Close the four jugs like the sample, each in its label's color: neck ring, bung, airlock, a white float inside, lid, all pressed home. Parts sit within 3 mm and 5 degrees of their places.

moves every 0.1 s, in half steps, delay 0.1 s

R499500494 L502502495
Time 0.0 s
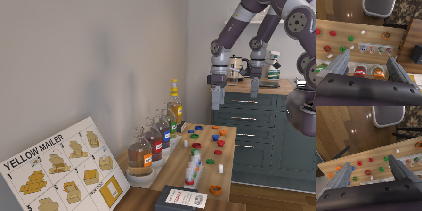C514 R611569576498600500462500407094e638452542 L560570532499600500463500407094e588467483

R494494494 L500496496
R496480493e487492535 L500482496e503500530
R498464492e487474535 L502466495e503482530
R498454492e485464535 L502456495e504474532
R496456493e485466535 L500458496e503478530
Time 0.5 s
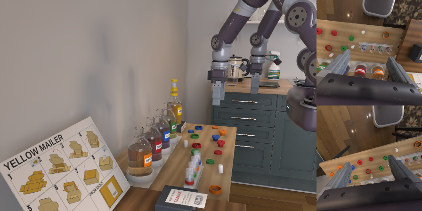C514 R611563576498600500462500407094e639448541 L560564532499600500463500407094e589462482

R496466493e481472540 L497466495e500482534
R496482493e481486540 L499484494e500496534
L500498496
hold
hold
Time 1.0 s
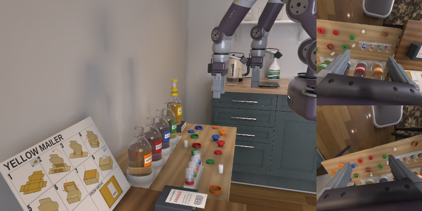C514 R611557576498600500462499407094e638441542 L560559532499600500463500407094e588455482

hold
hold
B501497501
B505489502
B510480503
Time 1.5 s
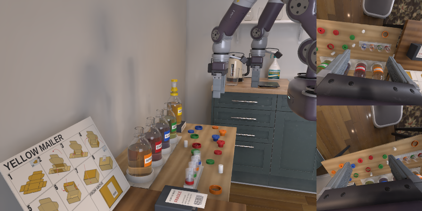C514 R610557576498600500463500407094e638441542 L560558532499600501463500407094e588455483

B514470504
B518461505
R519500514 B521454506
B523448507
R496510525 B526442508
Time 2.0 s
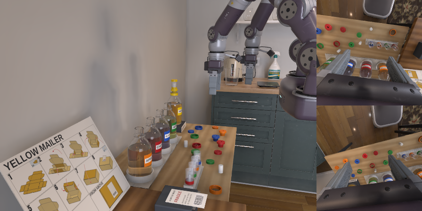C514 R608556594498600501464500407094e636441563 L559557549499600501465501406094e588456503

R488508516 B528440509
B529439510
B528440510
R505494488503500501500 B527443510
B525447509
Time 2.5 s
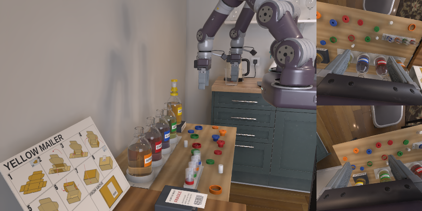C514 R600557631499600500468500405094e629442599 L552559584499600500469500405094e584457537

B522452507
B519458506
B516466505
B512475504
B507485503
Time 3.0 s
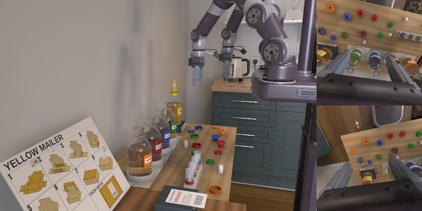C514 R595558655499600500470500405094e624442625 L549559607499600500471500404094e581457562

hold
hold
hold
hold
hold
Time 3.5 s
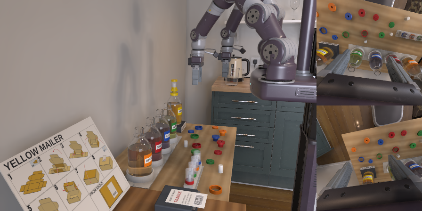C514 R595557656498600501470500404094e624442629 L548559608499600501471500404094e581457566

hold
hold
hold
R500498496 L503500496
R494504501503506505500 L502512499500502500500
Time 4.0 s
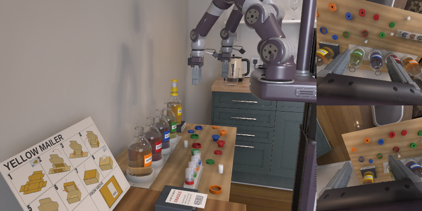C514 R594557657499600501470500405094e623442630 L548559609499600500471500404094e581457566

R484510509506514511468 L502530504500504500500
R476516515509522516500 L505560509500508500500
R470518516510530522500 L506586515500512500473
R468518517510534526500 L508610518500518500500
R470518516510532526500 L507622521500522500500
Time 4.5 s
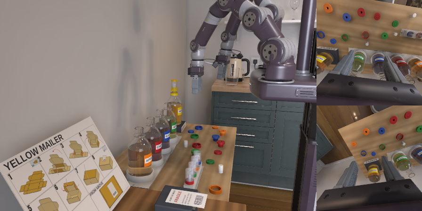C514 R588562660486599508453501412062e621444632 L549574612500600500464500407067e578464572

R477514513508524518500 L509628520501522502500
R486508508505514513500 L508628518501524502500
L508628518501524502500
R499498498 L508628518501522502500
L507626517501520502500
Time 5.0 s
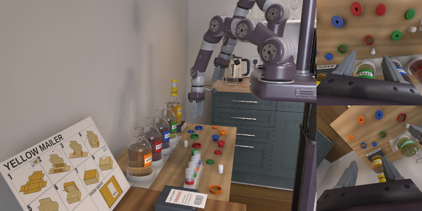C514 R584565664476596516440498420062e622448631 L551608618499600498445498416067e572490585

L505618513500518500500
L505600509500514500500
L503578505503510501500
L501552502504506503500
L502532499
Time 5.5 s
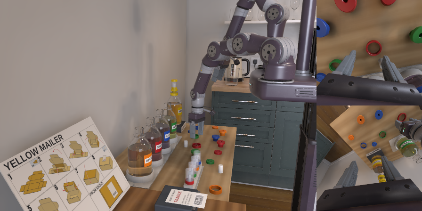C514 R584565664476596516440498420062e622448631 L551635621499600498435498424067e572518590

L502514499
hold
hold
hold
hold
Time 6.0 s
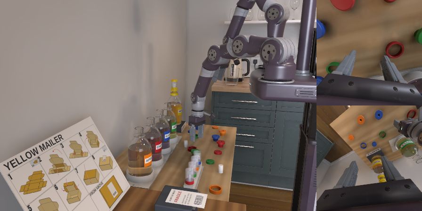C514 R584565664476596516440498420062e622448631 L551638621498600498435498424067e572522590

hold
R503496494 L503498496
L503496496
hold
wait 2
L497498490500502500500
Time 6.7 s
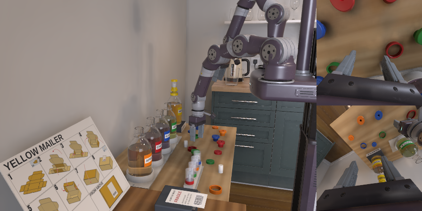C514 R584564663476596516440498420062e623448630 L552638621498600498435498424067e572522590

L491494480500504500500
L482490467500510500500
L476490456499516498500
L476494452499516498500
L480498459500512500500
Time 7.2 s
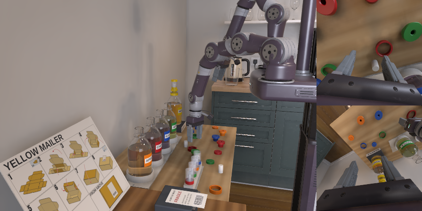C514 R584564663476596516440498420062e623448631 L547637613499600498428498430067e568519587

L489504472500508500500
L494508485500506500500
hold
hold
hold
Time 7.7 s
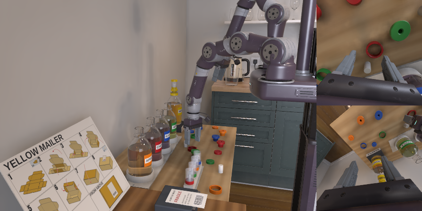C514 R584564663476596516440498420062e623448631 L544638609499600498424498435067e564519585

L500500491
L498504483502498499500
L499516478
L499526478502500499500
L500532484502500499500
L501530490
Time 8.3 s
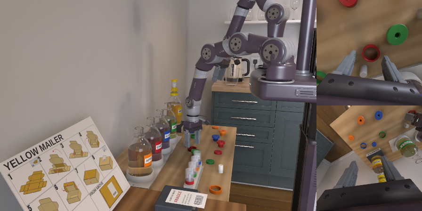C514 R584564663476596516440498420062e623448630 L544642605500600499425499434067e563521583

L500522496
L501512497501500502460
L502504499500500500460
L502500499500500500460
L501500497502500499490
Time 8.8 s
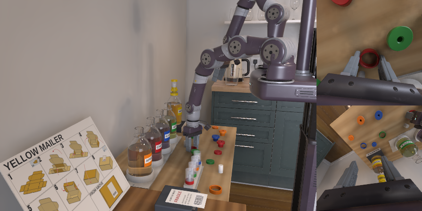C514 R584564663476596516440498420062e623448630 L544647604500600499425500434047e563526582

R499498498 L501498497502500499490
R487496498500498500500 L505488497500500500490
R474494498500494500500 L507472496
R456500499503492501500 L503444489
R444514499503492501500 L497420481500496500500
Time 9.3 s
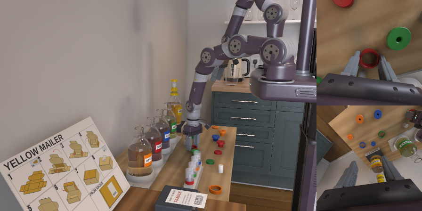C514 R581564663475596515442498419062e620448632 L544644604500600500425500434047e562523582

R450542491 L481404469500490500500
R465568483503498501500 L468396458499486498500
R486586467504496503500 L458398452499484498500
R500592454504494503500 L454406450497482499500
R508572457501492502500 L464432458497486499500
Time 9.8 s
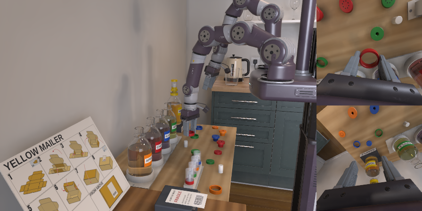C514 R570578661475595516446500416062e610460634 L538620596500600501431501428047e558499575

R508542468 L477460474498490501500
R506526478499496503500 L482476485500492500500
R504522482501494502500 L484478488500494500500
R506520481500494500500 L485478485500496500500
R506520481500494500500 L485478485500494500500
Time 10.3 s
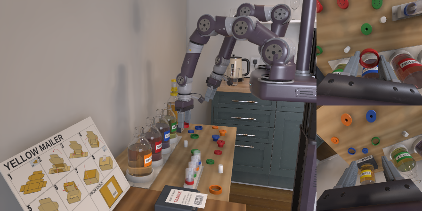C514 R571591653473595516450500413062e613474629 L531609589500600500438500421047e556490569

R506520481500496500500 L485478485500494500500
R506520481500496500500 L485478485500494500500
R509528475500492500500 L478472480500492500500
R515552448500484500500e464530497 L456454465498486501500
R519572423499474503500e433540498 L434438450498480501500e491482480
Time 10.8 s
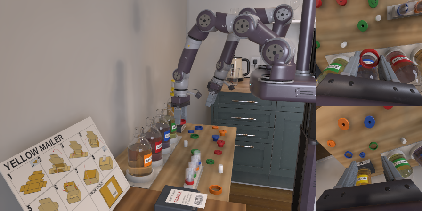C514 R573598648473595514455501411062e613480627 L526602585500600501443500418047e554485564

R523588396497466504500e415558490 L416434443500478500500e477474449
R527586399496466502500e419572474 L410440440500478500500
R531580415498468501500e425578468 L409448443500478500500
R535578426498470501500e437584464 L418464449498480501500e487510477
R527566444498474501500e449578466 L428476460498486501500e472526474
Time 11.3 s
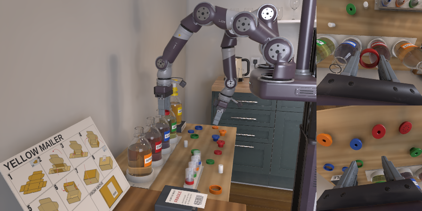C514 R578619626470595507480501402062e594495622 L504587571500600500460501408047e548480551

R518554463498480501500e469564473 L442492470500490500500e473532480
R511540478498488501500 L464506481500492500500e482528487
R505524488501494502500 L484510491
L496506497
R504502498
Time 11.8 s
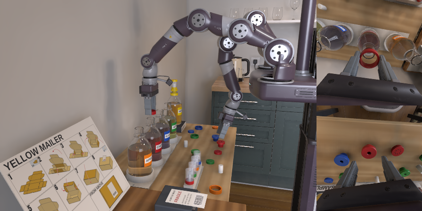C514 R582633616469595502495500400062e587510616 L490586564501600500469500405047e543487547

hold
hold
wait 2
R501498502 L503498501
R500498504
hold
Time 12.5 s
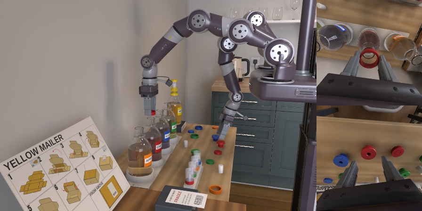C514 R582633616469595502495500400062e587511615 L490586564500600500469500405047e543487547

L503498501
hold
hold
L504502500
L504510500
L503516501
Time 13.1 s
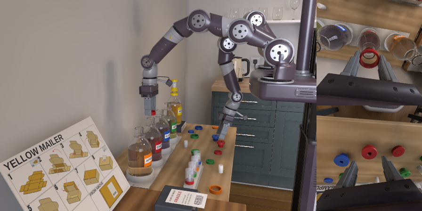C514 R582633616469595502495500400062e587510616 L490586564500600500469500405047e543487547

L503518501
L503518501
L502516499
R503506496 L502518499
R504516495500498500500 L504522498
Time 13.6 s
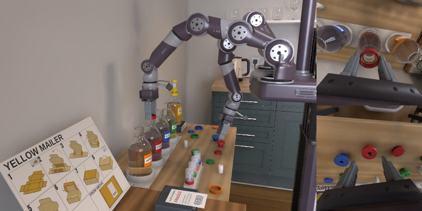C514 R582633616469595502495500400062e587510616 L491591565500600500469500405047e542490547

R504528495 L504524500
R504538498498498501500 L503522501
R504536498 L502518499
R502526499500500500460 L502512499501500502517
R502512499500500500460 L502504499
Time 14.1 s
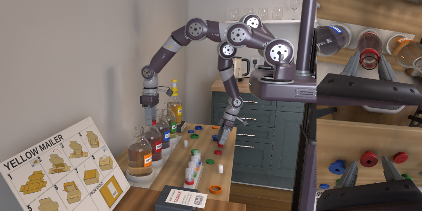C514 R582641616469595501497500400062e586519616 L491598565501600500469500405047e540495548

R502504499500500500460 L502500499500500500500
R502500499500500500490
R502500499500500500490 L501498502
R499494503500500500490 L501492502
R493482504500502500500 L503480501
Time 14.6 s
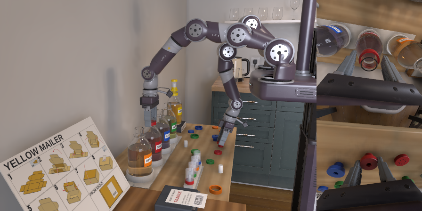C514 R582643615469595501497500400042e586520615 L491598565500600500469500405064e540496548

R475464500500500500500 L504462498
R457446492500496500500 L504444498
R437432480500492500500 L510442485500498500500
R419426469500488500500 L521454468500494500500
R411428462500486500500 L539478442501490502500
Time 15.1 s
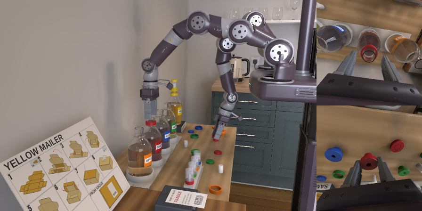C514 R573632614469595500499500400042e585508614 L491588564500600500469500405064e543487546

R406430458500486500500 L555502417501484502483
R403432457500488500500 L564522401500480504500
R402432458500490500500 L569532396500478504500
R402434458500490500500 L569538396500476504500
R403436455500490500500 L570542398500474504500
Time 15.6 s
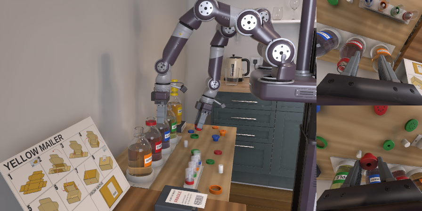C514 R548614604470595497510500401042e583491607 L505590542496600501484500401047e547476534

R404438454500492500500e472472479 L568546399498472505500e501504465
R405438452499492503500e478484485 L566552400498470505500e490520432
R406440449499492503500 L562556405500470504500
R406440445498492501500 L558562411499470503500
R409442443500492500500 L548562430499474503500
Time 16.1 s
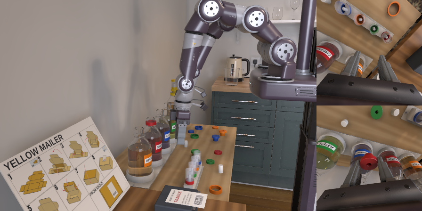C514 R521597591470595494519500402042e579486602 L521603514492600500510500400047e545479516

R412444439501492502500 L536560449499482503500
R418450433499490503500 L523548467499490503500
R423456430498490501500 L512534484498494501500
R436468437498492501500 L505518497
R451480445499492503500
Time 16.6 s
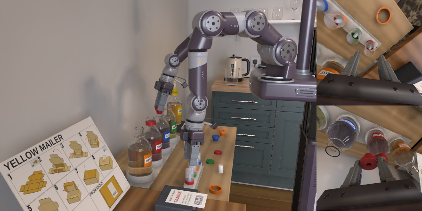C514 R497583574471595492527500404042e571492594 L529618502490600498525500403047e543491505

R468494458499494503500
R483504473498496501500 L504498503
R495506487
R501502497
hold
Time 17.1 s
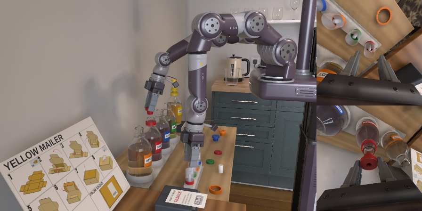C514 R489582564471595490531500405042e567503590 L529619502490600497525500403047e543492505

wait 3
R504498503
hold
hold
R507504501 L500504500
R509510500 L499514498
R507514501 L499528498
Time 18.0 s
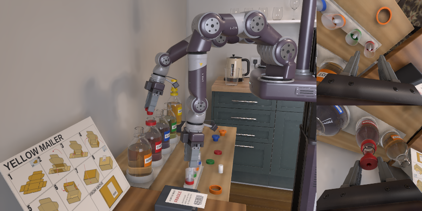C514 R489583564471595490531500405042e568503590 L529619502490600497525500403047e543493505

R505514502 L500538500
R505514502 L503538501
R504514503 L503532501
R504518503 L503520501
R503522501 L503510501499500503460
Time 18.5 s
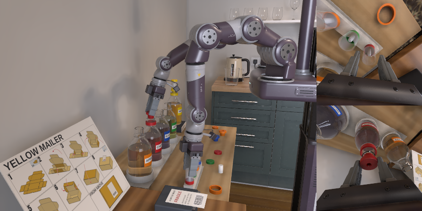C514 R490587564471595490531500405042e567505589 L528629501491600497525500403047e541502505

R505526502 L501504502499500503460
R505526502 L501500502500500500460
R506524503 L503498501500500500490
R508530502 L503498501500500500490
R509534504 L501500502500500500490
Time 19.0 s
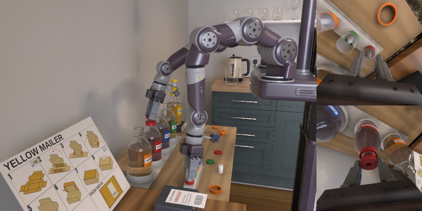C514 R489592564470595490531500405042e567509589 L529630501490599497525500403032e540504505

R509538504
R509538504
R509536504 L500498500
R506522503
R506508503
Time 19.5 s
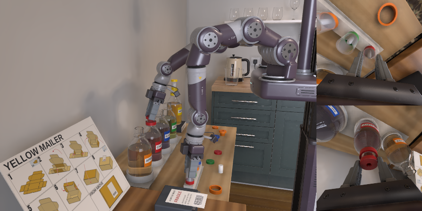C514 R489592564469595490531499405042e567510589 L529630501489599497525500403032e540504504

R506504503
hold
hold
R503498501500500500500
hold
hold
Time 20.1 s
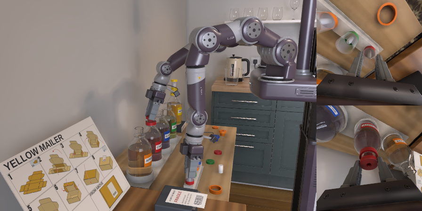C514 R489592564470595490531500405041e567509589 L529630501490599497525500403032e541504504

hold
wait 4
R503498501500500500517 L503496501
L501486502
L501472502
L501460502
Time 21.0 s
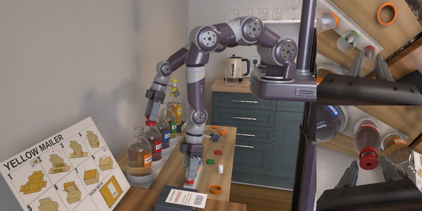C514 R489592563470595490531500405059e567509589 L528628501490599497525500403032e541503505

R505496504 L501454502
R506488503502500499500 L485450501
R506476503 L465446508500504500500
R506462506 L451432527500512500500
R509452516 L442418548500518500500
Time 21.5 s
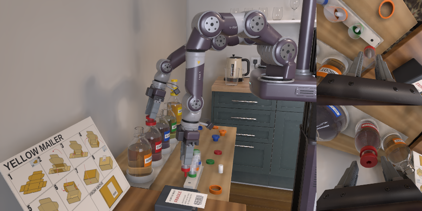C514 R490589564471595491531500405059e567507589 L523615503490599498523500403032e543491506

R525456541499504498500 L440412569499524498500
R541468566501510497508 L440414583499526498500
R559488586502514495500 L444416590500526500500
R569508601502516495500 L448420592503526501500
R575524603501518493500 L449424594503526501500
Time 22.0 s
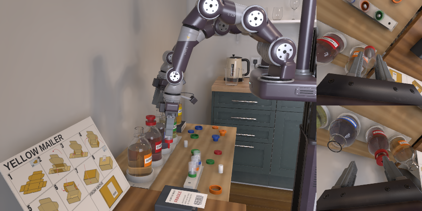C514 R499582579472596493524500403067e572490596 L508593523490599499501499400032e546475522

R575534603502518492500 L448424597500524500500
R574540601502520492500 L452426599500524500500
R574546601502522492500 L455428600502522499500
R573550599502522492500 L460436597503520501500
R573552599500522491500 L465446590501520502500
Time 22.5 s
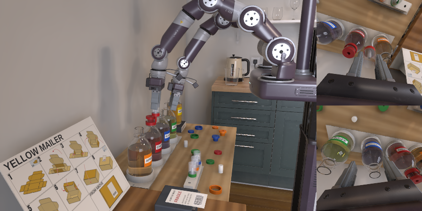C514 R518592606477597499506500400067e577483608 L495573549490600502479500402032e550469536

R572554598500524491500 L475468575500516500500
R569556597501526493500 L486488558500512500500
R568560595501528493500 L496504534
R566562591501528493500 L499510514503504501500
R564568588501528493500 L502508504
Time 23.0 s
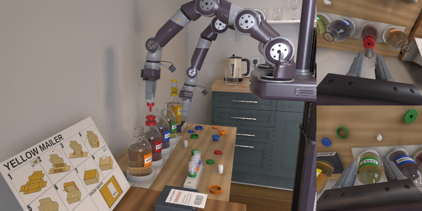C514 R537607632484599502483499402067e578488623 L490568564490600503469500405032e550471544

R562576584501526493500
R554584573500524496500
R543586561500522496500 L502498499
R529580541501514497500
R518568524502508499500
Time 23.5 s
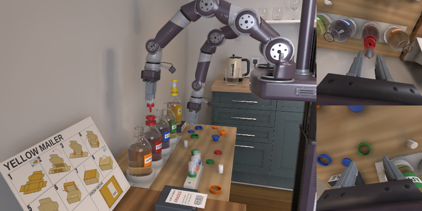C514 R550629651490599504462500408067e578504638 L490569565490599504468500405032e550472544

R508548511
R504530503
R502512499
R502502499500500500500
hold
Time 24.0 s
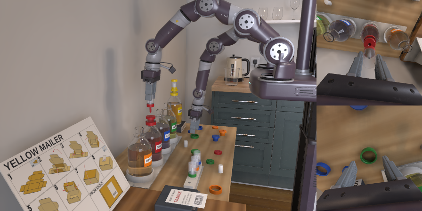C514 R552638653490599504460500409067e578515641 L490569565490599504468500405032e550472544

hold
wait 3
R501498497
hold
hold
hold
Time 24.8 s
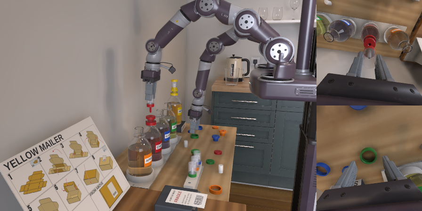C514 R552638652491599504459500409067e578515641 L490569565490599504468500405032e550472544

R502508499 L502504499
R504520500 L502510499
R504532500 L502514499
R503536501 L504514498
R502530499 L504516498
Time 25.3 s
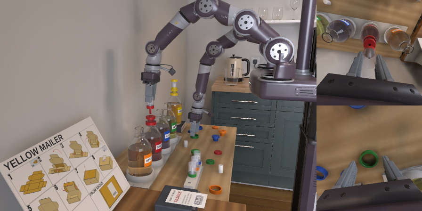C514 R552644653491599504459500409067e577519641 L490572565490599504468500405032e549473545

R502518499500500500460 L504516498
R502506499501500502460 L504520498
R502500499501500502460 L503524501
R502498499500500500490 L502526499
R500498500500500500490 L502528499
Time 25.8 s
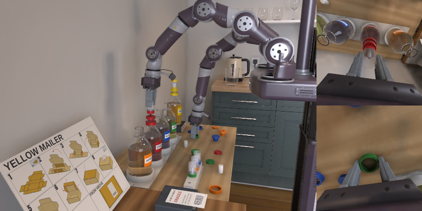C514 R552647652491599504459500409046e578524641 L490578565491599504468500405032e547477545

R500498500500500500490 L504528498
L506528499
L505530497
L505536497
hold
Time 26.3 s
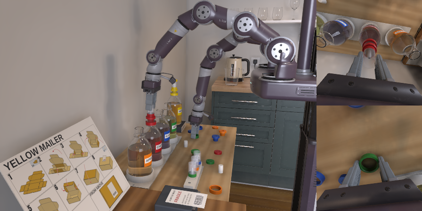C514 R553647653490599504459500409046e577524641 L490581565490599504468500405032e546479546

L505534497
L504520498
L504508498
L504504498
hold
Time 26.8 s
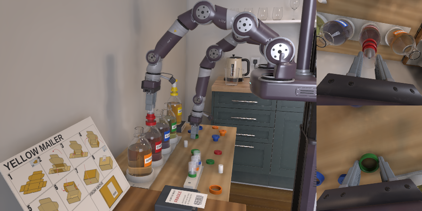C514 R552647653491600504459500409046e577524641 L490581565490599504468500405032e546479546

L504504498
hold
L502498499500500500500
hold
hold
hold
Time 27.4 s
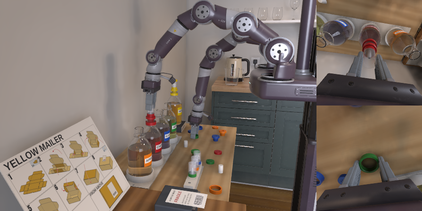C514 R552647653491599504459500409046e577524641 L490581565490599503468500405032e546479546

R504486500 L502498499500500500517
R506470499
R504446495
R500422491500498500500
R484402488500496500500 L504490498
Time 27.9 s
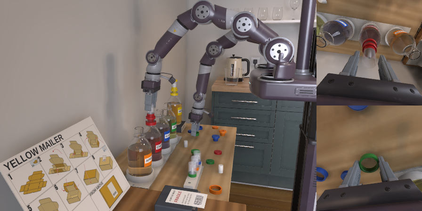C514 R553641652490599504459500409046e578517641 L490581565490599503468500405049e546479546

R469392485499494498500 L504480498
R455388481499490498500 L504464498
R448390480499488498500 L504454495
R443392479500490500500 L517458486500498500500
R441394475500490500500 L534470479
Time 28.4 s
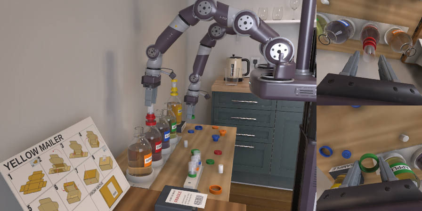C514 R544613649490599504466500406046e579493636 L490574564490599504468500405049e549474545

R436398471499488498500 L555498484501500502500
R430404468499488498500 L568526495502502504513
R422422465500486500500 L576558513500508504500
R420444466498486501500 L577580528500514504500
R426470472498490501500 L577590540503516505500
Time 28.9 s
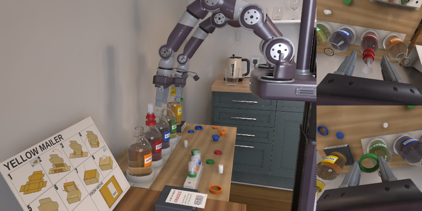C514 R526588641490599503476501403046e578481628 L505577562487599504466500406062e554468544

R438488479500494500500 L574592544504518507500
R460504485501496502500 L575592545504520507500
R482510492 L578592546503522505500
R495508496 L578592546502522504500
L577592549502522504500
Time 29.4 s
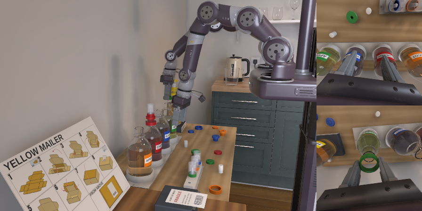C514 R511585636490599502482500402046e572486625 L524602574484598509450500413062e554480557

R503498501 L573590546502522504500
L568586540503520501500
L552578528502516499500
L536566517502512499500
L520546507
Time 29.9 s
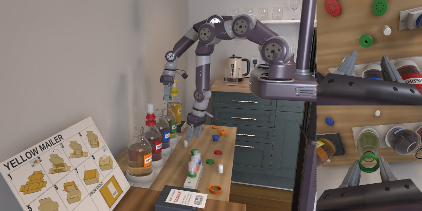C514 R511586636490599502482500402046e572487625 L542626584484598513436500424062e558501571

L508528502
L503512501
hold
hold
hold
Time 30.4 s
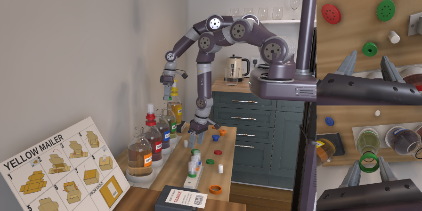C514 R511586636490599502482500402046e572487625 L545633585485598514434500425062e558508573

hold
hold
L501500497
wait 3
R504506498
R504514498
R504518498
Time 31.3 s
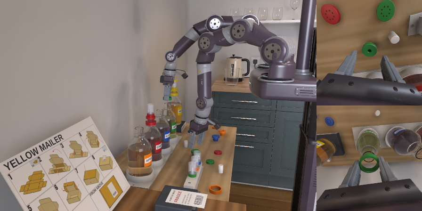C514 R511586636490599502482500402046e572487625 L545634585485598514434500425062e558508573

R504518498
R504518498
R504518498
R502520499 L502508499500502500500
R502524499 L502520499
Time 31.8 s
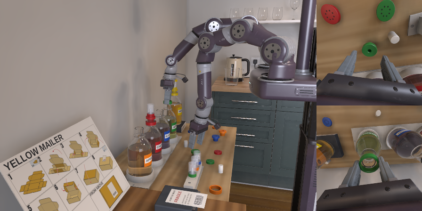C514 R512592636490599502482500402046e571491625 L544634585485598514434500425062e558508573

R502524499 L500532500
R502522499 L502538499
R504516498 L502532499
R502508499500498500518 L502520499501500502460
R502502499 L502506499501500502460
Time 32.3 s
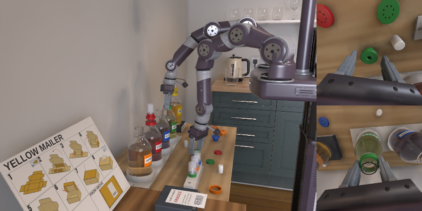C514 R512598636490599502482500402046e570495626 L544642585485598514433500426062e558516573

L502500499500500500460
L500498500500500500490
L500498500500500500490
L502498499500500500490
hold
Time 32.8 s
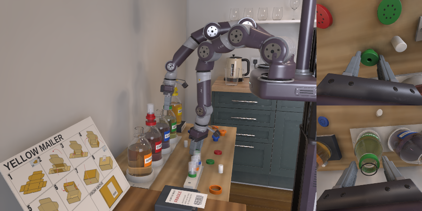C514 R512599636490599502483500401064e569496626 L544643585485598514433500426042e558518573

R502488499
R502476499
R502460499
R505448497 L500496500
R520450491 L497486504
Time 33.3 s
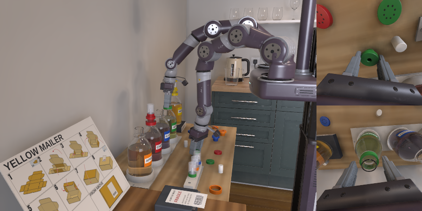C514 R511594636490599502483500401064e570492626 L544643585485598514433500426042e558518573

R536462487 L492470511
R553480501499502503500 L484444520
R564500522499508503500 L473418531500502500500
R571522550502516504500 L464400543
R572538572502522504503 L456392549500502500500
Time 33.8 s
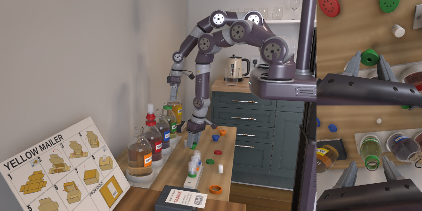C514 R522587637488599502480500402064e577481626 L541632590485598514433500426042e558507574

R569550585501524506500 L452390554500502500500
R565554590501526506500 L449390557500502500500
R562558589503528505500 L450396564500504500500
R560560588505528504500 L450400571500504500500
R560564588505528504500 L450408580500506500500
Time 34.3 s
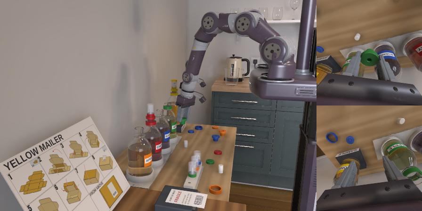C514 R540600659484599506459499409067e583485640 L528603605485598515431500428042e562486573

R560566588505528504500 L451414586500506500500
R559570586504528503500 L456426590500506500500
R556572581503526501500 L457440588500506500500
R551574572503524501500 L463464575501506502500
R545576562503520501500 L470486558
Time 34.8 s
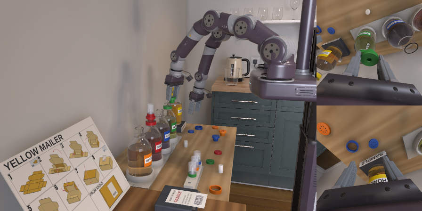C514 R555619682484598512437500422067e588499656 L516582628486598514427500432042e563487577

R534570545501516502500 L482504533501502502500
R523558529500510500500 L491514512
R513540516 L498510501
R507526505503502501500
hold
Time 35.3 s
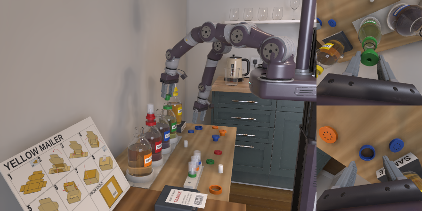C514 R563636692486598514429500430067e591516664 L511582637486598515426500433042e561497581

hold
R500498500
hold
hold
L503498496
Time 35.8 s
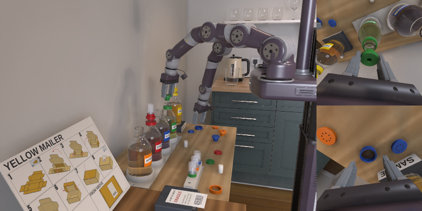C514 R563638693486598515428500431067e591518664 L511582637486598515426500433042e562497581

R501502497 L503502496
R503512496 L504508495
R504524498 L505512497
R502532499 L504514498
R501532497 L504516498
R501522497 L503516496
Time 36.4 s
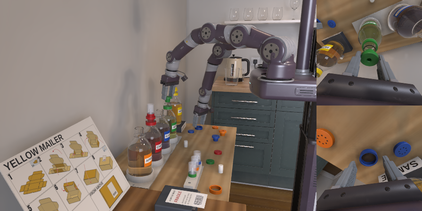C514 R564643693486598515428500431067e591523664 L512585637486598515426500433042e561498582

R502510499500500500460 L503516496
R504502498500500500460 L503520496
R501498497500500500460 L503522496
R501498497500500500490 L503526496
R501498497500500500490 L503524496
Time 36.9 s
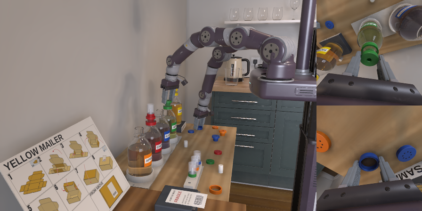C514 R564647693486598515428500431048e591526664 L512591637486598515426500433042e561502582

R502498499500500500490 L505528493
R500498500 L505534493499500498500
L505538493
L505540493
hold
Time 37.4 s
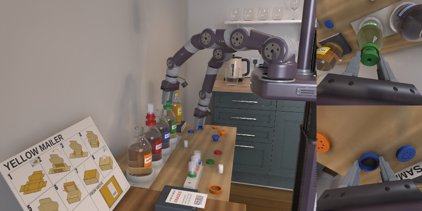C514 R564646693486598515428500430048e591527664 L512592637485597517426500433042e561504582

L505528493
L503510494
L504502495
L504500495
hold
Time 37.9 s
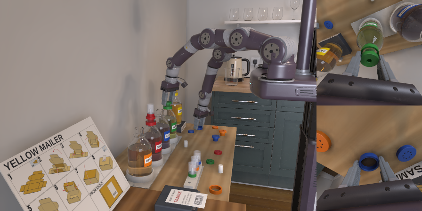C514 R564647693486598514428500430048e591526664 L512592637486598516426500433042e561504582

hold
hold
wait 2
R503496496
hold
R501498497
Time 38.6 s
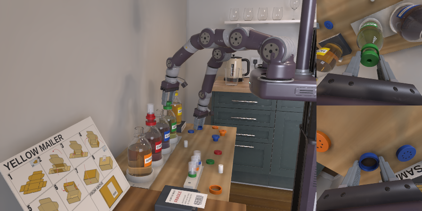C514 R564647693486598514428500430048e591526664 L512592637486598516426500433042e561504582

hold
L504500495499500498517
hold
L503498496500500500500
hold
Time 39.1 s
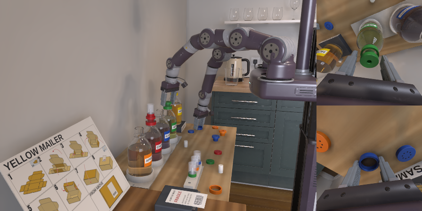C514 R564647693486598514428500430048e591526664 L512593637486598515425500433059e561504582

L501498497
hold
R501496497 L501496497
R504484495 L501484497
R504468491 L503472496
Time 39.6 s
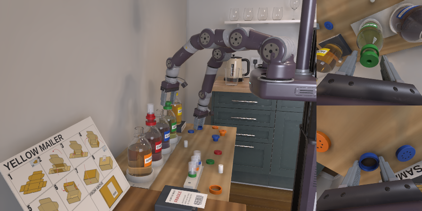C514 R564646693486598514428500430048e591526664 L512592637486598515425500433059e561504582

R496446472500494500500 L505460493
R486428450500488500500 L508456486
R473422426500480500500 L517464468500498500500
R461424405500474500500 L532482446
R453430393500470500500 L546502422500496500500
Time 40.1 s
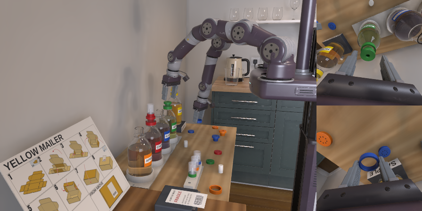C514 R560630681484598513436500423048e588510659 L514584633486598515426500433059e562493580

R449434391499468498500e476444422 L557518405500494500478
R446438388499468498500 L561530396500494500500
R443440388500466500500 L563536395499494498500
R444442389500466500500 L563540395499494498500
R442440390500466500500 L562540397499492498500
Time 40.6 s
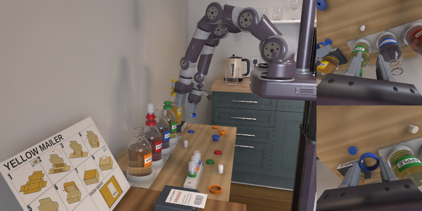C514 R546613653481598508461500408048e582494640 L529591607485598515430500429037e565478572

R440440391499468498500 L561542398499490498500
R439440392497470499500 L561544398500490500500
R436438396498470501500 L562546400500490500500
R432438401498472501500 L562548400499488498500
R427438403498474501500 L559550399497486499500
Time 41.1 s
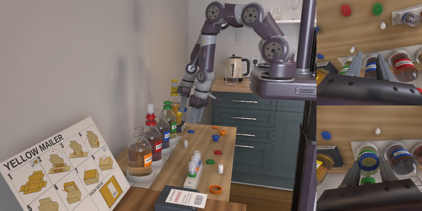C514 R529598626480598503488501401048e579484622 L545603580484598514436501423037e564478565

R422442408498478501500 L558552402498484501500
R420448416500480500500 L557554405500482500500
R417454424500484500500 L555556406500478500500
R426468440498488501500 L554558411500476500500
R439486456498492501500 L548558421498478501500
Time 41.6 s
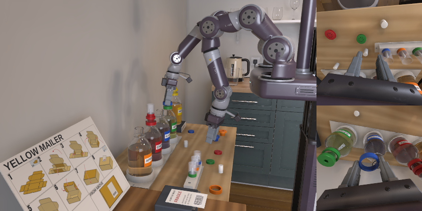C514 R508584604480598499506501400048e574483609 L559618554482598511450501413037e556493557

R461502476498494501500 L538556440498482501500
R481512490 L528550460500484500500
R493510499 L518536479500490500500
R500502500 L509524491e465546508
L504512498
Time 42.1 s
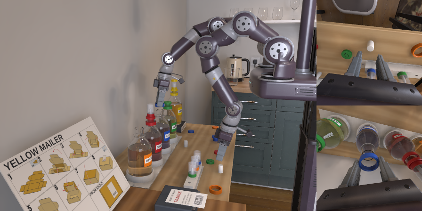C514 R500585600480598498510500400048e569491606 L566631541481598508463501407037e551512547

hold
hold
hold
hold
hold
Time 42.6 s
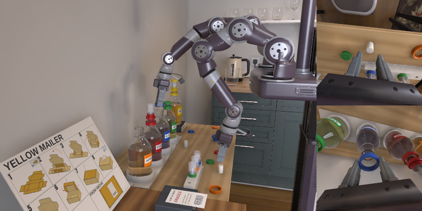C514 R500585599480598498510500400048e570490606 L566633541481598508463500407037e547516548

R502500504 L501498502
hold
hold
hold
R505506502
R505512502
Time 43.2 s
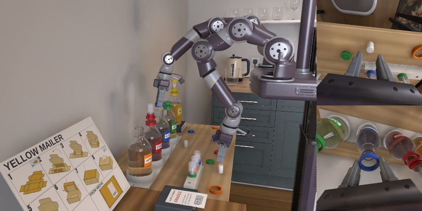C514 R500586600480598498510500400048e569491607 L566633541481598508463500407037e547516549

R505518502
R503518501
R503518501
R503516501 L501500502
R503520501 L503508501500498500500
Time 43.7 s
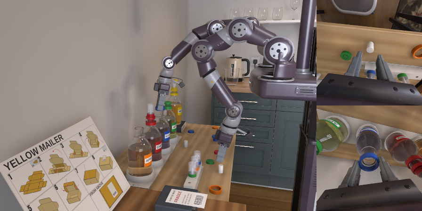C514 R500591600480598498510500400048e569494607 L566633541481598508463500407037e547516549

R503524501 L503518501
R503524501 L502528499500498500500
R503522501 L502534499
R502516499 L502528499
R502508499501500502516 L503516501498500501463
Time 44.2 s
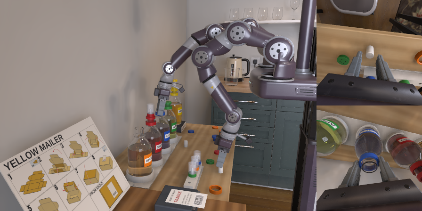C514 R500597600480598498510500400048e568498607 L566640541481598508464500407037e548521549

R503502501 L503506501
R504498503500500500500
R503498501
R502498499 L501498502
R502488499 L498488505500502500500
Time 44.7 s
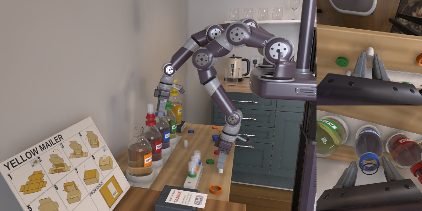C514 R501598600479598498509500400064e567499606 L566641541481598507464500407020e548524549

R503476501 L492472514500506500500
R503458501 L481448524500508500500
R505444502 L468424533500508500500
R518450508500502500500 L453406535500506500500
R537466518501502497500 L440396533
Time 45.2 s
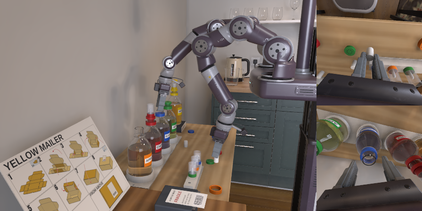C514 R501589600479598498509500400064e569493606 L561628547481598508459500409020e549511553

R562490530500504496500 L432394530
R584512541500508496500 L426396527500498500500
R599532548502510495500 L421400523500496500500
R606542551501512493500 L415402519500494500500
R606548551500512491500 L409404518500494500500
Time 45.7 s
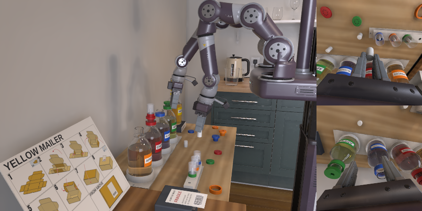C514 R521591610483598500503500400064e576482611 L542601555481598508460500408020e554478550

R605550550500514491500 L408408519500494500500
R605552550501514490500 L404412516498494501500
R602554549501516490500 L403414514498494501500
R601556547499518489500 L399418515500494500500
R601558547499520489500 L399422516
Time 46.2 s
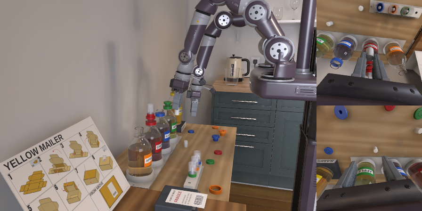C514 R548605623491600501489500401064e580483619 L516576560481598507465500406020e560461543

R598562546500522491500e511540542 L404430516501496502500
R596564546499522494500e526552543 L410442515e496508497
R588564541499522494500e524556544 L427464513e487512501
R577564536499522494500e520560541 L442482511498498501500e470526507
R558562527500518496500e522560531 L464504506e474526507
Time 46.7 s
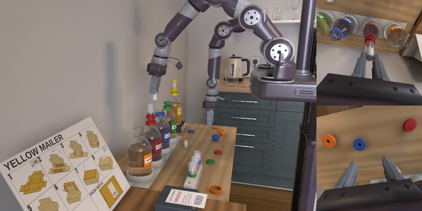C514 R574623635498600500469500405064e585495630 L493562564481598507467500405020e557462542

R540554519499514498500e522554520 L483514502e484518504
R523538508e513540511 L497508499501500502500e492508502
R513524502500502500500e503526505 Le498504501
R504510500
R500502500
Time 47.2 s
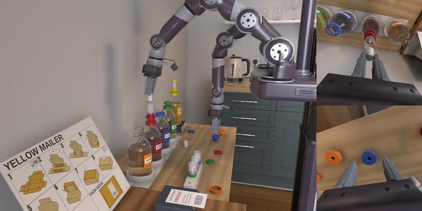C514 R581634638500600500461500408064e589507635 L489563565480598506468500405020e553466543

hold
hold
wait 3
R499498498 L504498498
hold
hold
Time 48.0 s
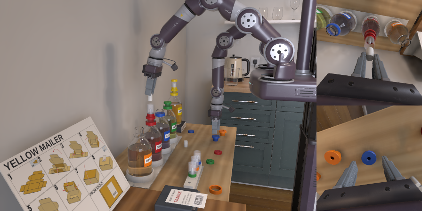C514 R581634638500600500461500408064e589508635 L489563565480598507468500405020e554466543

hold
L502504499
L503510501
L503516501
R502500499 L504518500
R504510500 L504520500
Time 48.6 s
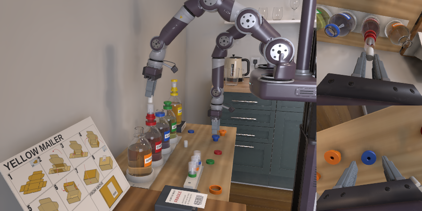C514 R581635638500600500461500408064e589508635 L489566565480598506468500405020e553467543

R506522499e484522509 L503522501
R504534500e478534510 L502524499e496510502
R502540499e480540509 L502526499e494510501
R502532499 L502520499
R502520499500500500460 L502512499500500500512
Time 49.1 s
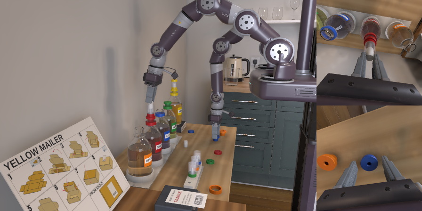C514 R581643638500600500461500408064e585514637 L490573565480598506468500405020e551470544

R502508499500500500460
R502500499500500500460
R502500499500500500490
R502498499501500502490 L502496499
R501486497501500502490 L504486498
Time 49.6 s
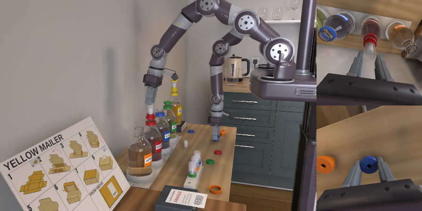C514 R581644638500600500461500408041e585517637 L490574565480598506468500405032e550471544

R497470490500496500500 L509476495
R487446473500486500500e482448476 L527476483500498500500e505488497
R476428452500476500500e468430458 L549486469499496498500e511484494
R462418432499468498500e465422437 L574508452500494496500e526468481
R454418416499462498500e465422423 L594530439500492496515e523474476
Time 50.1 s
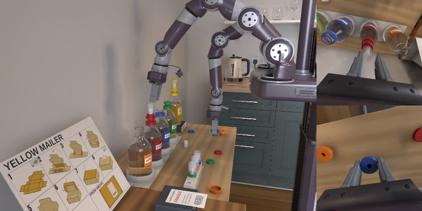C514 R577632631500600501473500404041e582507631 L496570560481598506470500405032e554466542

R450420409500460500500e465426416 L602544433499492494500e516484475
R448424405500460500500e489432417 L605550433498490492500e506494478
R445428405499462498500e513442420 L606556435498488492500e497504479
R445430405500464500500 L609558436498486492500
R446430402500466500500 L607556437497484490500
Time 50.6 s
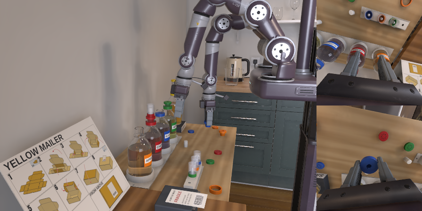C514 R563612606500600501508501400041e577487610 L523584542486599503479500402047e557462536

R445432400498470501500 L604556436499484489500
R444434398497474499500 L603558434500480491500
R442434399497476499500 L603560434498476492500
R444436403500478500500 L602560437498472492500
R450440409500480500500 L602558440498468492500
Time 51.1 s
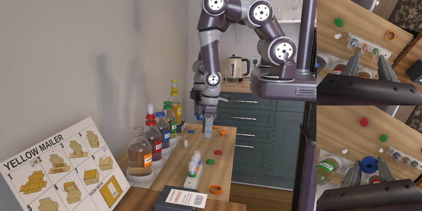C514 R548594580500600500533500406041e582477593 L551601524494600501498500400047e552472526

R458450423498484501500 L598558442499462494500
R467462440498488501500 L593556445499458494500
R478474460498492501500 L580548454500460496500
R487486475 L563538465501464497500
R494494489 L542526477499474498500
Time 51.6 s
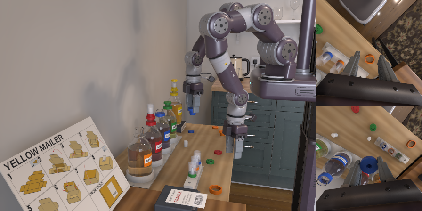C514 R538584563500600500544500410041e582477585 L574616510499600501533501405047e549493503

L525516487497484499500
L512508493497492499500
Le475518479
hold
hold
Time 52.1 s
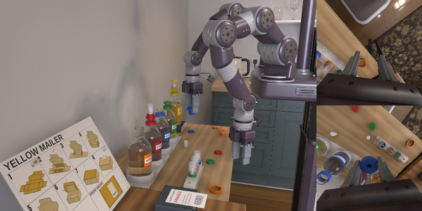C514 R537584562500600500544500410041e582477584 L578619507500600500543500410047e551499494

hold
B507496500
B518490500
R498498505 B530484500
B540478500
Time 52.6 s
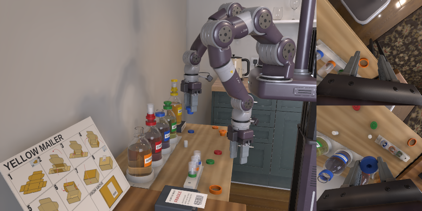C514 R535583565499600500544501410041e579477587 L576619510500600500543501410047e548500497

B549474500
B554471500
B554471500
B551472500
B546475500
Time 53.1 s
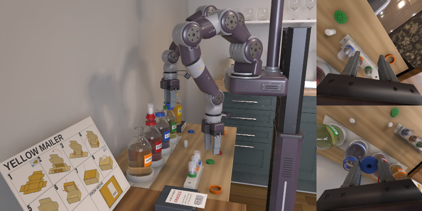C514 R512584588500600500544500410041e559477608 L553619532500600500543500410047e527500517

B538479500
B527485500
B515492500
hold
hold
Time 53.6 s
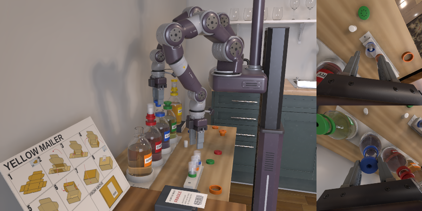C514 R499583601500600500544500410041e545477622 L541619545500600499543499410047e514500531

hold
hold
hold
hold
hold
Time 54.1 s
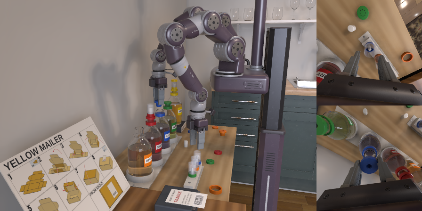C514 R500583600500600500544500410041e545477622 L541619544500600500543500410047e513500532

hold
hold
hold
R504502503 L504506503
R505508502 L505514502500498500500
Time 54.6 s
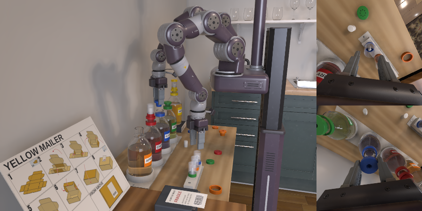C514 R500583600500600500544500410041e545477622 L541619544500600500543500410047e513500532

R510510501 L507528501
R510510501 L506540499
R507510501 L504540500
R505512502 L503534501
R504514503 L504522503
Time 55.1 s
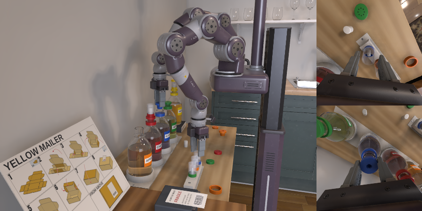C514 R501587600500600500544500410041e544478622 L542628544500600500543500410047e513509530

R504516503 L504512503500500500460
R503518501 L501504502500500500460
R503520501 L500500500498500501464
R503524501
R504524503 L503500501
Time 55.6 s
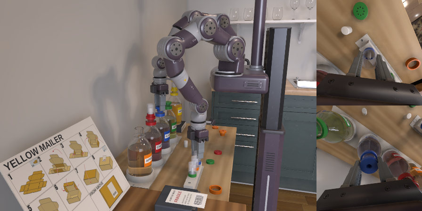C514 R502592600500600500544500410041e543482621 L542631544500600500543499410033e513512531

R504520503
R505526502
R506530503
R506532503
R506534503
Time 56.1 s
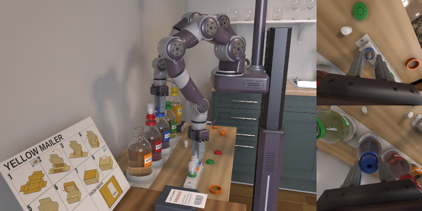C514 R501593600499600500544500410041e542484620 L542631544499600499543500410033e513513530

R506530503
R505518502
R505506502
R505502502
hold
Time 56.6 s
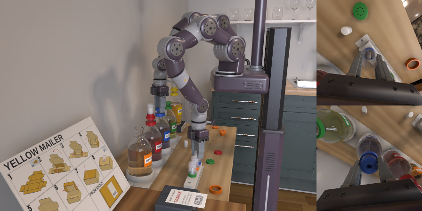C514 R501594600499600500544500410041e543483620 L542631544500600499543499410033e513513530

hold
R503498501500500500500
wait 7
R503498501500500500517 L500488500
L500474500
L501462502
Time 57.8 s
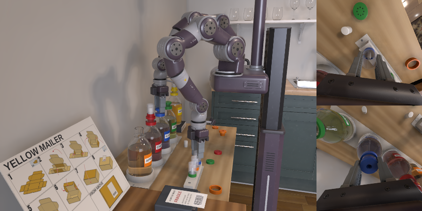C514 R501594600499600500544500410041e543483621 L542630544500600500543499410033e513512530

R504496503 L499456503500502500500
R504488503499500498500 L485456510500510500500
R504478503 L469456519500522500500
R504468507 L449446532500534500500
R504460516500504500500 L433432544500540500500
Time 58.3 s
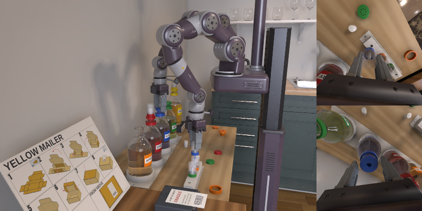C514 R502591600500600499544500410058e543481621 L539619546500600499536499407033e511499537

R509458541500510500500 L426422557500542500500
R513462570502514499478 L428420564502544499500
R515460594502522499500 L432418571502542499500
R513458611500528500500 L436418574503538501500
R512462621500532500500 L441418580503536501500
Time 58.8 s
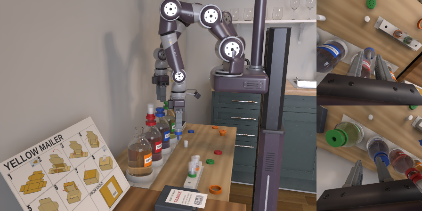C514 R504581613500600500534500406036e547471630 L520599562500600499499499400033e515472563

R509468625502532499500 L449418582500534500500
R503476626499530498500 L455416584500532500500
R499482626496524497500 L463418586500532500500
R493490625491508496500 L467424586502528499500
R493496625486494496500 L473436579502524499500
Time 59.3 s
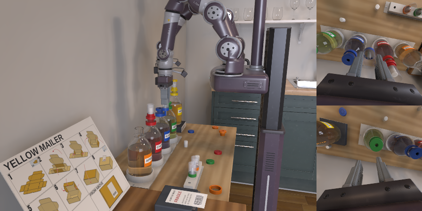C514 R505573646500600497508497400036e550463649 L507577584500600499468499405033e530454577

R490504624482488496500 L477462567502520499500
R491510621480486497500 L479486553500514500500
R493522620482490501500 L485506531500508500500
R496536618487498501500 L496516514
R501556609494510501500 L501512502
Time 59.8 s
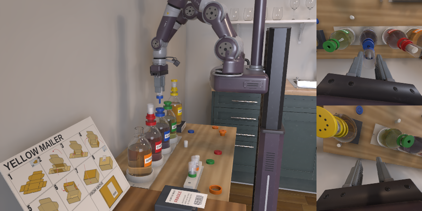C514 R503575679504598480516480403036e547470673 L501568600500600499453499412033e534452583

R504574598498518501500
R506592581503520501500
R504606566503516501500
R505616550503512501500
R505620538503510501500
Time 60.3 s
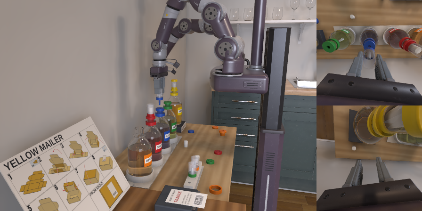C514 R504596704501597476503476403036e543490691 L501570601500600500453500412033e533453584

R504618528503508501500
R503614519
R503596510502504504500
R502576504
R503552501
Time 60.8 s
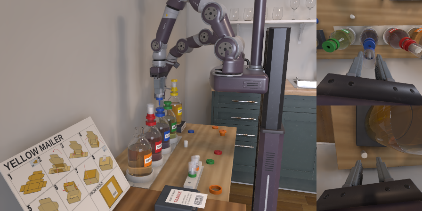C514 R504626711500597476497476403036e542518697 L501570601500600500453500412033e533453584

R502532499503500501500
R500514500
hold
hold
hold
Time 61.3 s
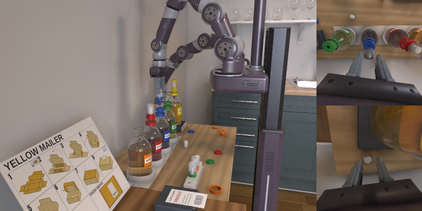C514 R504634711499597477497477403036e542526697 L501570601500600500453500412033e533453584

hold
hold
hold
L501500497
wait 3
R502506495 L503502496
R501516493 L505506497
R499526494 L507510496
R501530497 L505512497
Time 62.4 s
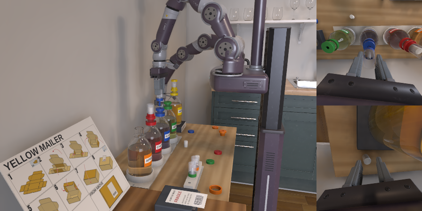C514 R504637711499597477497477403036e542528696 L501571601500600500453500412033e532454584

R502524499 L503512496
R502514499500500500463 L501514497
L503520496
L504524498
L502528499
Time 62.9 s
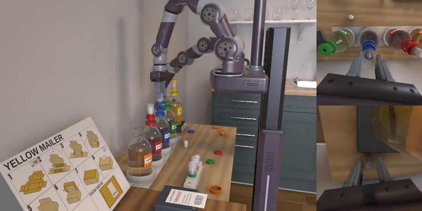C514 R504642711499597477497477403036e543535696 L502576600500600500453500412033e530456585

L502528499
L503526496
L504524495
L504526495
L504530495
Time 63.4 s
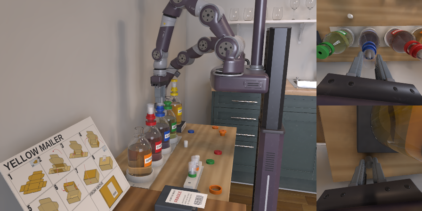C514 R505641710499597477497477403019e543535696 L502581601499600500453499412033e527460587

hold
L504524495
L504512495
L503500496
L504498498
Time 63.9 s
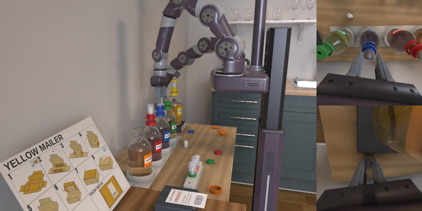C514 R504641710499597477497477403019e543535696 L501582600499600500453500412033e526461587

hold
hold
R500486500 L504498498499500498516
R500468500
R498438501
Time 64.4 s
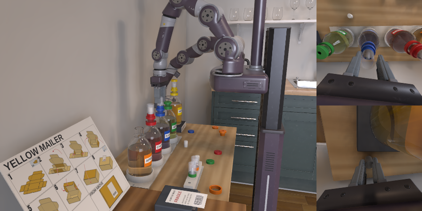C514 R504640711499597477497477403019e543533696 L502581600500600500453500412049e527460587

R499414498 L501496497
R499390494500498500500 L501488497
R498376488 L501476497
R498370476499494498500 L503462496
R499372464499492498500 L503454494
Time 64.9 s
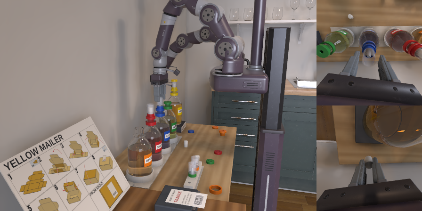C514 R503614710498598478498478402019e542509696 L502578600500600499453500412049e528459586

R494378448501494497500 L512456480500496500500
R493388433505498497500 L523466458500490500500
R490402414511504496500 L529484427500480500500
R489416401516510496500 L531502403500470500500
R488430390516512496500 L527528392500464500500
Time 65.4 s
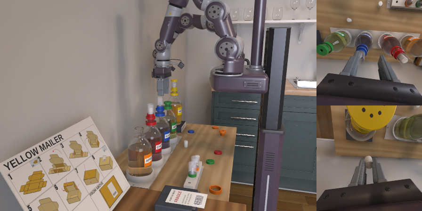C514 R501585693500599485499485401019e544480682 L506570589500600500463500407049e535451579

R488440386515510499500 L525548388500460500500
R488452383516508500500 L523562392500456500500
R491458380514502501500 L523568396497454499500
R495462375507490501500 L524570398498454501500
R497464374503480501500 L528570398498452501500e454562411
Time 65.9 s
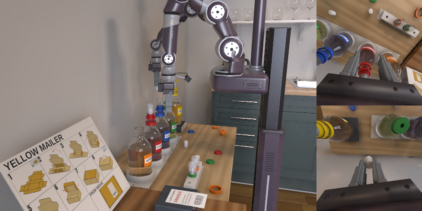C514 R497571662500600500493500400019e547466659 L512585560500600500501500400049e525457562

R501466372500472500500 L531568399500450500500e468566399
R505470372500468500500 L535566401498450501500e483566393
R509474372498466501500 L545566403498450501500e494568389
R510476373497466499500 L548562405498448501500
R514482376497466499500 L554556411496450502500
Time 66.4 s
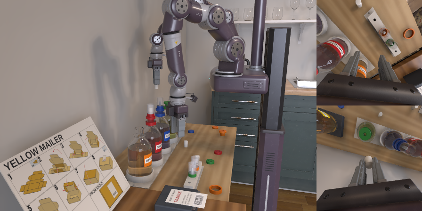C514 R497564628499600501521501402019e550462641 L521603533500600501545501411049e518475534

R516488384497470499500 L557552421496454500500
R518500404497474499500 L551548440497462499500
R516508425498480501500 L541544462497472499500
R513514452498488501500 L524536482497486499500
R509514475500492500500 L512526493498494501500
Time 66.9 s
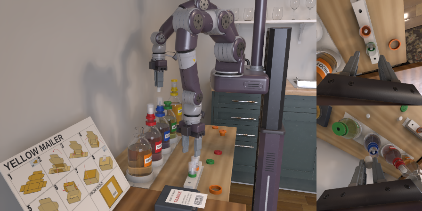C514 R501563602499600500543501410019e552464627 L533616516500600501573500431049e527489511

R507508492 L504512500
R504502498
hold
hold
L502500499
hold
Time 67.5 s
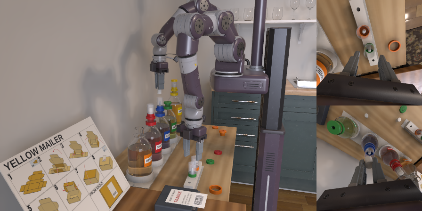C514 R501565600500600500545501411019e551466625 L533619516500600500573500432049e527493509

R504498503
hold
hold
R502498504
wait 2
R503502501496500497500
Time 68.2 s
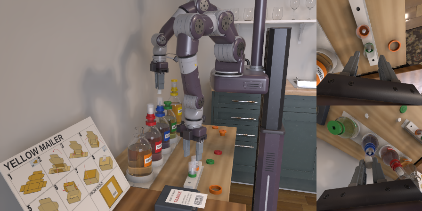C514 R501565600500600500545501411019e551466625 L533619515500600500573500432049e527493509

R502506499494500497500
R501510497491500496500
R502510499489500497500
R503512501492500498500 L501504502
R504512500496500497500 L503514501
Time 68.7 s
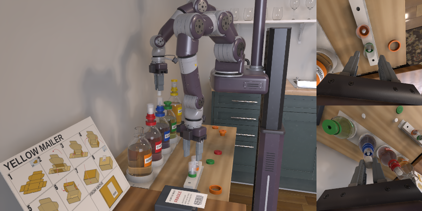C514 R501567600503600494545494411019e550467626 L533619515500600500573500432049e527493509

R504516498 L503528501
R503520501 L504538503
R501526502 L503538501
R504526503 L503532501
R504518503 L501522502
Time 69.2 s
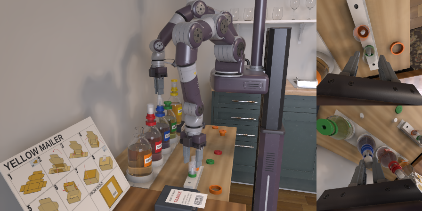C514 R501572600504600493545492411019e547470626 L533627515500600500573500432049e526501507

R503508501498500501512 L502512504500500500460
R503502501 L503504501500500500460
L503498501500500500466
hold
R503496501 L503496501
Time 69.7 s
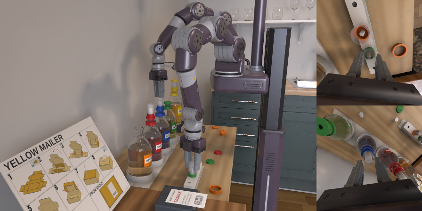C514 R501575600504600492545491411031e547472626 L533631515500600500573500432033e526505507

R502486504 L503486501
R505474509500502500500 L501472502
R515466531500506500500 L501460502
R527462558500510500525 L499456503500502500500
R540460585500516500500 L483458514500510500500
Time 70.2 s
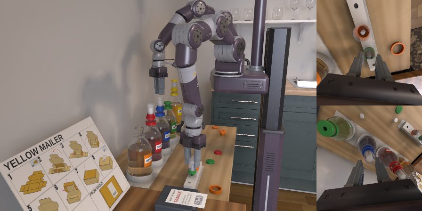C514 R502571602503600492543492410031e549468628 L533626515500600500573500432033e526500508

R552462604500522500500 L464460526500520500500
R560480613502526504500 L446450548500534500500
R561504615506528506500 L437438569500544500500
R560534609507528508500 L440432586501548502500
R557562599508526511500 L451432598501550502500
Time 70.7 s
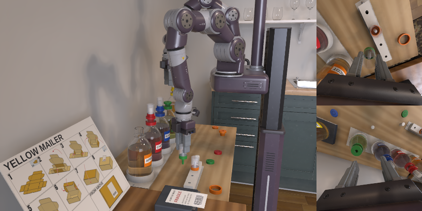C514 R515565628499600493524493403056e561455642 L522613525501600499556499417033e518486523

R551588584508526511500 L465434606503552501500
R542602568508524510500 L475434612502552499500
R536612558506520506500 L486438615502554499500
R532618551502518504500e460594527 L496440618502556499500e514468563
R536620549501518502500 L504442619503556501500
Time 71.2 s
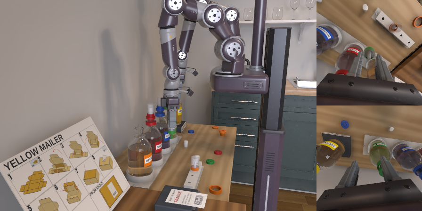C514 R527588649490599499502500400056e555465650 L513595554500600499511499401033e516469555

R543616549500520500500 L511444620500556500500
R553608555500524500500 L520450619500556500500
R560602560501528502500 L521454618500554500500
R561596562501530502500 L521454621502552499500
R558588560501532502500 L516452626502550499500
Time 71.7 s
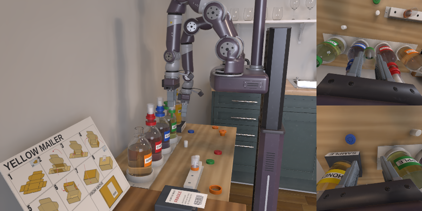C514 R539619663490600501482500402056e547492661 L516581586499600499461499408033e530456581

R548574549501530502500 L510454627502544499500
R534562541503524501500 L502456624501538497500
R522544527503516501500 L489462622501532497500
R510526515501510502500 L478468614502524499500
R506512506 L472484595503516501500
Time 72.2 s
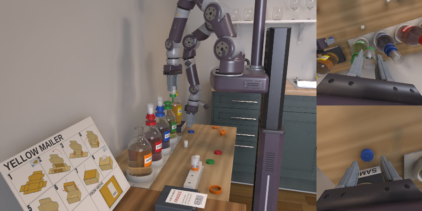C514 R549638675490599504460499409056e548511676 L518569620500600498429499429033e543452595

R503504501502502499500 L470500574503510501500
L477512542
L486516517
L495512503
hold
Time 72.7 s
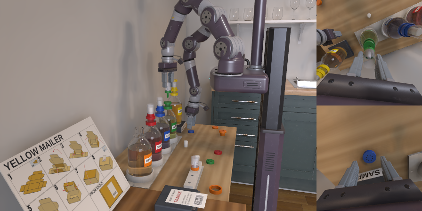C514 R550639676491599504457500409056e549513676 L512569637500600499423500436033e540458603

hold
hold
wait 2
R501498497
R500498496
L502498499
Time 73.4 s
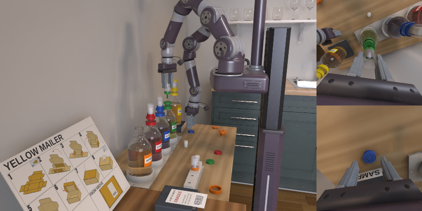C514 R550639676491599504457500409056e549513676 L512570637500600500423500436033e540458604

hold
hold
hold
R501506497 L503504496
R502516499 L503510496
R500526500 L503514496
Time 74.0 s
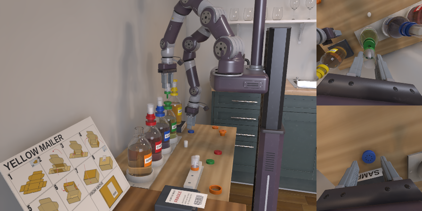C514 R550640676491599504457500409056e548514676 L512570637500600500423500436033e540459604

R500532500 L503514496
R501526497 L503514496
R501514497500500500460 L503516496
R502504499500500500460 L502520499
R502500499501500502461 L502524499
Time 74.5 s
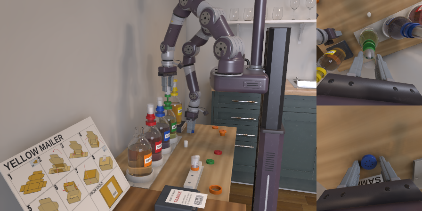C514 R549647676491599504457500409038e548520676 L512575637500600499423500436033e539461605

L501528497
L501528497
L503528496
L503524496
L504526495500500500500
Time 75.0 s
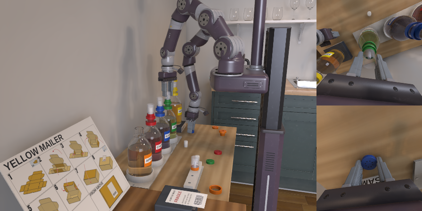C514 R550647676490599504457500409038e548521676 L512581637500600500423500436033e536465608

L504530495
L504532495
L504528495
L503514496
L503504496
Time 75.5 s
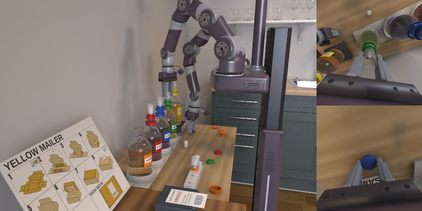C514 R550647676490599505458500409038e548521676 L512581637499600500423500436033e536466608

L503500496
hold
hold
L503500496499500498516
hold
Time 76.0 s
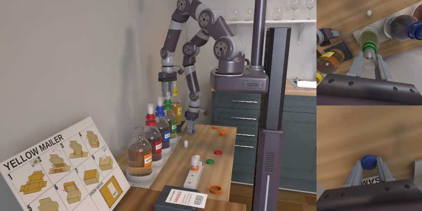C514 R550647676490599504457500409038e548521676 L512581637500600500423500436033e536466608

hold
hold
hold
hold
L502498499
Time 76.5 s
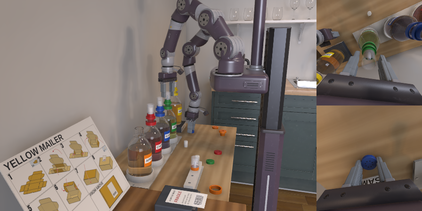C514 R550647676490599504457500409038e548521676 L512582637500600500423500436049e536466608

hold
R502492499 L502492499
R500480500 L501480497
R498456496 L501464497
R493426492500496500500 L503450496
R483404486500490500500 L511444487
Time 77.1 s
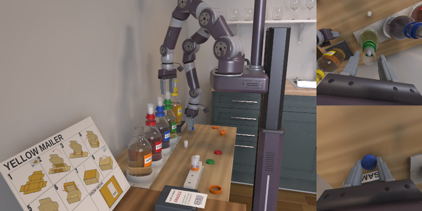C514 R549640676490599505458500409038e548516676 L512576637500600500423500436049e537463606

R469390476499484498500 L526444472
R457386467499480498500 L537464450500498500500
R448390460500478500500 L541496425500494500500
R440394458500476500500 L532526405500486500518
R433398457499476498500e501408456 L518548392499478498500e495498482
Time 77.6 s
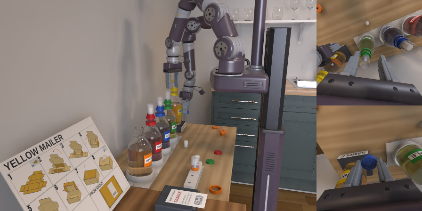C514 R538612668489599503473500404038e549488666 L520569624500600501425500433049e544453598

R426400456499478498500e503416460 L504562386497470499500e454524475
R422404458500480500500 L493568387500464500500e435534474
R420404457500482500500e510436465 L491570388500460500500e458522486
R418406458500484500500 L493568387498456501500
R417408461500486500500 L497568386500454500500
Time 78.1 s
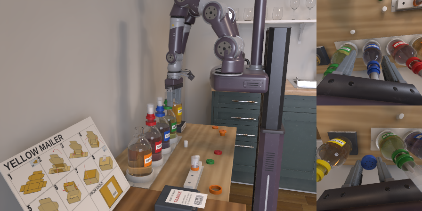C514 R518586658489599501491500400038e552466656 L519586595500600500449500414067e532459589

R414408463498488501500 L501566385500450500500
R413416466498490501500 L510562390498448501500
R410422469500492500500 L525560391499448503500
R415438474500492500500 L542560397498446501500
R424462478500494500500 L554554407498446501500
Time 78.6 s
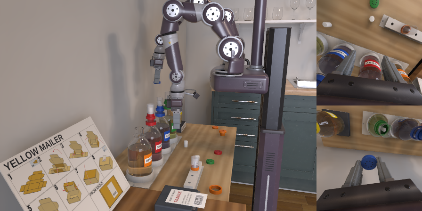C514 R495563649489599500501500400038e553459651 L522604564501600501494501400067e517476567

R442492482500496500500 L560546422496450502500
R461524487 L559538440496456502500
R479538495499498503500 L549528460497466499500
R493532499 L531520478497480499500
R501520502 L518512490498490501500
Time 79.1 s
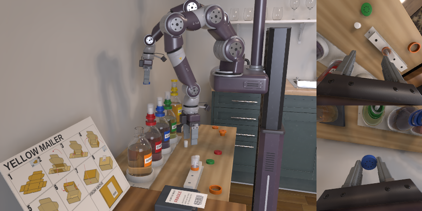C514 R482566646490599500504500400038e544466648 L535615547501600501532501405067e515490541

Le459528479
L502500499
Le455518488
Le455518488
Le455518488
Le455518488
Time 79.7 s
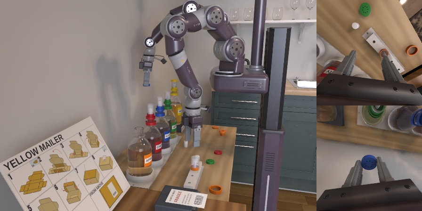C514 R482568646489599500504500400038e543468648 L536616546500600500535500406067e516493539

R505498504 L502500504
Le454518491
Le455516488
Le458516489
Le458516489
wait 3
B495506500
B487517500
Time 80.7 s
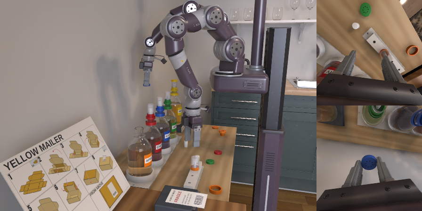C514 R482568646489599500504500400038e543467649 L536616546500600500535500406067e516493539

B479528500
B472537501
B466544501
B464548501
B464548501
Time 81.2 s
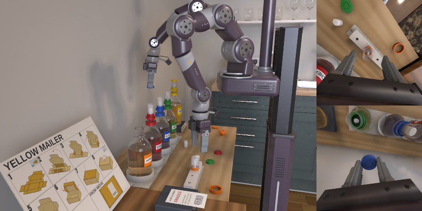C514 R490568627489599499504500400038e550467630 L543616528500600500535500406067e523493520

L499498503 B466545501
B471539500
B478529500
B486518500
B494508501
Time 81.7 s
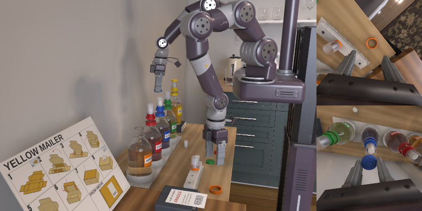C514 R499567600489599500505500400038e559467604 L553616501500600501535501406067e532493495

hold
hold
hold
hold
R506496494
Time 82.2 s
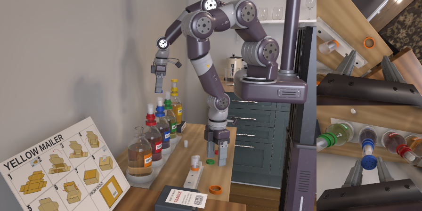C514 R499568600489599499505500400038e560467602 L553616500500600500535500406067e533493492

hold
hold
hold
R503506505
R505510504
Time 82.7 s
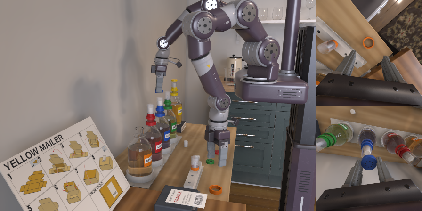C514 R500568599489599499505500400038e560467602 L554616500500600500535500406067e533493492

R508514507
R508516510
R507518508
R505518504
R504516503
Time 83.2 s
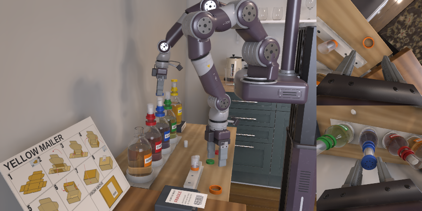C514 R501572600489599499505500400038e559469602 L554616499500600500535500406067e533493492

R503516501
R503518501
R504522503
R501522502
R504526503
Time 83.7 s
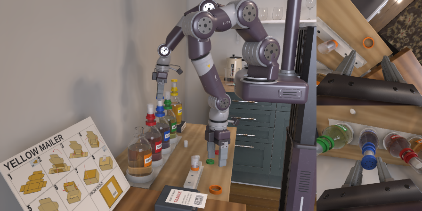C514 R501576600489599499505500400038e558472602 L554616499500600500535500406067e533493492

R504532503
R504536503
hold
R505530504
R504516503
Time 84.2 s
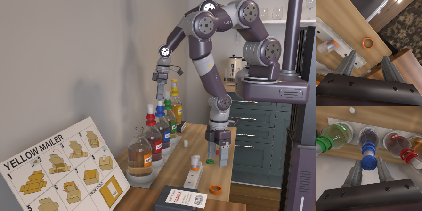C514 R501577600488599500505500400039e557472602 L554616499500600500535500406067e533493492

R502502504
R502500504
hold
hold
R503498501
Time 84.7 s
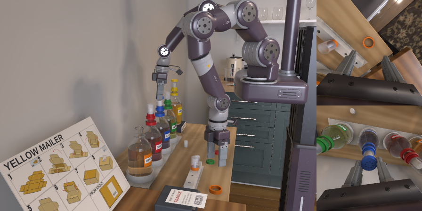C514 R501577600489599499505500400038e557472603 L553616499500600500535500406067e533493492

R503498501500500500500
hold
hold
R502498504500500500516 L504512503
L505528504500502500500
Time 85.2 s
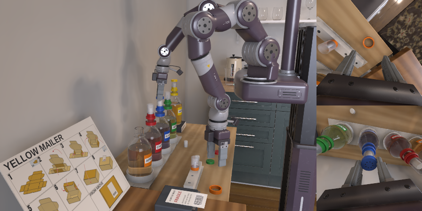C514 R501577600489599499505500400038e558472602 L554616499500600500535500406067e533493492

L504554507500504500500
R503496501 L505572509500504500500
R503486501 L507576508500504500500
R504474500 L506566506
R514466497 L505546504
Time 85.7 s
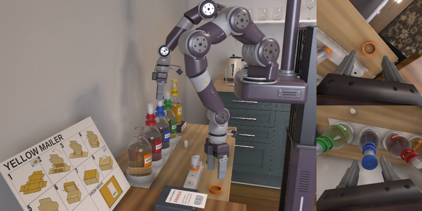C514 R500576600489599499505500400054e558471603 L554631501501600500533500405067e530509493

R528466494500498500500 L504526503
R556480501 L504510503
R579498516500502500508
R596520541499510498500 L501498502
R600540562499518498500
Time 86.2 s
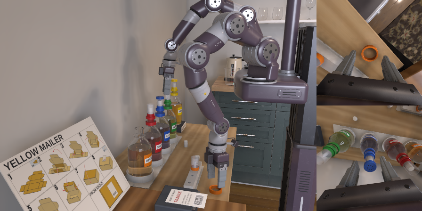C514 R511570601488599500505500400056e566463603 L555639501500600500532500405067e530517494

R597554572500522500500
R593558579502526504500
R588560582501530506500
R586562583502532508500
R585564584503536510500e496538564
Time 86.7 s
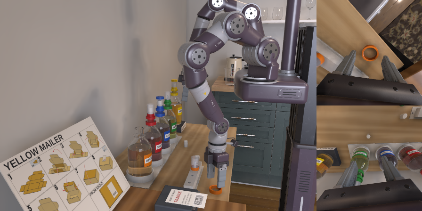C514 R536584619486599502484500401062e571463613 L554639502500600500532500405067e530517494

R585564584504538511500e496544573
R587564584505540513500e502554583
R588564582507544512500
R591564578508546510500
R593566574508548507500
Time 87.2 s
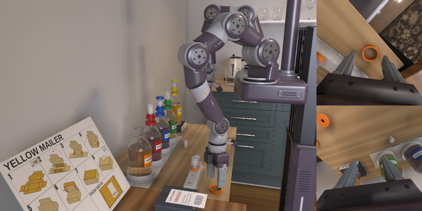C514 R558601640478597511450499413062e572476633 L554638502500600500532500405067e530517494

R595568569508550507500
R596570563506550503500
R596570555505548502500
R595570544503546501500
R580564529502538499500
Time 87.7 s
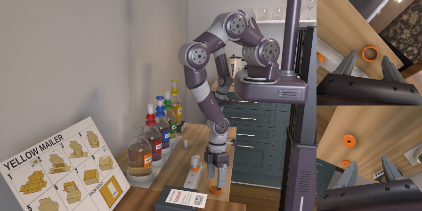C514 R583620658481595525418499443062e586497656 L554638502500600500532500405067e530517494

R557556517501526497500
R533544507501516497500 L502500499
R514530501502508499500
R504514500
hold
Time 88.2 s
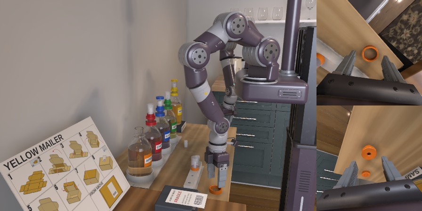C514 R596633662488595528408499462062e597512663 L555638502500600500532500405067e530517494

hold
hold
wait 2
R499500498
hold
hold
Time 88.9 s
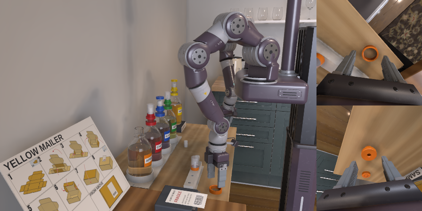C514 R596634662488595528408500462062e596513663 L555639502500600500532500405067e530517494

hold
L500508496
L499520494
L502532495
L501538497500502500500
L501530497
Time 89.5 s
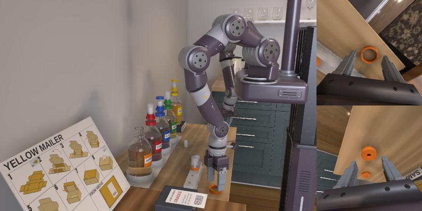C514 R596634662488595528408500462062e596513663 L554643501500600500532500405067e531521493

L499518498501500502460
L500508500499500503460
L502500499498500501460
L502498499500500500490
L500498500500500500490
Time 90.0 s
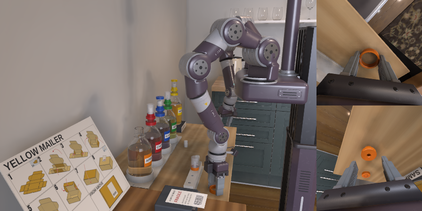C514 R596634662488595528408500462062e596513663 L554647501500600500532500405048e531525493

L498488505500504500490
L492470511500510500500
L478446521500520500500
L461424528500526500500
L442410532502528499500
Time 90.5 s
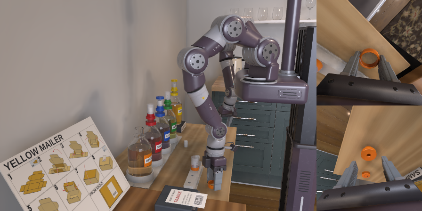C514 R596634662488595529408500462062e596513663 L552641503500600500524500403048e529519498

L427404533502526499500
L417406532502522499500
L409410529500520500500
L404414530500516500500
L403416531500514500500
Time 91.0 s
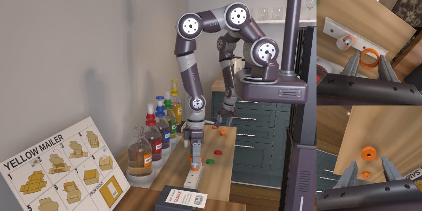C514 R596634662488595529408500462062e596513663 L532617512500600500502500400048e528490512

L400418530500512500500
L398420531500510500500
L396424532500508500500
L395428533502508499500
L396434532502506499500
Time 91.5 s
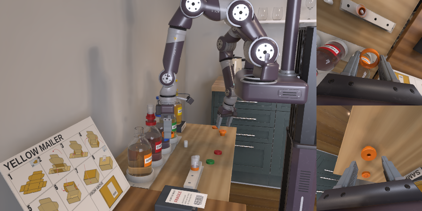C514 R596634662488595528408500462062e596513663 L506595522500600500492500400048e531474519

L402444529501506502500
L416464521
L435486515
L461506508
L483514502
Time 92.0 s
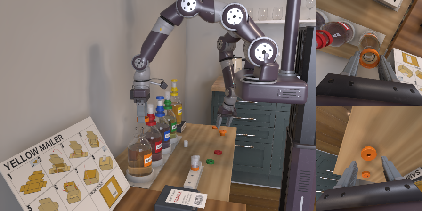C514 R596634662488595528408500462062e596513663 L482583529500600500488500401048e528475523

L496510500
hold
hold
R502498499e496500500 Le494496501
Re499498498
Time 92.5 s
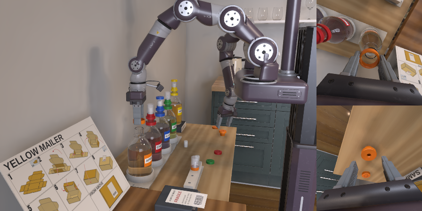C514 R596634662488595528408500462062e597513663 L479586530500600500488500401048e526477523

hold
hold
L503498496500502500500
hold
L503502496500500500500
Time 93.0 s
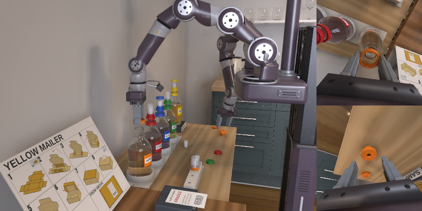C514 R596634662488595528408500462062e597513662 L480586530500600500487500401048e526477523

L502510495
L503516494
L503520494
L502520495
L501518497
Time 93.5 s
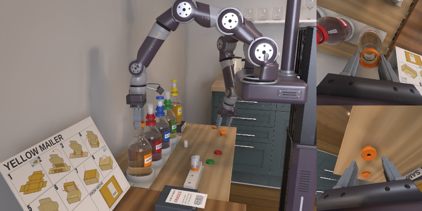C514 R596634662488595528408500462062e597513662 L480589529500600500487500401048e524479523

R502504499 L502518499
R499514498 L502522499
R499524498 L502524499
R501534497 L502524499
R501534497 L502520499
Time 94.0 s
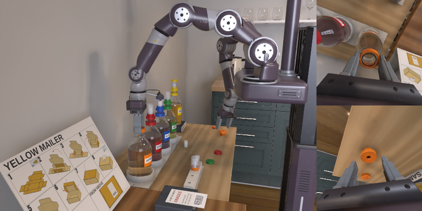C514 R596637662488595528408500462062e596516662 L480595528500600500487500401048e522483523

R501524497 L502512499
R502512499500500500460 L504506498500500500516
R502504499500500500460
R502500499500500500460
R500498500500500500490
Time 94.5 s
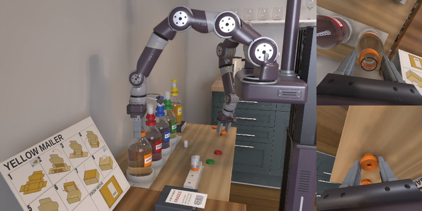C514 R596643662488595528408500462043e596522662 L480599528500600500487500401064e521486523

R501492497500500500490 L502492499
R500478496500500500490 L502482499
R489462483500492500500 L502470499
R470446466500480500500 L501456497
R451438447501466502500 L508452493
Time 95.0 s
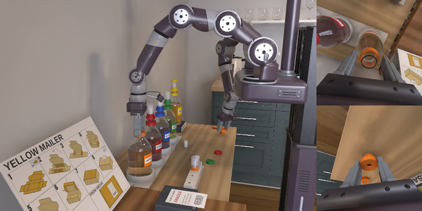C514 R595639660488595528408500460043e594517661 L480595529500600500487500401064e522483523

R436436433501456502500 L523458487500498500500
R431438424500448500500 L541472475500494500500
R430442422498446501500 L556488456501490502500
R429444420498446501500 L569514442502486504493
R430446418498446501500 L572546436501482506500
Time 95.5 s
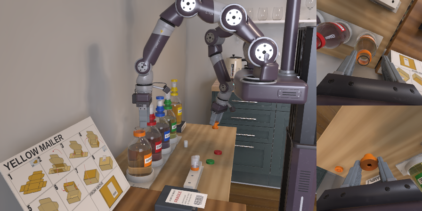C514 R578623644478595522431501427043e575502645 L487587523499600500491500400064e528473519

R427448417498446501500 L576568438499480510500
R425448413498448501500 L579576445499480510500
R424446412498450501500 L583570452499480510500
R426444411498452501500 L590558455499480507500
R426446411498456501500 L587544459499482503500
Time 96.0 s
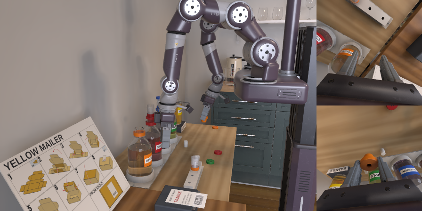C514 R558609622471595509472501404043e564485619 L507604507491600499509500400057e528479509

R425446409498460501500 L574530464500484500500
R425446409498462501500 L555520475500486500500
R426446411498466501500 L533514486498490501500
R426446411498470501500 L519508494
R425446409498474501500 L508502498
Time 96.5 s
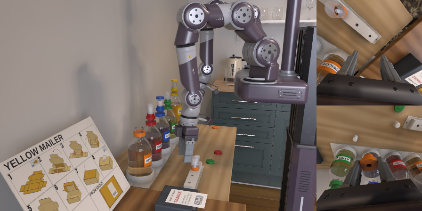C514 R537595598469595498507501400043e567471600 L524612499489599498523501403057e529486500

R427446408498476501500
R427446408497478499500
R426446406500480500500
R427448403500482500500
R428450407498484501500
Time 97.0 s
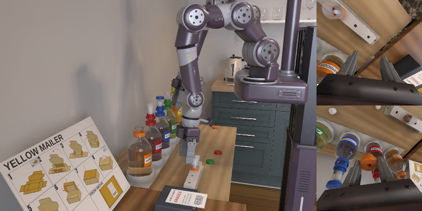C514 R517581574471595492528500404043e568466589 L524613498490599498523500403057e529486499

R428452410498486501500
R426456411498486501500
R425460409498488501500
R423468410499490503500
R421482411499490503500
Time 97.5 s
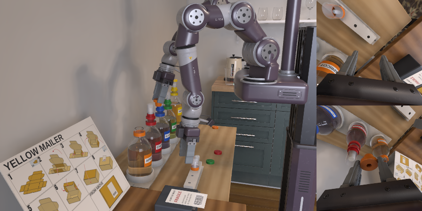C514 R497569549472595488541500409043e563471579 L524613498489599498523500403057e529486499

R430504422496492502500
R443530438496494502500
R461550458
R479562478499498503500
R491556491
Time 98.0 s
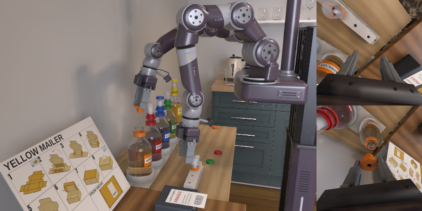C514 R479573531473595486546500411043e553493569 L524613498490599498523500403057e529486499

R498538496
R502520499
hold
hold
hold
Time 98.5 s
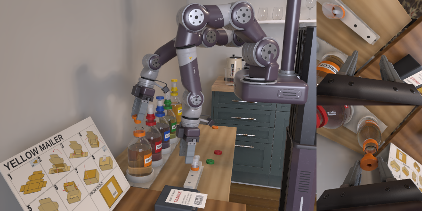C514 R478582529472595486546500411043e551502568 L524613498490599498523500403057e529486499

hold
hold
R505498504
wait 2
R504496503
hold
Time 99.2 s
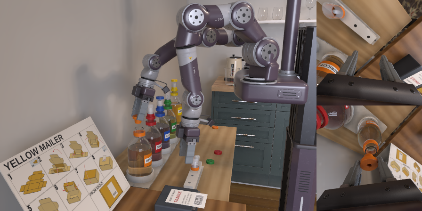C514 R478582529472595486546500411043e551502568 L524613498490599498523500403057e529486499

hold
R504502500
R505506497
R508510493
R507512492
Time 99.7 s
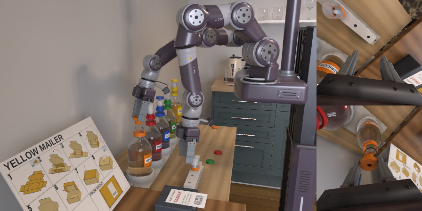C514 R478583529472595486546500411043e551502568 L524613498490599498523500403057e529486499

R506512494
R506512499
R505512502
R504514503
R501518502
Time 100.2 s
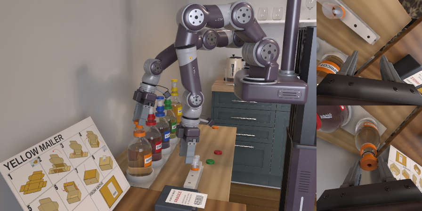C514 R479587528472595486546500411043e551505567 L524613498490599498523500403057e529486499

R501522502
R504524503
R505524502
R505522502
R506530503
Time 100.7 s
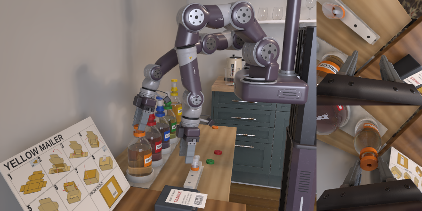C514 R479592527472595486546500411043e551509566 L525613498489599498523500403057e529486499

R506534503
R506538503
hold
R506534503
R506520503
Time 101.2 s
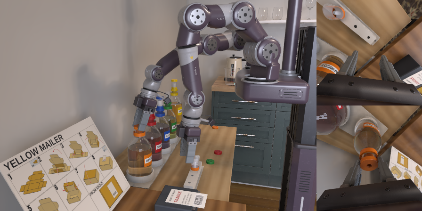C514 R479592528470594485546501411043e551510566 L525612498489599498523500403057e529486499

R504506503
R504504503
R504502503
hold
hold
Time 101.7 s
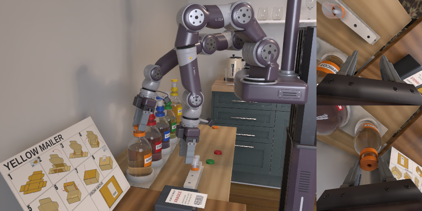C514 R479592528472595486546500411043e551510566 L524613498490599498523500403057e529486499

hold
R503498501500500500500
hold
hold
hold
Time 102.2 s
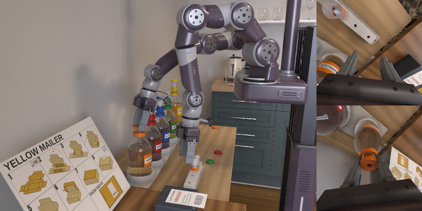C514 R479592528472595486546501411043e551509566 L524613498490599498523500403057e529486499

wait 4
R503498501500500500516
hold
R504498503
hold
hold
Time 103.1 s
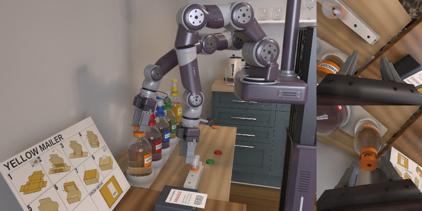C514 R479592527472595486546501411059e551509566 L524613498490599498523500403057e529486499

R504490503
R504480503500498500500
R506470503
R510460506
R525460521501502497500
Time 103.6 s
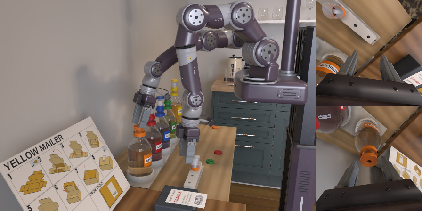C514 R479588528472595486547500412059e551506567 L524613498490599498523500403057e529486499

R547470540501502497478
R568482565503504496500
R582494587503508494500
R586504599504510491500 L497496506500502500500
R586514603504512491500 L491494512500504500500
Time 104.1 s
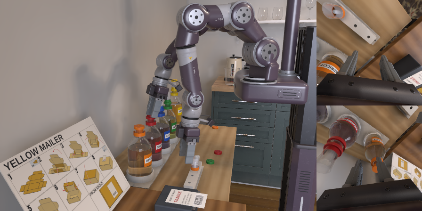C514 R494583543474596488543500410037e557485573 L524613498490599498523500403057e529486499

R585520604506512490500 L493496533500514500500
R585522604505514488500 L507500562500526500500
R583524605505516488500 L522508590501536502500
R584526607505518488500 L534512611499546503500
R583528605504520486500 L541516621499554503500
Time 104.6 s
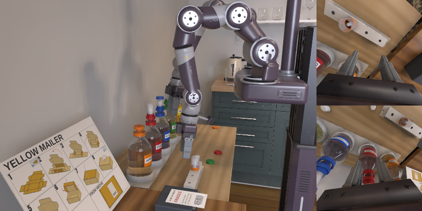C514 R516589570482598494531500405037e562474584 L526614514489599500501500400057e527487511

R583530605504522486500 L546516621502556504500
R585532604503526489500 L547518615504556503500
R584532602503528489500 L550518612504556503500
R583532601502530487500 L553518613504556503500
R583532601500534488500 L554518612504556503500
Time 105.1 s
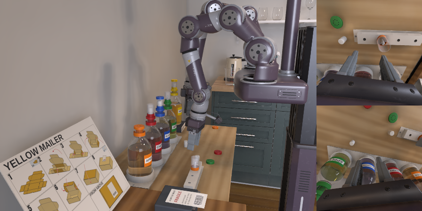C514 R538597597491600499509500400037e563473598 L538619545488599506452499412057e534493544

R583534601500538491500 L561520610505556502500
R583534601501542493500 L566520612505554502500
R583536598499546494500e498530601 L572522611505554502500
R581536594500552496500e502534608 L577526608504552500500
R581536590500554496500 L581530602504548498500
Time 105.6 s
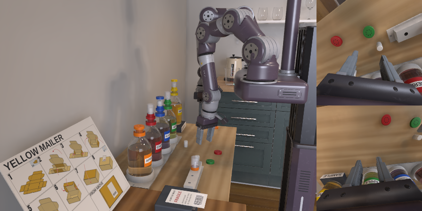C514 R560606623499600499472499404037e563478620 L555624575490599514416499446057e555498571

R577536586501554497500 L582534592502544499500
R574536580502554499500 L574538573502536499500
R574536576503556501500 L560542551502528499500
R571536575504554500500 L539540529504518498500
R572536572504552498500 L520532512
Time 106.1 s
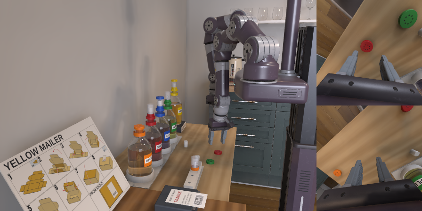C514 R580616646499600499429498430037e575488648 L574635595495599516403499477057e576508584

R567534564501548497500 L506518503502502499500
R558532552502540499500 L502506499
R543526538502528499500
R528518521502518499500
R515508510502510499500
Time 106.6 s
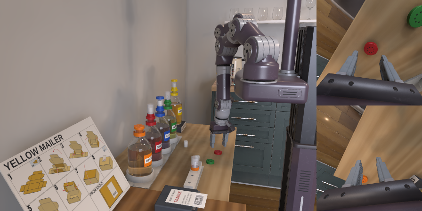C514 R595625660499600499409499458037e593497665 L576638596496598517402500478057e578512584

hold
R502500499
hold
hold
hold
hold
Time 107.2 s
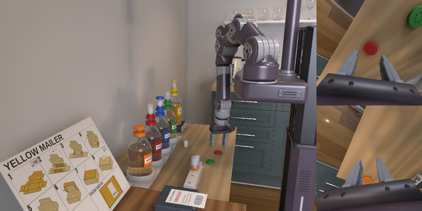C514 R597625661500600500408499461037e595498666 L576638596496598517402500478057e578512584

R497498495 L500500496
hold
hold
hold
L500506496
L499516494
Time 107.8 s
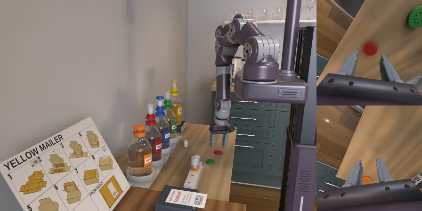C514 R596625660500600500408499461037e594498666 L575639595496598517402500478057e578513584

L501528493
L501532497
L501526497
L501516497500500500460
L502508499500500500460
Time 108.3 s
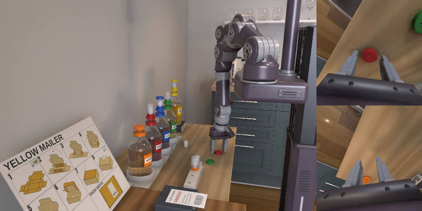C514 R596625660500600500408499461037e594498666 L575646595496599517402500478057e578519584

L502502499500500500460
L500500500500500500490
R498498496 L499498498500500500490
R490498490500494500500 L493490492503496501490
R475496479500484500500 L483480486503492501500
R452494462502470499500 L465462478500486500500
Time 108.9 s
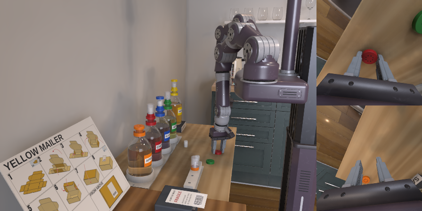C514 R595625660500600500409499459037e593498665 L575646594496598517403500477038e577520584

R432492446500458500500 L449444469498480501500
R417492436500450500500 L433428461500474500500
R411492433501446502500 L425418459500468500500
R404494429499444503500 L421414459498466501500
R401494427499444503500 L420412462498468501500
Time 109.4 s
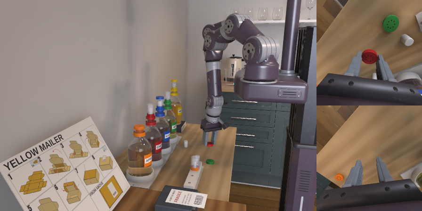C514 R576624646501600500431501428037e572497649 L560630587493598517409501458038e564504578

R400496425498448501500 L419410465498468501500
R396500422498450501500 L419410465498468501500
R399508423498456501500 L420410466498470501500
R404516429499462503500 L418410467498472501500
R425530446501472502500 L417410470498474501500
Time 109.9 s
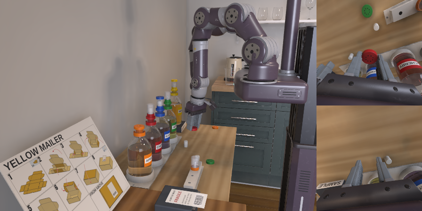C514 R549625626501600500470500405037e555498624 L538606577489598514425501434038e551481562

R447538461501482502500 L417410470498474501500
R471534477499490503500 L417410470500476500500
R490526490 L416410471499478498500
R499514498e466512505 L414412472497478499500e499474469
Re469502506 L413416475498480501500e502472458
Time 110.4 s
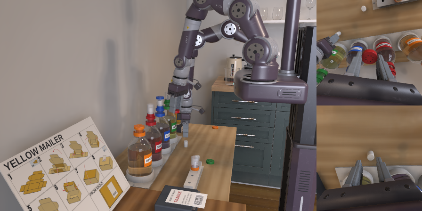C514 R536633617500600500486500401037e548507615 L516583570486598511441501419038e549464546

L413424479499482503500e495482466
L419436485500484500500e486492478
R502498499 L432462492500488500500e476506490
L447486495e474516498
L467504498499496503500e480518502
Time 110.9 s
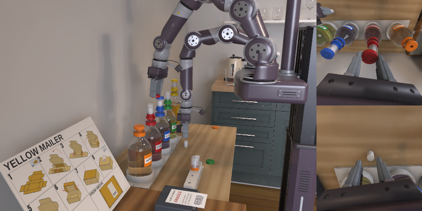C514 R536634617500600500485500401037e545507616 L494566566486599508454501411038e546460538

L485510501e487516505
L498508501e493510504
Le496504502
hold
hold
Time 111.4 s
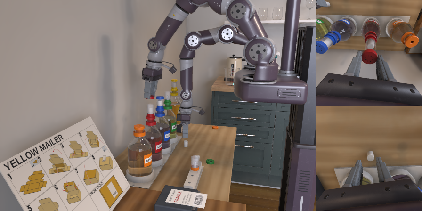C514 R536634617500600500485500401037e545507616 L490567566484598508456500410038e543462539

R503506496 L504508498
R503516494500498500500 L503520496
R503528494 L503526496
R503534496500500500500 L503526496
R503528496 L504522498
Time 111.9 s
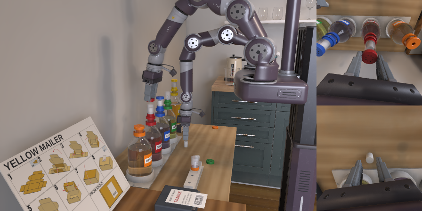C514 R536637616500600500486500401037e544510615 L490571565484598508456500410038e542464539

R502516499500500500463 L504516498
R502506499 L504516498
L505522497
L505528497
L507534496
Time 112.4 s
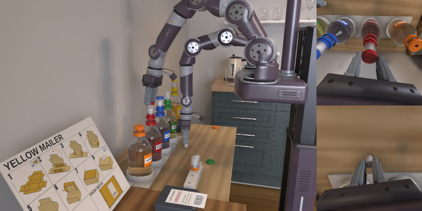C514 R536642616500600500486500401019e544515615 L490574565483598508456500410038e540466540

L505528497
L505532497
hold
L504530498
L504516498
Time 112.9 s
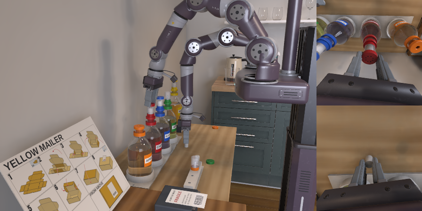C514 R537642616500600500486500401019e544515615 L490576565482598508456500410038e540468540

L504504498
L502502499
hold
hold
L502498499500500500500
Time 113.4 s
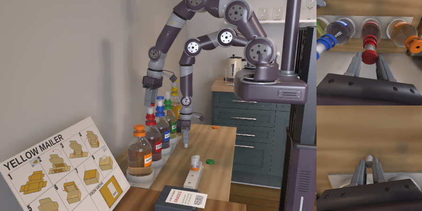C514 R536642616500600500486500401019e544515615 L490576565484598508456500410038e540467540

hold
hold
hold
R504488503500502500500 L503498501500500500516
R505470504
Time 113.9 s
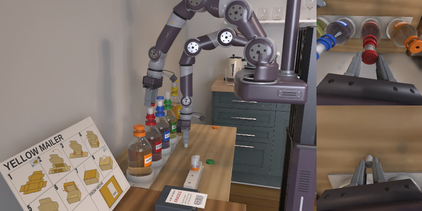C514 R536642616500600500486500401019e544515615 L490576565484598508456500410038e540467540

R501442506e518446504
R497416504e525424500 L504496498e500502500
R488394500500500500500e528404496 L504488498e502500499
R478380498 L504478495e506492494
R470376500 L508470489499498498500
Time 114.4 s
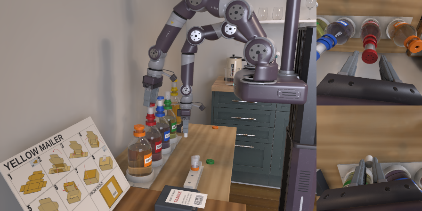C514 R535624617499600500485500401019e549498615 L490575565484598508456500410054e541467540

R468378504 L513466482500496500500
R465378510 L528476464500494500500
R466378517499502498500 L545492448500492500500
R464378522500504500500 L558520448499494498500
R465380528502506499500 L565550455498496496493
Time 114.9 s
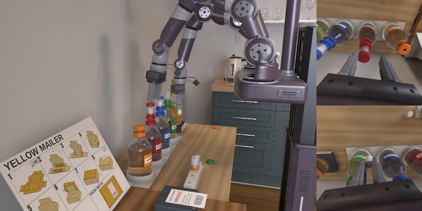C514 R526592619499600500485500401019e558472614 L495569558484598507459500409054e546460535

R463384536501508497500 L569576464498498492500
R462388543499510498500 L572588470496498489500
R466402546500510500500 L575592470495498487500
R470420546500510500500 L577588469494498485500
R475452541502510499500 L581584460495498487500
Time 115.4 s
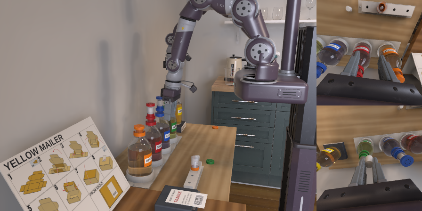C514 R517562629500600500478500403019e568458617 L513589548491600504462500408047e542468535

R479484537502508499500 L580578454494494489500
R485518527500506500500e490514510 L575572450496492493500e484560488
R493540515e478526514 L567564452498490496500e488560482
R498540505501502502500e480524509 L551556460500490500500
R500526500e487516505 L535546472500492500500
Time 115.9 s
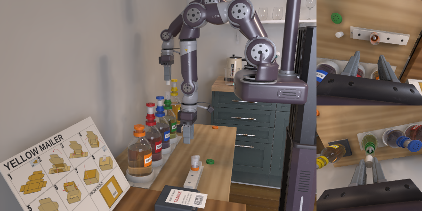C514 R512561637500600499472500404019e565461621 L533611536500600500467500406047e537484534

R502512499e492508502 L520534482500494500500
Re496504502 L511522492
L504510498
hold
R502498499
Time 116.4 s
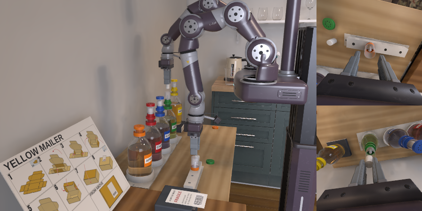C514 R512565637500600500471500404019e564463622 L537619531500600500472500404047e534493532

L502498499
R502500499
R501502497
R503506496
R502508495
R503510494 L502500499
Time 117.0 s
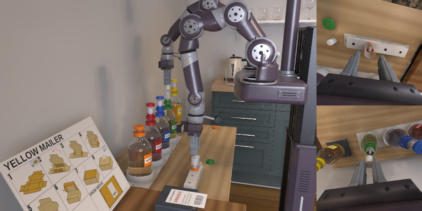C514 R512566637500600500471500404019e563464622 L537619531500600500472500404047e534492532

R502510495 L501506497
R503512496 L503514496
R502516499 L503528496
R502520499 L501538497
R502526499 L502538499
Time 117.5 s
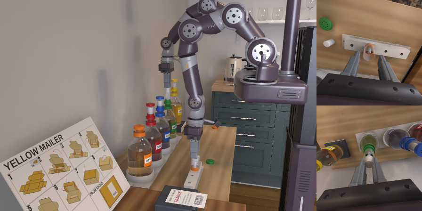C514 R512570636500600500471500404019e562465622 L537624531500600500472500404047e533496532

R502530499 L502532499
R502522499 L502522499
R503510501500500500513 L502512499500500500460
L503504501500500500460
L500500500501500502461
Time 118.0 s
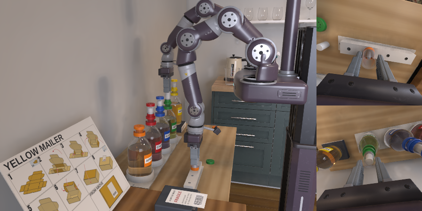C514 R512576636500600500471500404032e559469622 L537631530501600500472500404033e531504532

R502498499
R502496499 L502498499
R502488499 L502488499
R507478496 L500474500
R525472487500498500500 L503460501
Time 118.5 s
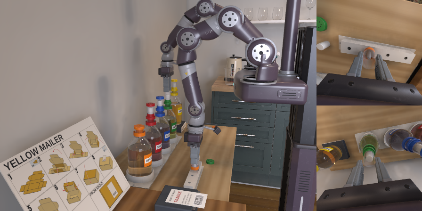C514 R512574636500600500471500404032e560468622 L537629530500600500472500404033e531503532

R543476474500496500500 L501448502
R554496452500490500500 L490432503
R558518432500484500525 L479418503
R557540416500480500500 L460408497499494498500
R554552411499476498500e500504475 L441402489499490498500e512408475
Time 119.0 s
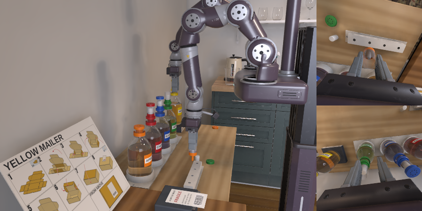C514 R524574624499600500480500402055e565461616 L534612531499600500472500404033e535487531

R551554418499476498500e490520457 L433408486499488498500
R545552428500478500500 L434420488499488498500
R545554428498476501500 L431424490500490500500
R549560423498472501500 L420418491500490500500
R553568418500470500500 L408416494500492500500
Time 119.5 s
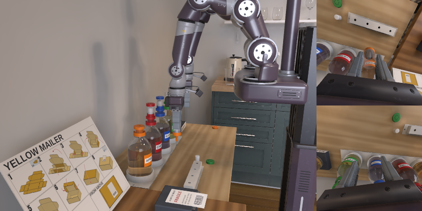C514 R536589603500600500502500400057e563466604 L516589528500600500481500402033e540467524

R557572416499468498500 L401420498500494500500
R555572417497466499500 L397428499500494500500
R554574420498464501500 L401436502
R554578425498464501500 L411452503498498501500
R551582426501466502500 L425474505498498501500
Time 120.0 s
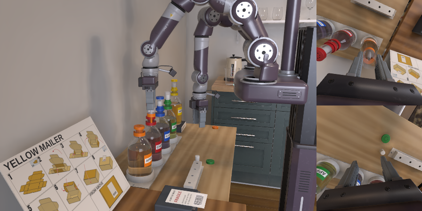C514 R550609580500600500533500406057e559480586 L490569528501600501486501401033e539462522

R545588437501470502500e554590450 L447494504e462518502
R535590451498474501500e564596476 L471508502e470512500
R528588464498480501500e549594485 L489510501e484510500
R515576478500488500500e528580489 L499506503e493506499
R505556488e517560498 Le496502502
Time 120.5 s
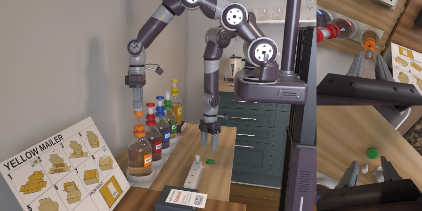C514 R560632567500600500554500416057e566503571 L479569529500600500487500401033e532467522

R500536496e507540501
R499520498499500503500e505522502 Le502502499
R500508500e501510502 L503496501
Re503502501
hold
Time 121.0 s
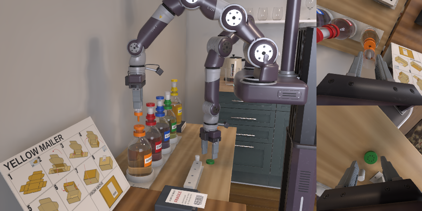C514 R560640566500600500555500416057e568513571 L479569529500600500487500401033e531467522

hold
hold
hold
R504498503 L505496504
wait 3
R504506500 L503504501
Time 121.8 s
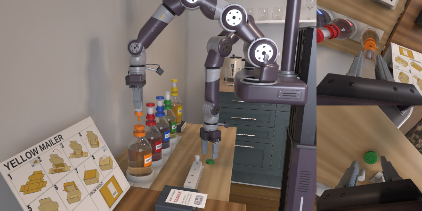C514 R560639566500600500555500416057e568513571 L480569529500600500487500401033e532467522

R507516496e492516486 L504510498
R507526496e488526486 L504514498e496506497
R505532497e490534490 L504516498e497504499
R502528499e494528497 L504514500e496504502
R501518502498500501460e496518500 L503516501
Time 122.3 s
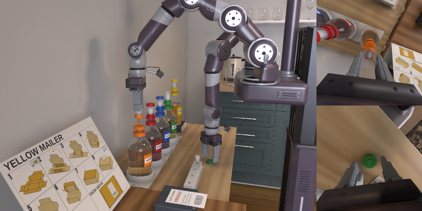C514 R561645565500600500555500416057e566518568 L480572529500600500487500401033e530468522

R501506502498500501460 L504518503
R503500501500500500460 L504524503
R502500499500500500490 L503526501
R503500501500500500490 L503528501
R501498502500500500490 L504528503
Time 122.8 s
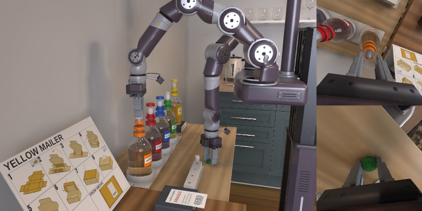C514 R561647565500600500555500416038e565520568 L480579529500600500487500401033e528472523

L505526502
L505528502
R500500500 L505532502
hold
L507530501
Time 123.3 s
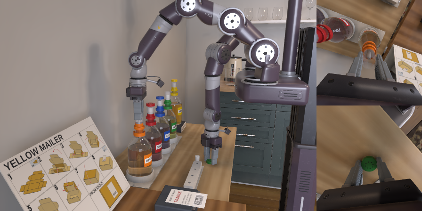C514 R561647565500600500555500416038e565521568 L480581529499600500487500401033e527474523

L505516502
L504504503
L504502503
hold
L505502502
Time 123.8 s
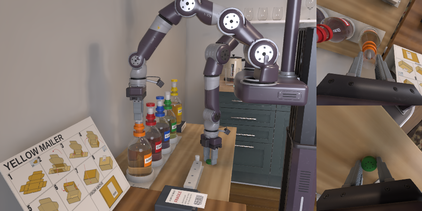C514 R561647565500600500555500416038e565521568 L480581529499600500487500401033e527474523

hold
L501498502500500500500
hold
hold
hold
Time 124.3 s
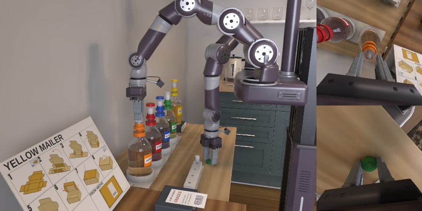C514 R561647565500600500555500416038e565520568 L480581529499600500487500401033e527473523

hold
hold
hold
hold
R502498504 L503498501500500500516
R503490510498502501500
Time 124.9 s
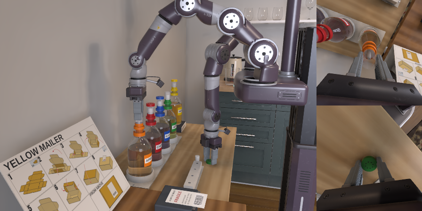C514 R561647565500600500555500416038e565520568 L480581529499600500487500401033e527473523

R504478520498506501500
R502456538500514500500
R497434552500520500500 L504496503
R485416565502526499500 L504488503
R475406571502530499500 L504478503499500498500
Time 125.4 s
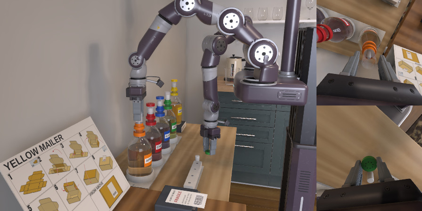C514 R560636574499600499545499411038e563511574 L480581529499600500487500401049e527473523

R464404572502534499500 L504464503
R456406570502534499500e484410570 L505454502e506488499
R452412567502530499500e475416562 L519458501e524472498
R452418563502528499500 L534468500
R461438546502522499500 L534482504500502500500
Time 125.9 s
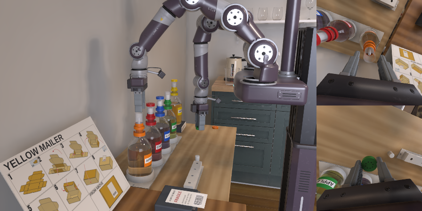C514 R550612593499600499518500402038e558487592 L482572529500600500487500401049e532468522

R476462527500512500500 L529494507
R483476519500508500500 L523500508500502500500
R486480517500506500500 L518502508500504500500
R487480514500506500500 L518504508
R491480516500506500500 L521504509500502500500
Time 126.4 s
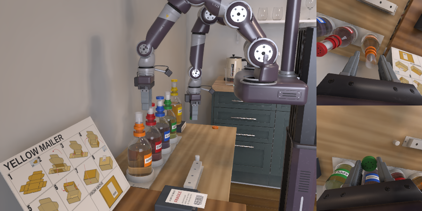C514 R543603599499600500507500400038e559478600 L488571530500600500484500401049e536464523

R492480518500506500500 L523502508500502500500
R490480515500506500500 L521502509500504500500
R489480513500506500500 L520502507
R481468524500508500500 L531514519500508500488
R461444546500514500500 L555540543500516500500
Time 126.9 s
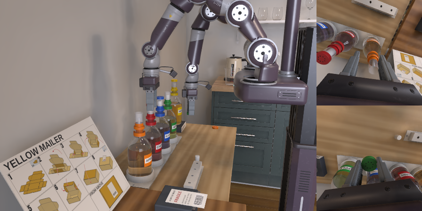C514 R540597604500600500501500400038e561474604 L493572533500600500482500402044e538462524

R444422565500520500500 L573562563501522502500
R440416574500522500500 L575570571502526504500
R440416574500522500500 L572574570503526505500
R440420574502520499500e509486520 L571578568505528509500e493542566
R443426570502518499500 L572580565506528511500
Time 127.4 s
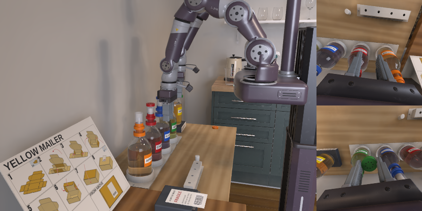C514 R525577621499600499483499401038e566464614 L512590549497600501461499408037e538468536

R447436566502514499500 L573580563507530508500
R456456556500512500500 L576582559506530506500
R466484546501510502500 L579584552505530504500
R478504530503506501500 L579584544504528503500
R488514516 L576584534503526501500
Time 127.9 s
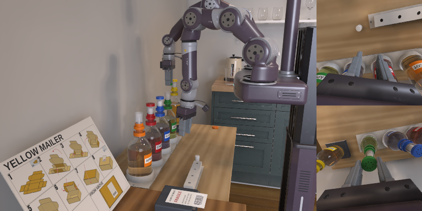C514 R513566637500600499472499404038e566464621 L531613565492600506437500422037e540484556

R497514504500502500500 L566578521503522501500
R501508497 L550568509503516501500
L532552501502510499500
L517536498
L508520498500502500500
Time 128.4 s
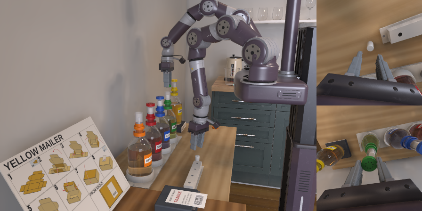C514 R512569638500600499471499404038e564467622 L544631569493599508426500432037e545504568

L504508498
hold
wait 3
L501500497
R503498496 L500500496
hold
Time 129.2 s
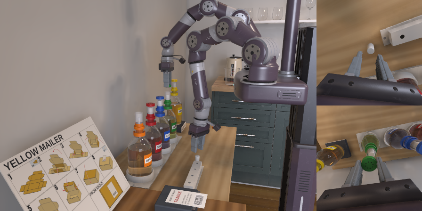C514 R512569638500600499471499404038e564467622 L545633569493599507426500433037e545507568

hold
hold
R502504495 L503508496
R501510493 L502518495
R501514490 L502528495
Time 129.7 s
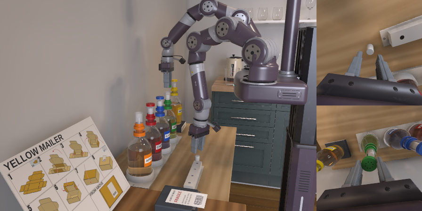C514 R512569637500600499471499404038e563467622 L545634568493599507426500433037e545507568

R501514490 L501532497
R502516492 L503526496
R502516495 L502516499500500500463
R501516497 L502506499
R501514497
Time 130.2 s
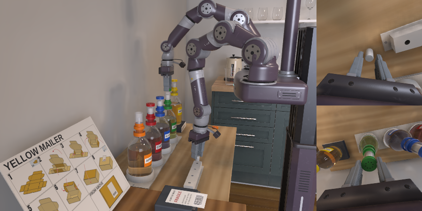C514 R512574636500600499471499404038e562469622 L545641568493600507426500433020e544515568

R504516498 L502500499
R504520498
R503526496
R503524496
R504528495
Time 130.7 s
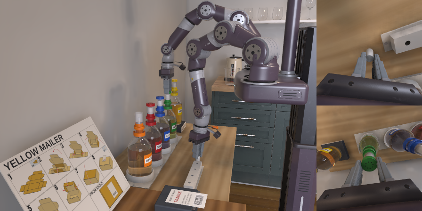C514 R512577636499600500471500404038e560471622 L545641567493599507426500433020e544515568

R505532497
hold
R505530497
R503516496
R503504496
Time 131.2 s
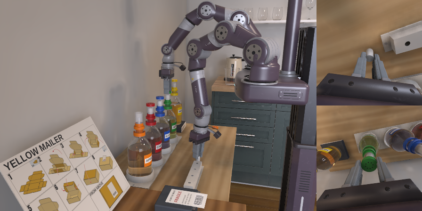C514 R512577636499600500471500404038e560472622 L545641567493599507426500433020e544515568

R501500497
hold
L501500497
hold
hold
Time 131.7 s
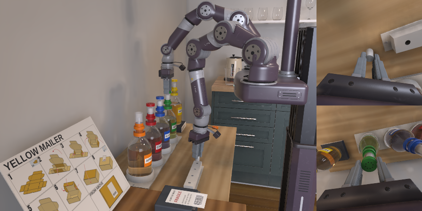C514 R512577636500600500471500404038e560472622 L545641568493599507426500433020e544515568

R501498497500500500500
hold
hold
hold
R501498497500500500500
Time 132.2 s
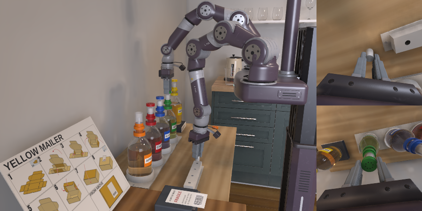C514 R512577636500600500471500404038e560472622 L545641568493600507426500433020e544515568

hold
hold
hold
R501498497498500501516 L501498497
L498486496
R503500496 L494470494503496501500
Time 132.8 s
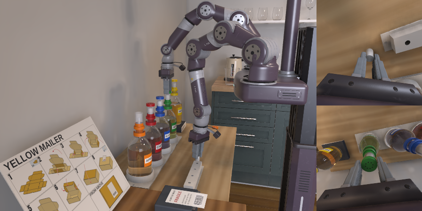C514 R512577636500600501471501404054e560471622 L545641567493600507426500433020e544515568

R504500498 L485446485501490502500
R504498498 L475424475500486500500
R502486499 L460408465499480498500
R504472498 L449400457500474500500
R508464502 L444398451498472501500
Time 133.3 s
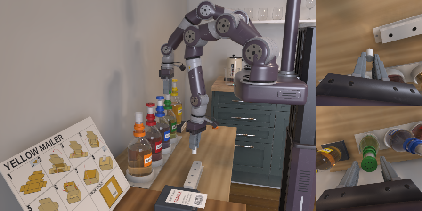C514 R512577636500600500471500404054e561471622 L539625563492599508433501426020e540499561

R519464510500504500500 L440400449497470499500
R544470531499512503500 L435402449497470499500
R567482552501518506503 L433404448498470501500
R580502568504524507500 L431406449498472501500
R587522575504528507500 L429408450500474500500
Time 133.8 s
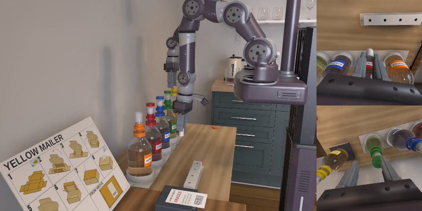C514 R520569643497600500463499407057e569463624 L522599549491599505456500410020e538473541

R590540576505530509500 L422410449500476500500
R589550575508532510500 L416412450499478498500
R589556570510532510500 L413414454497478499500
R589560567510532510500 L411418458498480501500
R591564566510534510500 L413428461498484501500
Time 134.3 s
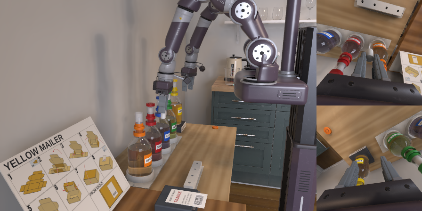C514 R544580662489599507439499420057e579463636 L501575537490599503476501403020e543459527

R588566566510534510500e534548550 L416440468498488501500e493498488
R588570566512534509500 L427462476498490501500
R590572565514532508500 L446486480
R593576561514532508500 L465502487501496502500
R588576557511530508500 L484510495
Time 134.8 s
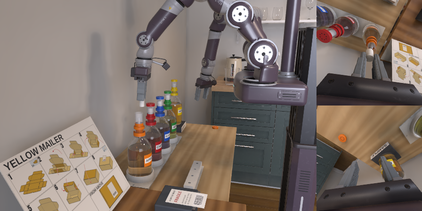C514 R566598679485597521418500443057e589476648 L481562530490600501486500401020e539460522

R566560546510524506500 L497508499
R543542529508516502500 L502502499
R532532521507512501500
R529532516505510502500
R529532516505510502500
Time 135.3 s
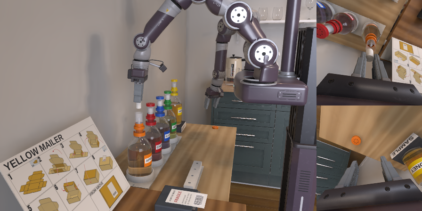C514 R582613690486594530409499459057e596490659 L479564530490599502487500401020e537462521

R531546519505512502500
R537572525508514502500
R534584525508512502500
R524578514505508502500e535598440 Le498498501
R512558505504504500500
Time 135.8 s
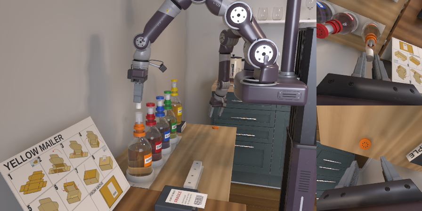C514 R590629696487592537405499469057e601507666 L479564530490599502487500401020e537462521

R507538496
R503520494
R500506500
hold
hold
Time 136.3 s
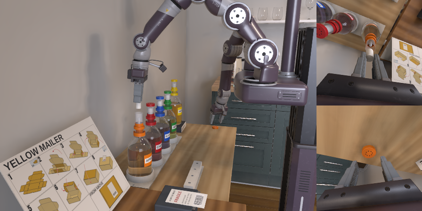C514 R592638697488592538404500471057e604518657 L479564529490599502487500401020e537461521

hold
L502504495
L503512494
L503516494
R502500499 L502518495
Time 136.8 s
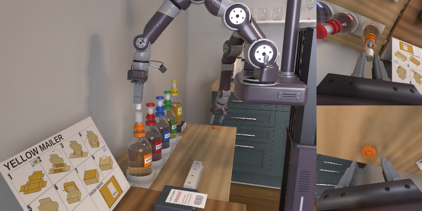C514 R592638697488592538404500471057e604518657 L479565529490599502487500401020e536462521

R500506496 L503520496
R499514494 L501522497
R499524494 L502526499
R500530496 L502528499
R501526497 L502520499
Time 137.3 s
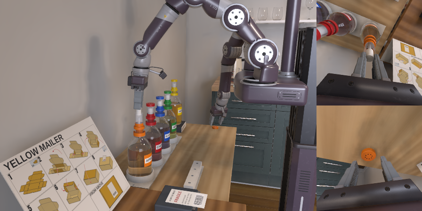C514 R591642696488592538404500471057e604522658 L479571529490599502487500401020e533465521

R500516500501500502460 L501510497500500500512
R501506497501500502460
R503500496500500500460
R502498499500500500490
R499496498500500500490 L502496499
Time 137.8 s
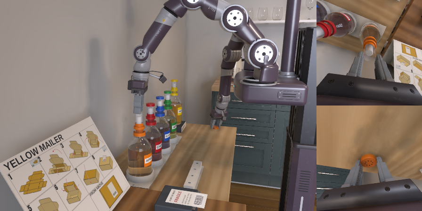C514 R591646696488592538404500471038e604526658 L479575529490599502487500401032e532467522

R493490488500498500490 L502488499
R484482475500492500500 L504478495
R470468453501484502500 L515470485500498500500
R455454431501478502500 L528472471500494500500
R443444413500472500500e454440470 L550488450500488500500e513486491
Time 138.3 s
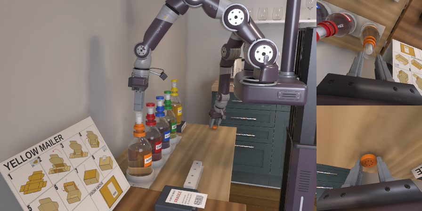C514 R587642691486591538406500465038e601522656 L480571528490599501488500401032e534464521

R437440402500464500500 L567506431500482500540
R434440397498460501500 L579518423500478500540
R435442394498458501500 L582526421500476500540
R436442391499456503500 L579530424500476500511
R436442391499452503500 L574530432500476500500
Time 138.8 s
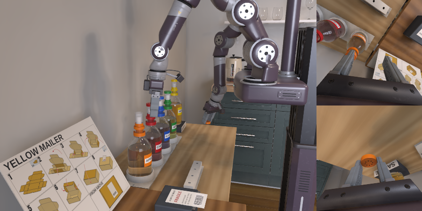C514 R571627666475591532422501438038e588505643 L497573510489599500505500400073e541458512

R436444391498450501500e442444448 L561526444499480498500e508502477
R437444389498450501500 L547522456499484498500
R437446389496450502500 L532516471499488498500
R438446390496450502500 L520510482500492500500
R439446390498450501500 L511502492
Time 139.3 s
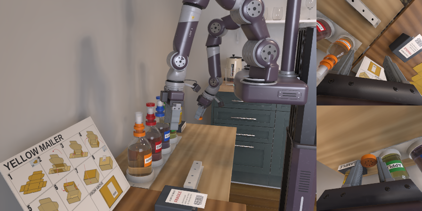C514 R553612637464591519456501410038e576490625 L511580497490599498522500402075e543459503

R439444390498452501500
R439444390498454501500
R439444390497458499500
R440446391497462499500
R439444392498464501500
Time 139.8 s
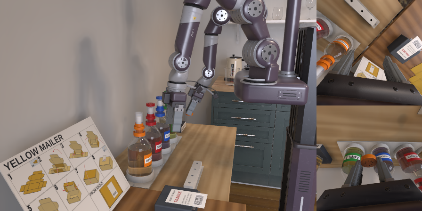C514 R536598608459591503496501400038e575477606 L512580495490599498523501403075e544459503

R439444392498468501500
R436442391498470501500 L503498501
R435442394498474501500e504488461
R435442394498476501500e502494462 Le498500501
R436442391500478500500e497498461
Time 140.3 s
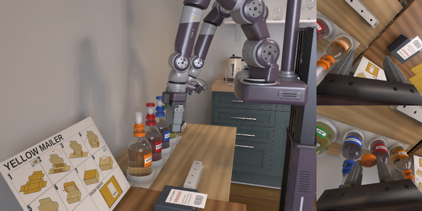C514 R519583580460591491524500403038e576471594 L512580495490599498523501403075e544459503

R434440392500480500500e480498459 Le500502500
R433444398498484501500e473502460
R430442402498486501500
R427446403498488501500
R423450405498488501500
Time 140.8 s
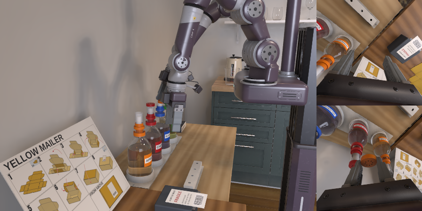C514 R500569553463591485540501408038e571471583 L512580495490599498523501403075e544459503

R422458413498490501500
R426472424498494501500
R440498444497496504500
R457520464
R477526483
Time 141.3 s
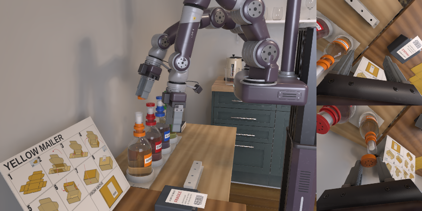C514 R481561532464592481547500412038e559484573 L512580495490599498523501403075e544459503

R492522493498500501500
R500512500
L503498501
hold
hold
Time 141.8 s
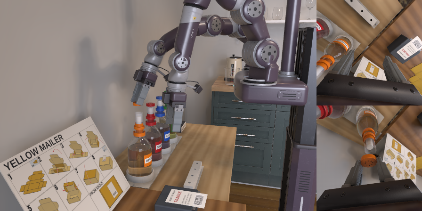C514 R477566529464591480547500412038e557490571 L512580495490599498523501403075e544459503

hold
hold
R502498504 L504498503
R503498505 L505498504
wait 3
R504504498
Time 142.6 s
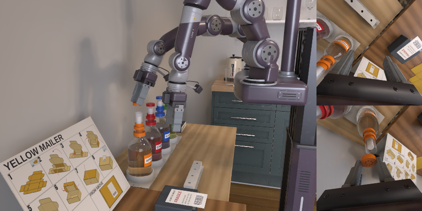C514 R477566530464591480547500412038e557490571 L512580496490599498523501403075e544459503

R504512495
R508518493
R509518491
R506520494
R504520498
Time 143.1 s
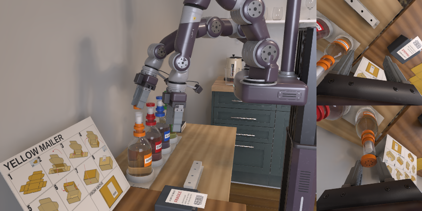C514 R478570528464591481547500412038e556493570 L512580496490599498523501403075e544459503

R502516499
R504514500
R505518502
R504522503
R504526503 L501498502
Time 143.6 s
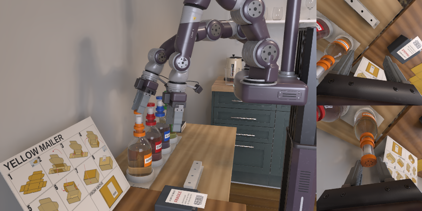C514 R478575527464591480547500412038e556495569 L512580496490599498523501403075e544459503

R505530504
R505536504
R505540504
hold
R505536504
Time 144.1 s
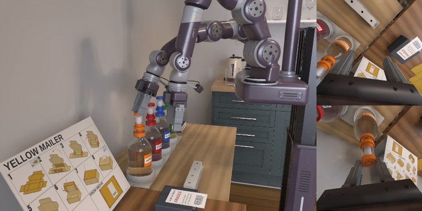C514 R478576527462590480547500412038e556497569 L513580496490599498523501403075e544459503

R504522503
R504508503
R503504501
hold
R504504503
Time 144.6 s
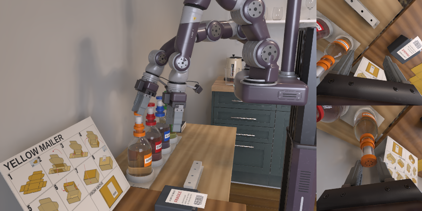C514 R478576527463591480547500412038e556496569 L512580496490599498523501403075e544459503

hold
hold
R503498501500500500500
hold
hold
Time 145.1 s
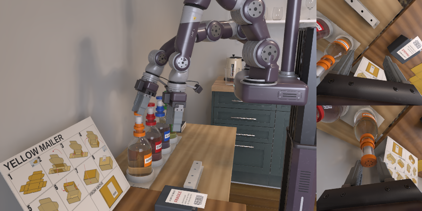C514 R478576527463591480547500412038e556496569 L512580496490599498523501403075e544459503

hold
hold
hold
hold
hold
R503498501500500500516 L503498501
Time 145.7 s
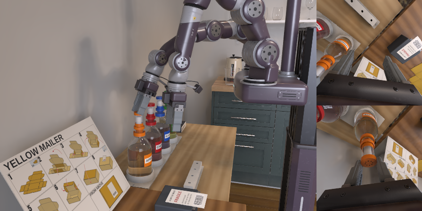C514 R478576527463591481547500412038e556496569 L512580496490599498523501403075e544459503

L505498493500496500500
L509498484500492500500
L515498469498488501500
R504496503 L519496455498484501500
R504488503 L520496453500482500500
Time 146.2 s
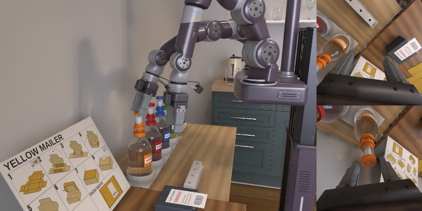C514 R478576527463591481547500412054e556496569 L513580492490599497528500404075e545459501

R504476503 L518498458500484500500
R505460504 L513500470499488498500
R509450513 L509500484
R528450535500502500500 L505498493498498501500
R548458558501504497521
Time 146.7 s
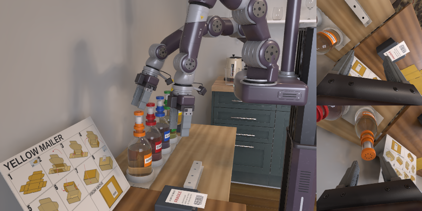C514 R479568528463591481547500412054e557490570 L517580482491600497539500408075e547459495

R567470580501506497500 L504496503
R579482594500510500500
R582492599500512500500
R583498601501512497500
R583504601501512497500
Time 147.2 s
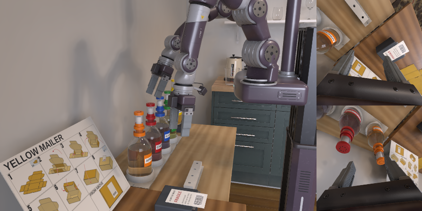C514 R496561549461591483540500409075e571470582 L517580482490599496540500408075e547459495

R583506601502514499500
R579506598502514499500
R575506591501516497500
R563508577501514497500
R550508562502512499500
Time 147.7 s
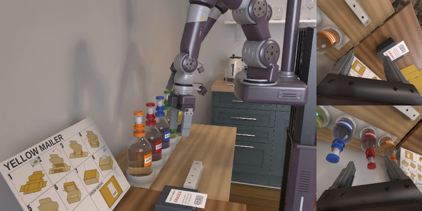C514 R517563574460591487529499404075e585459594 L517580482490599496540500408075e547459494

R535508543502508499500
R522506527502506499500
hold
R504500507
hold
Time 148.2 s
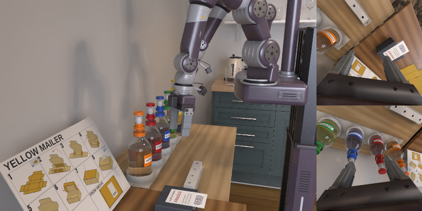C514 R524564583459591491522500402075e590457598 L517580482490599496540500408075e547459494

hold
hold
hold
hold
hold
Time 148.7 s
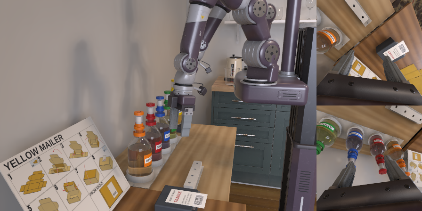C514 R524564583460591491522500402075e590457598 L517580482490599496540500408075e547459494

hold
hold
hold
hold
hold
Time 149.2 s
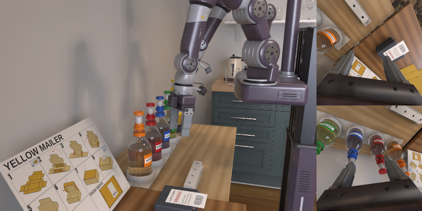C514 R524564583460591491522500402075e590457598 L517580482490599496540500408075e547459494

done
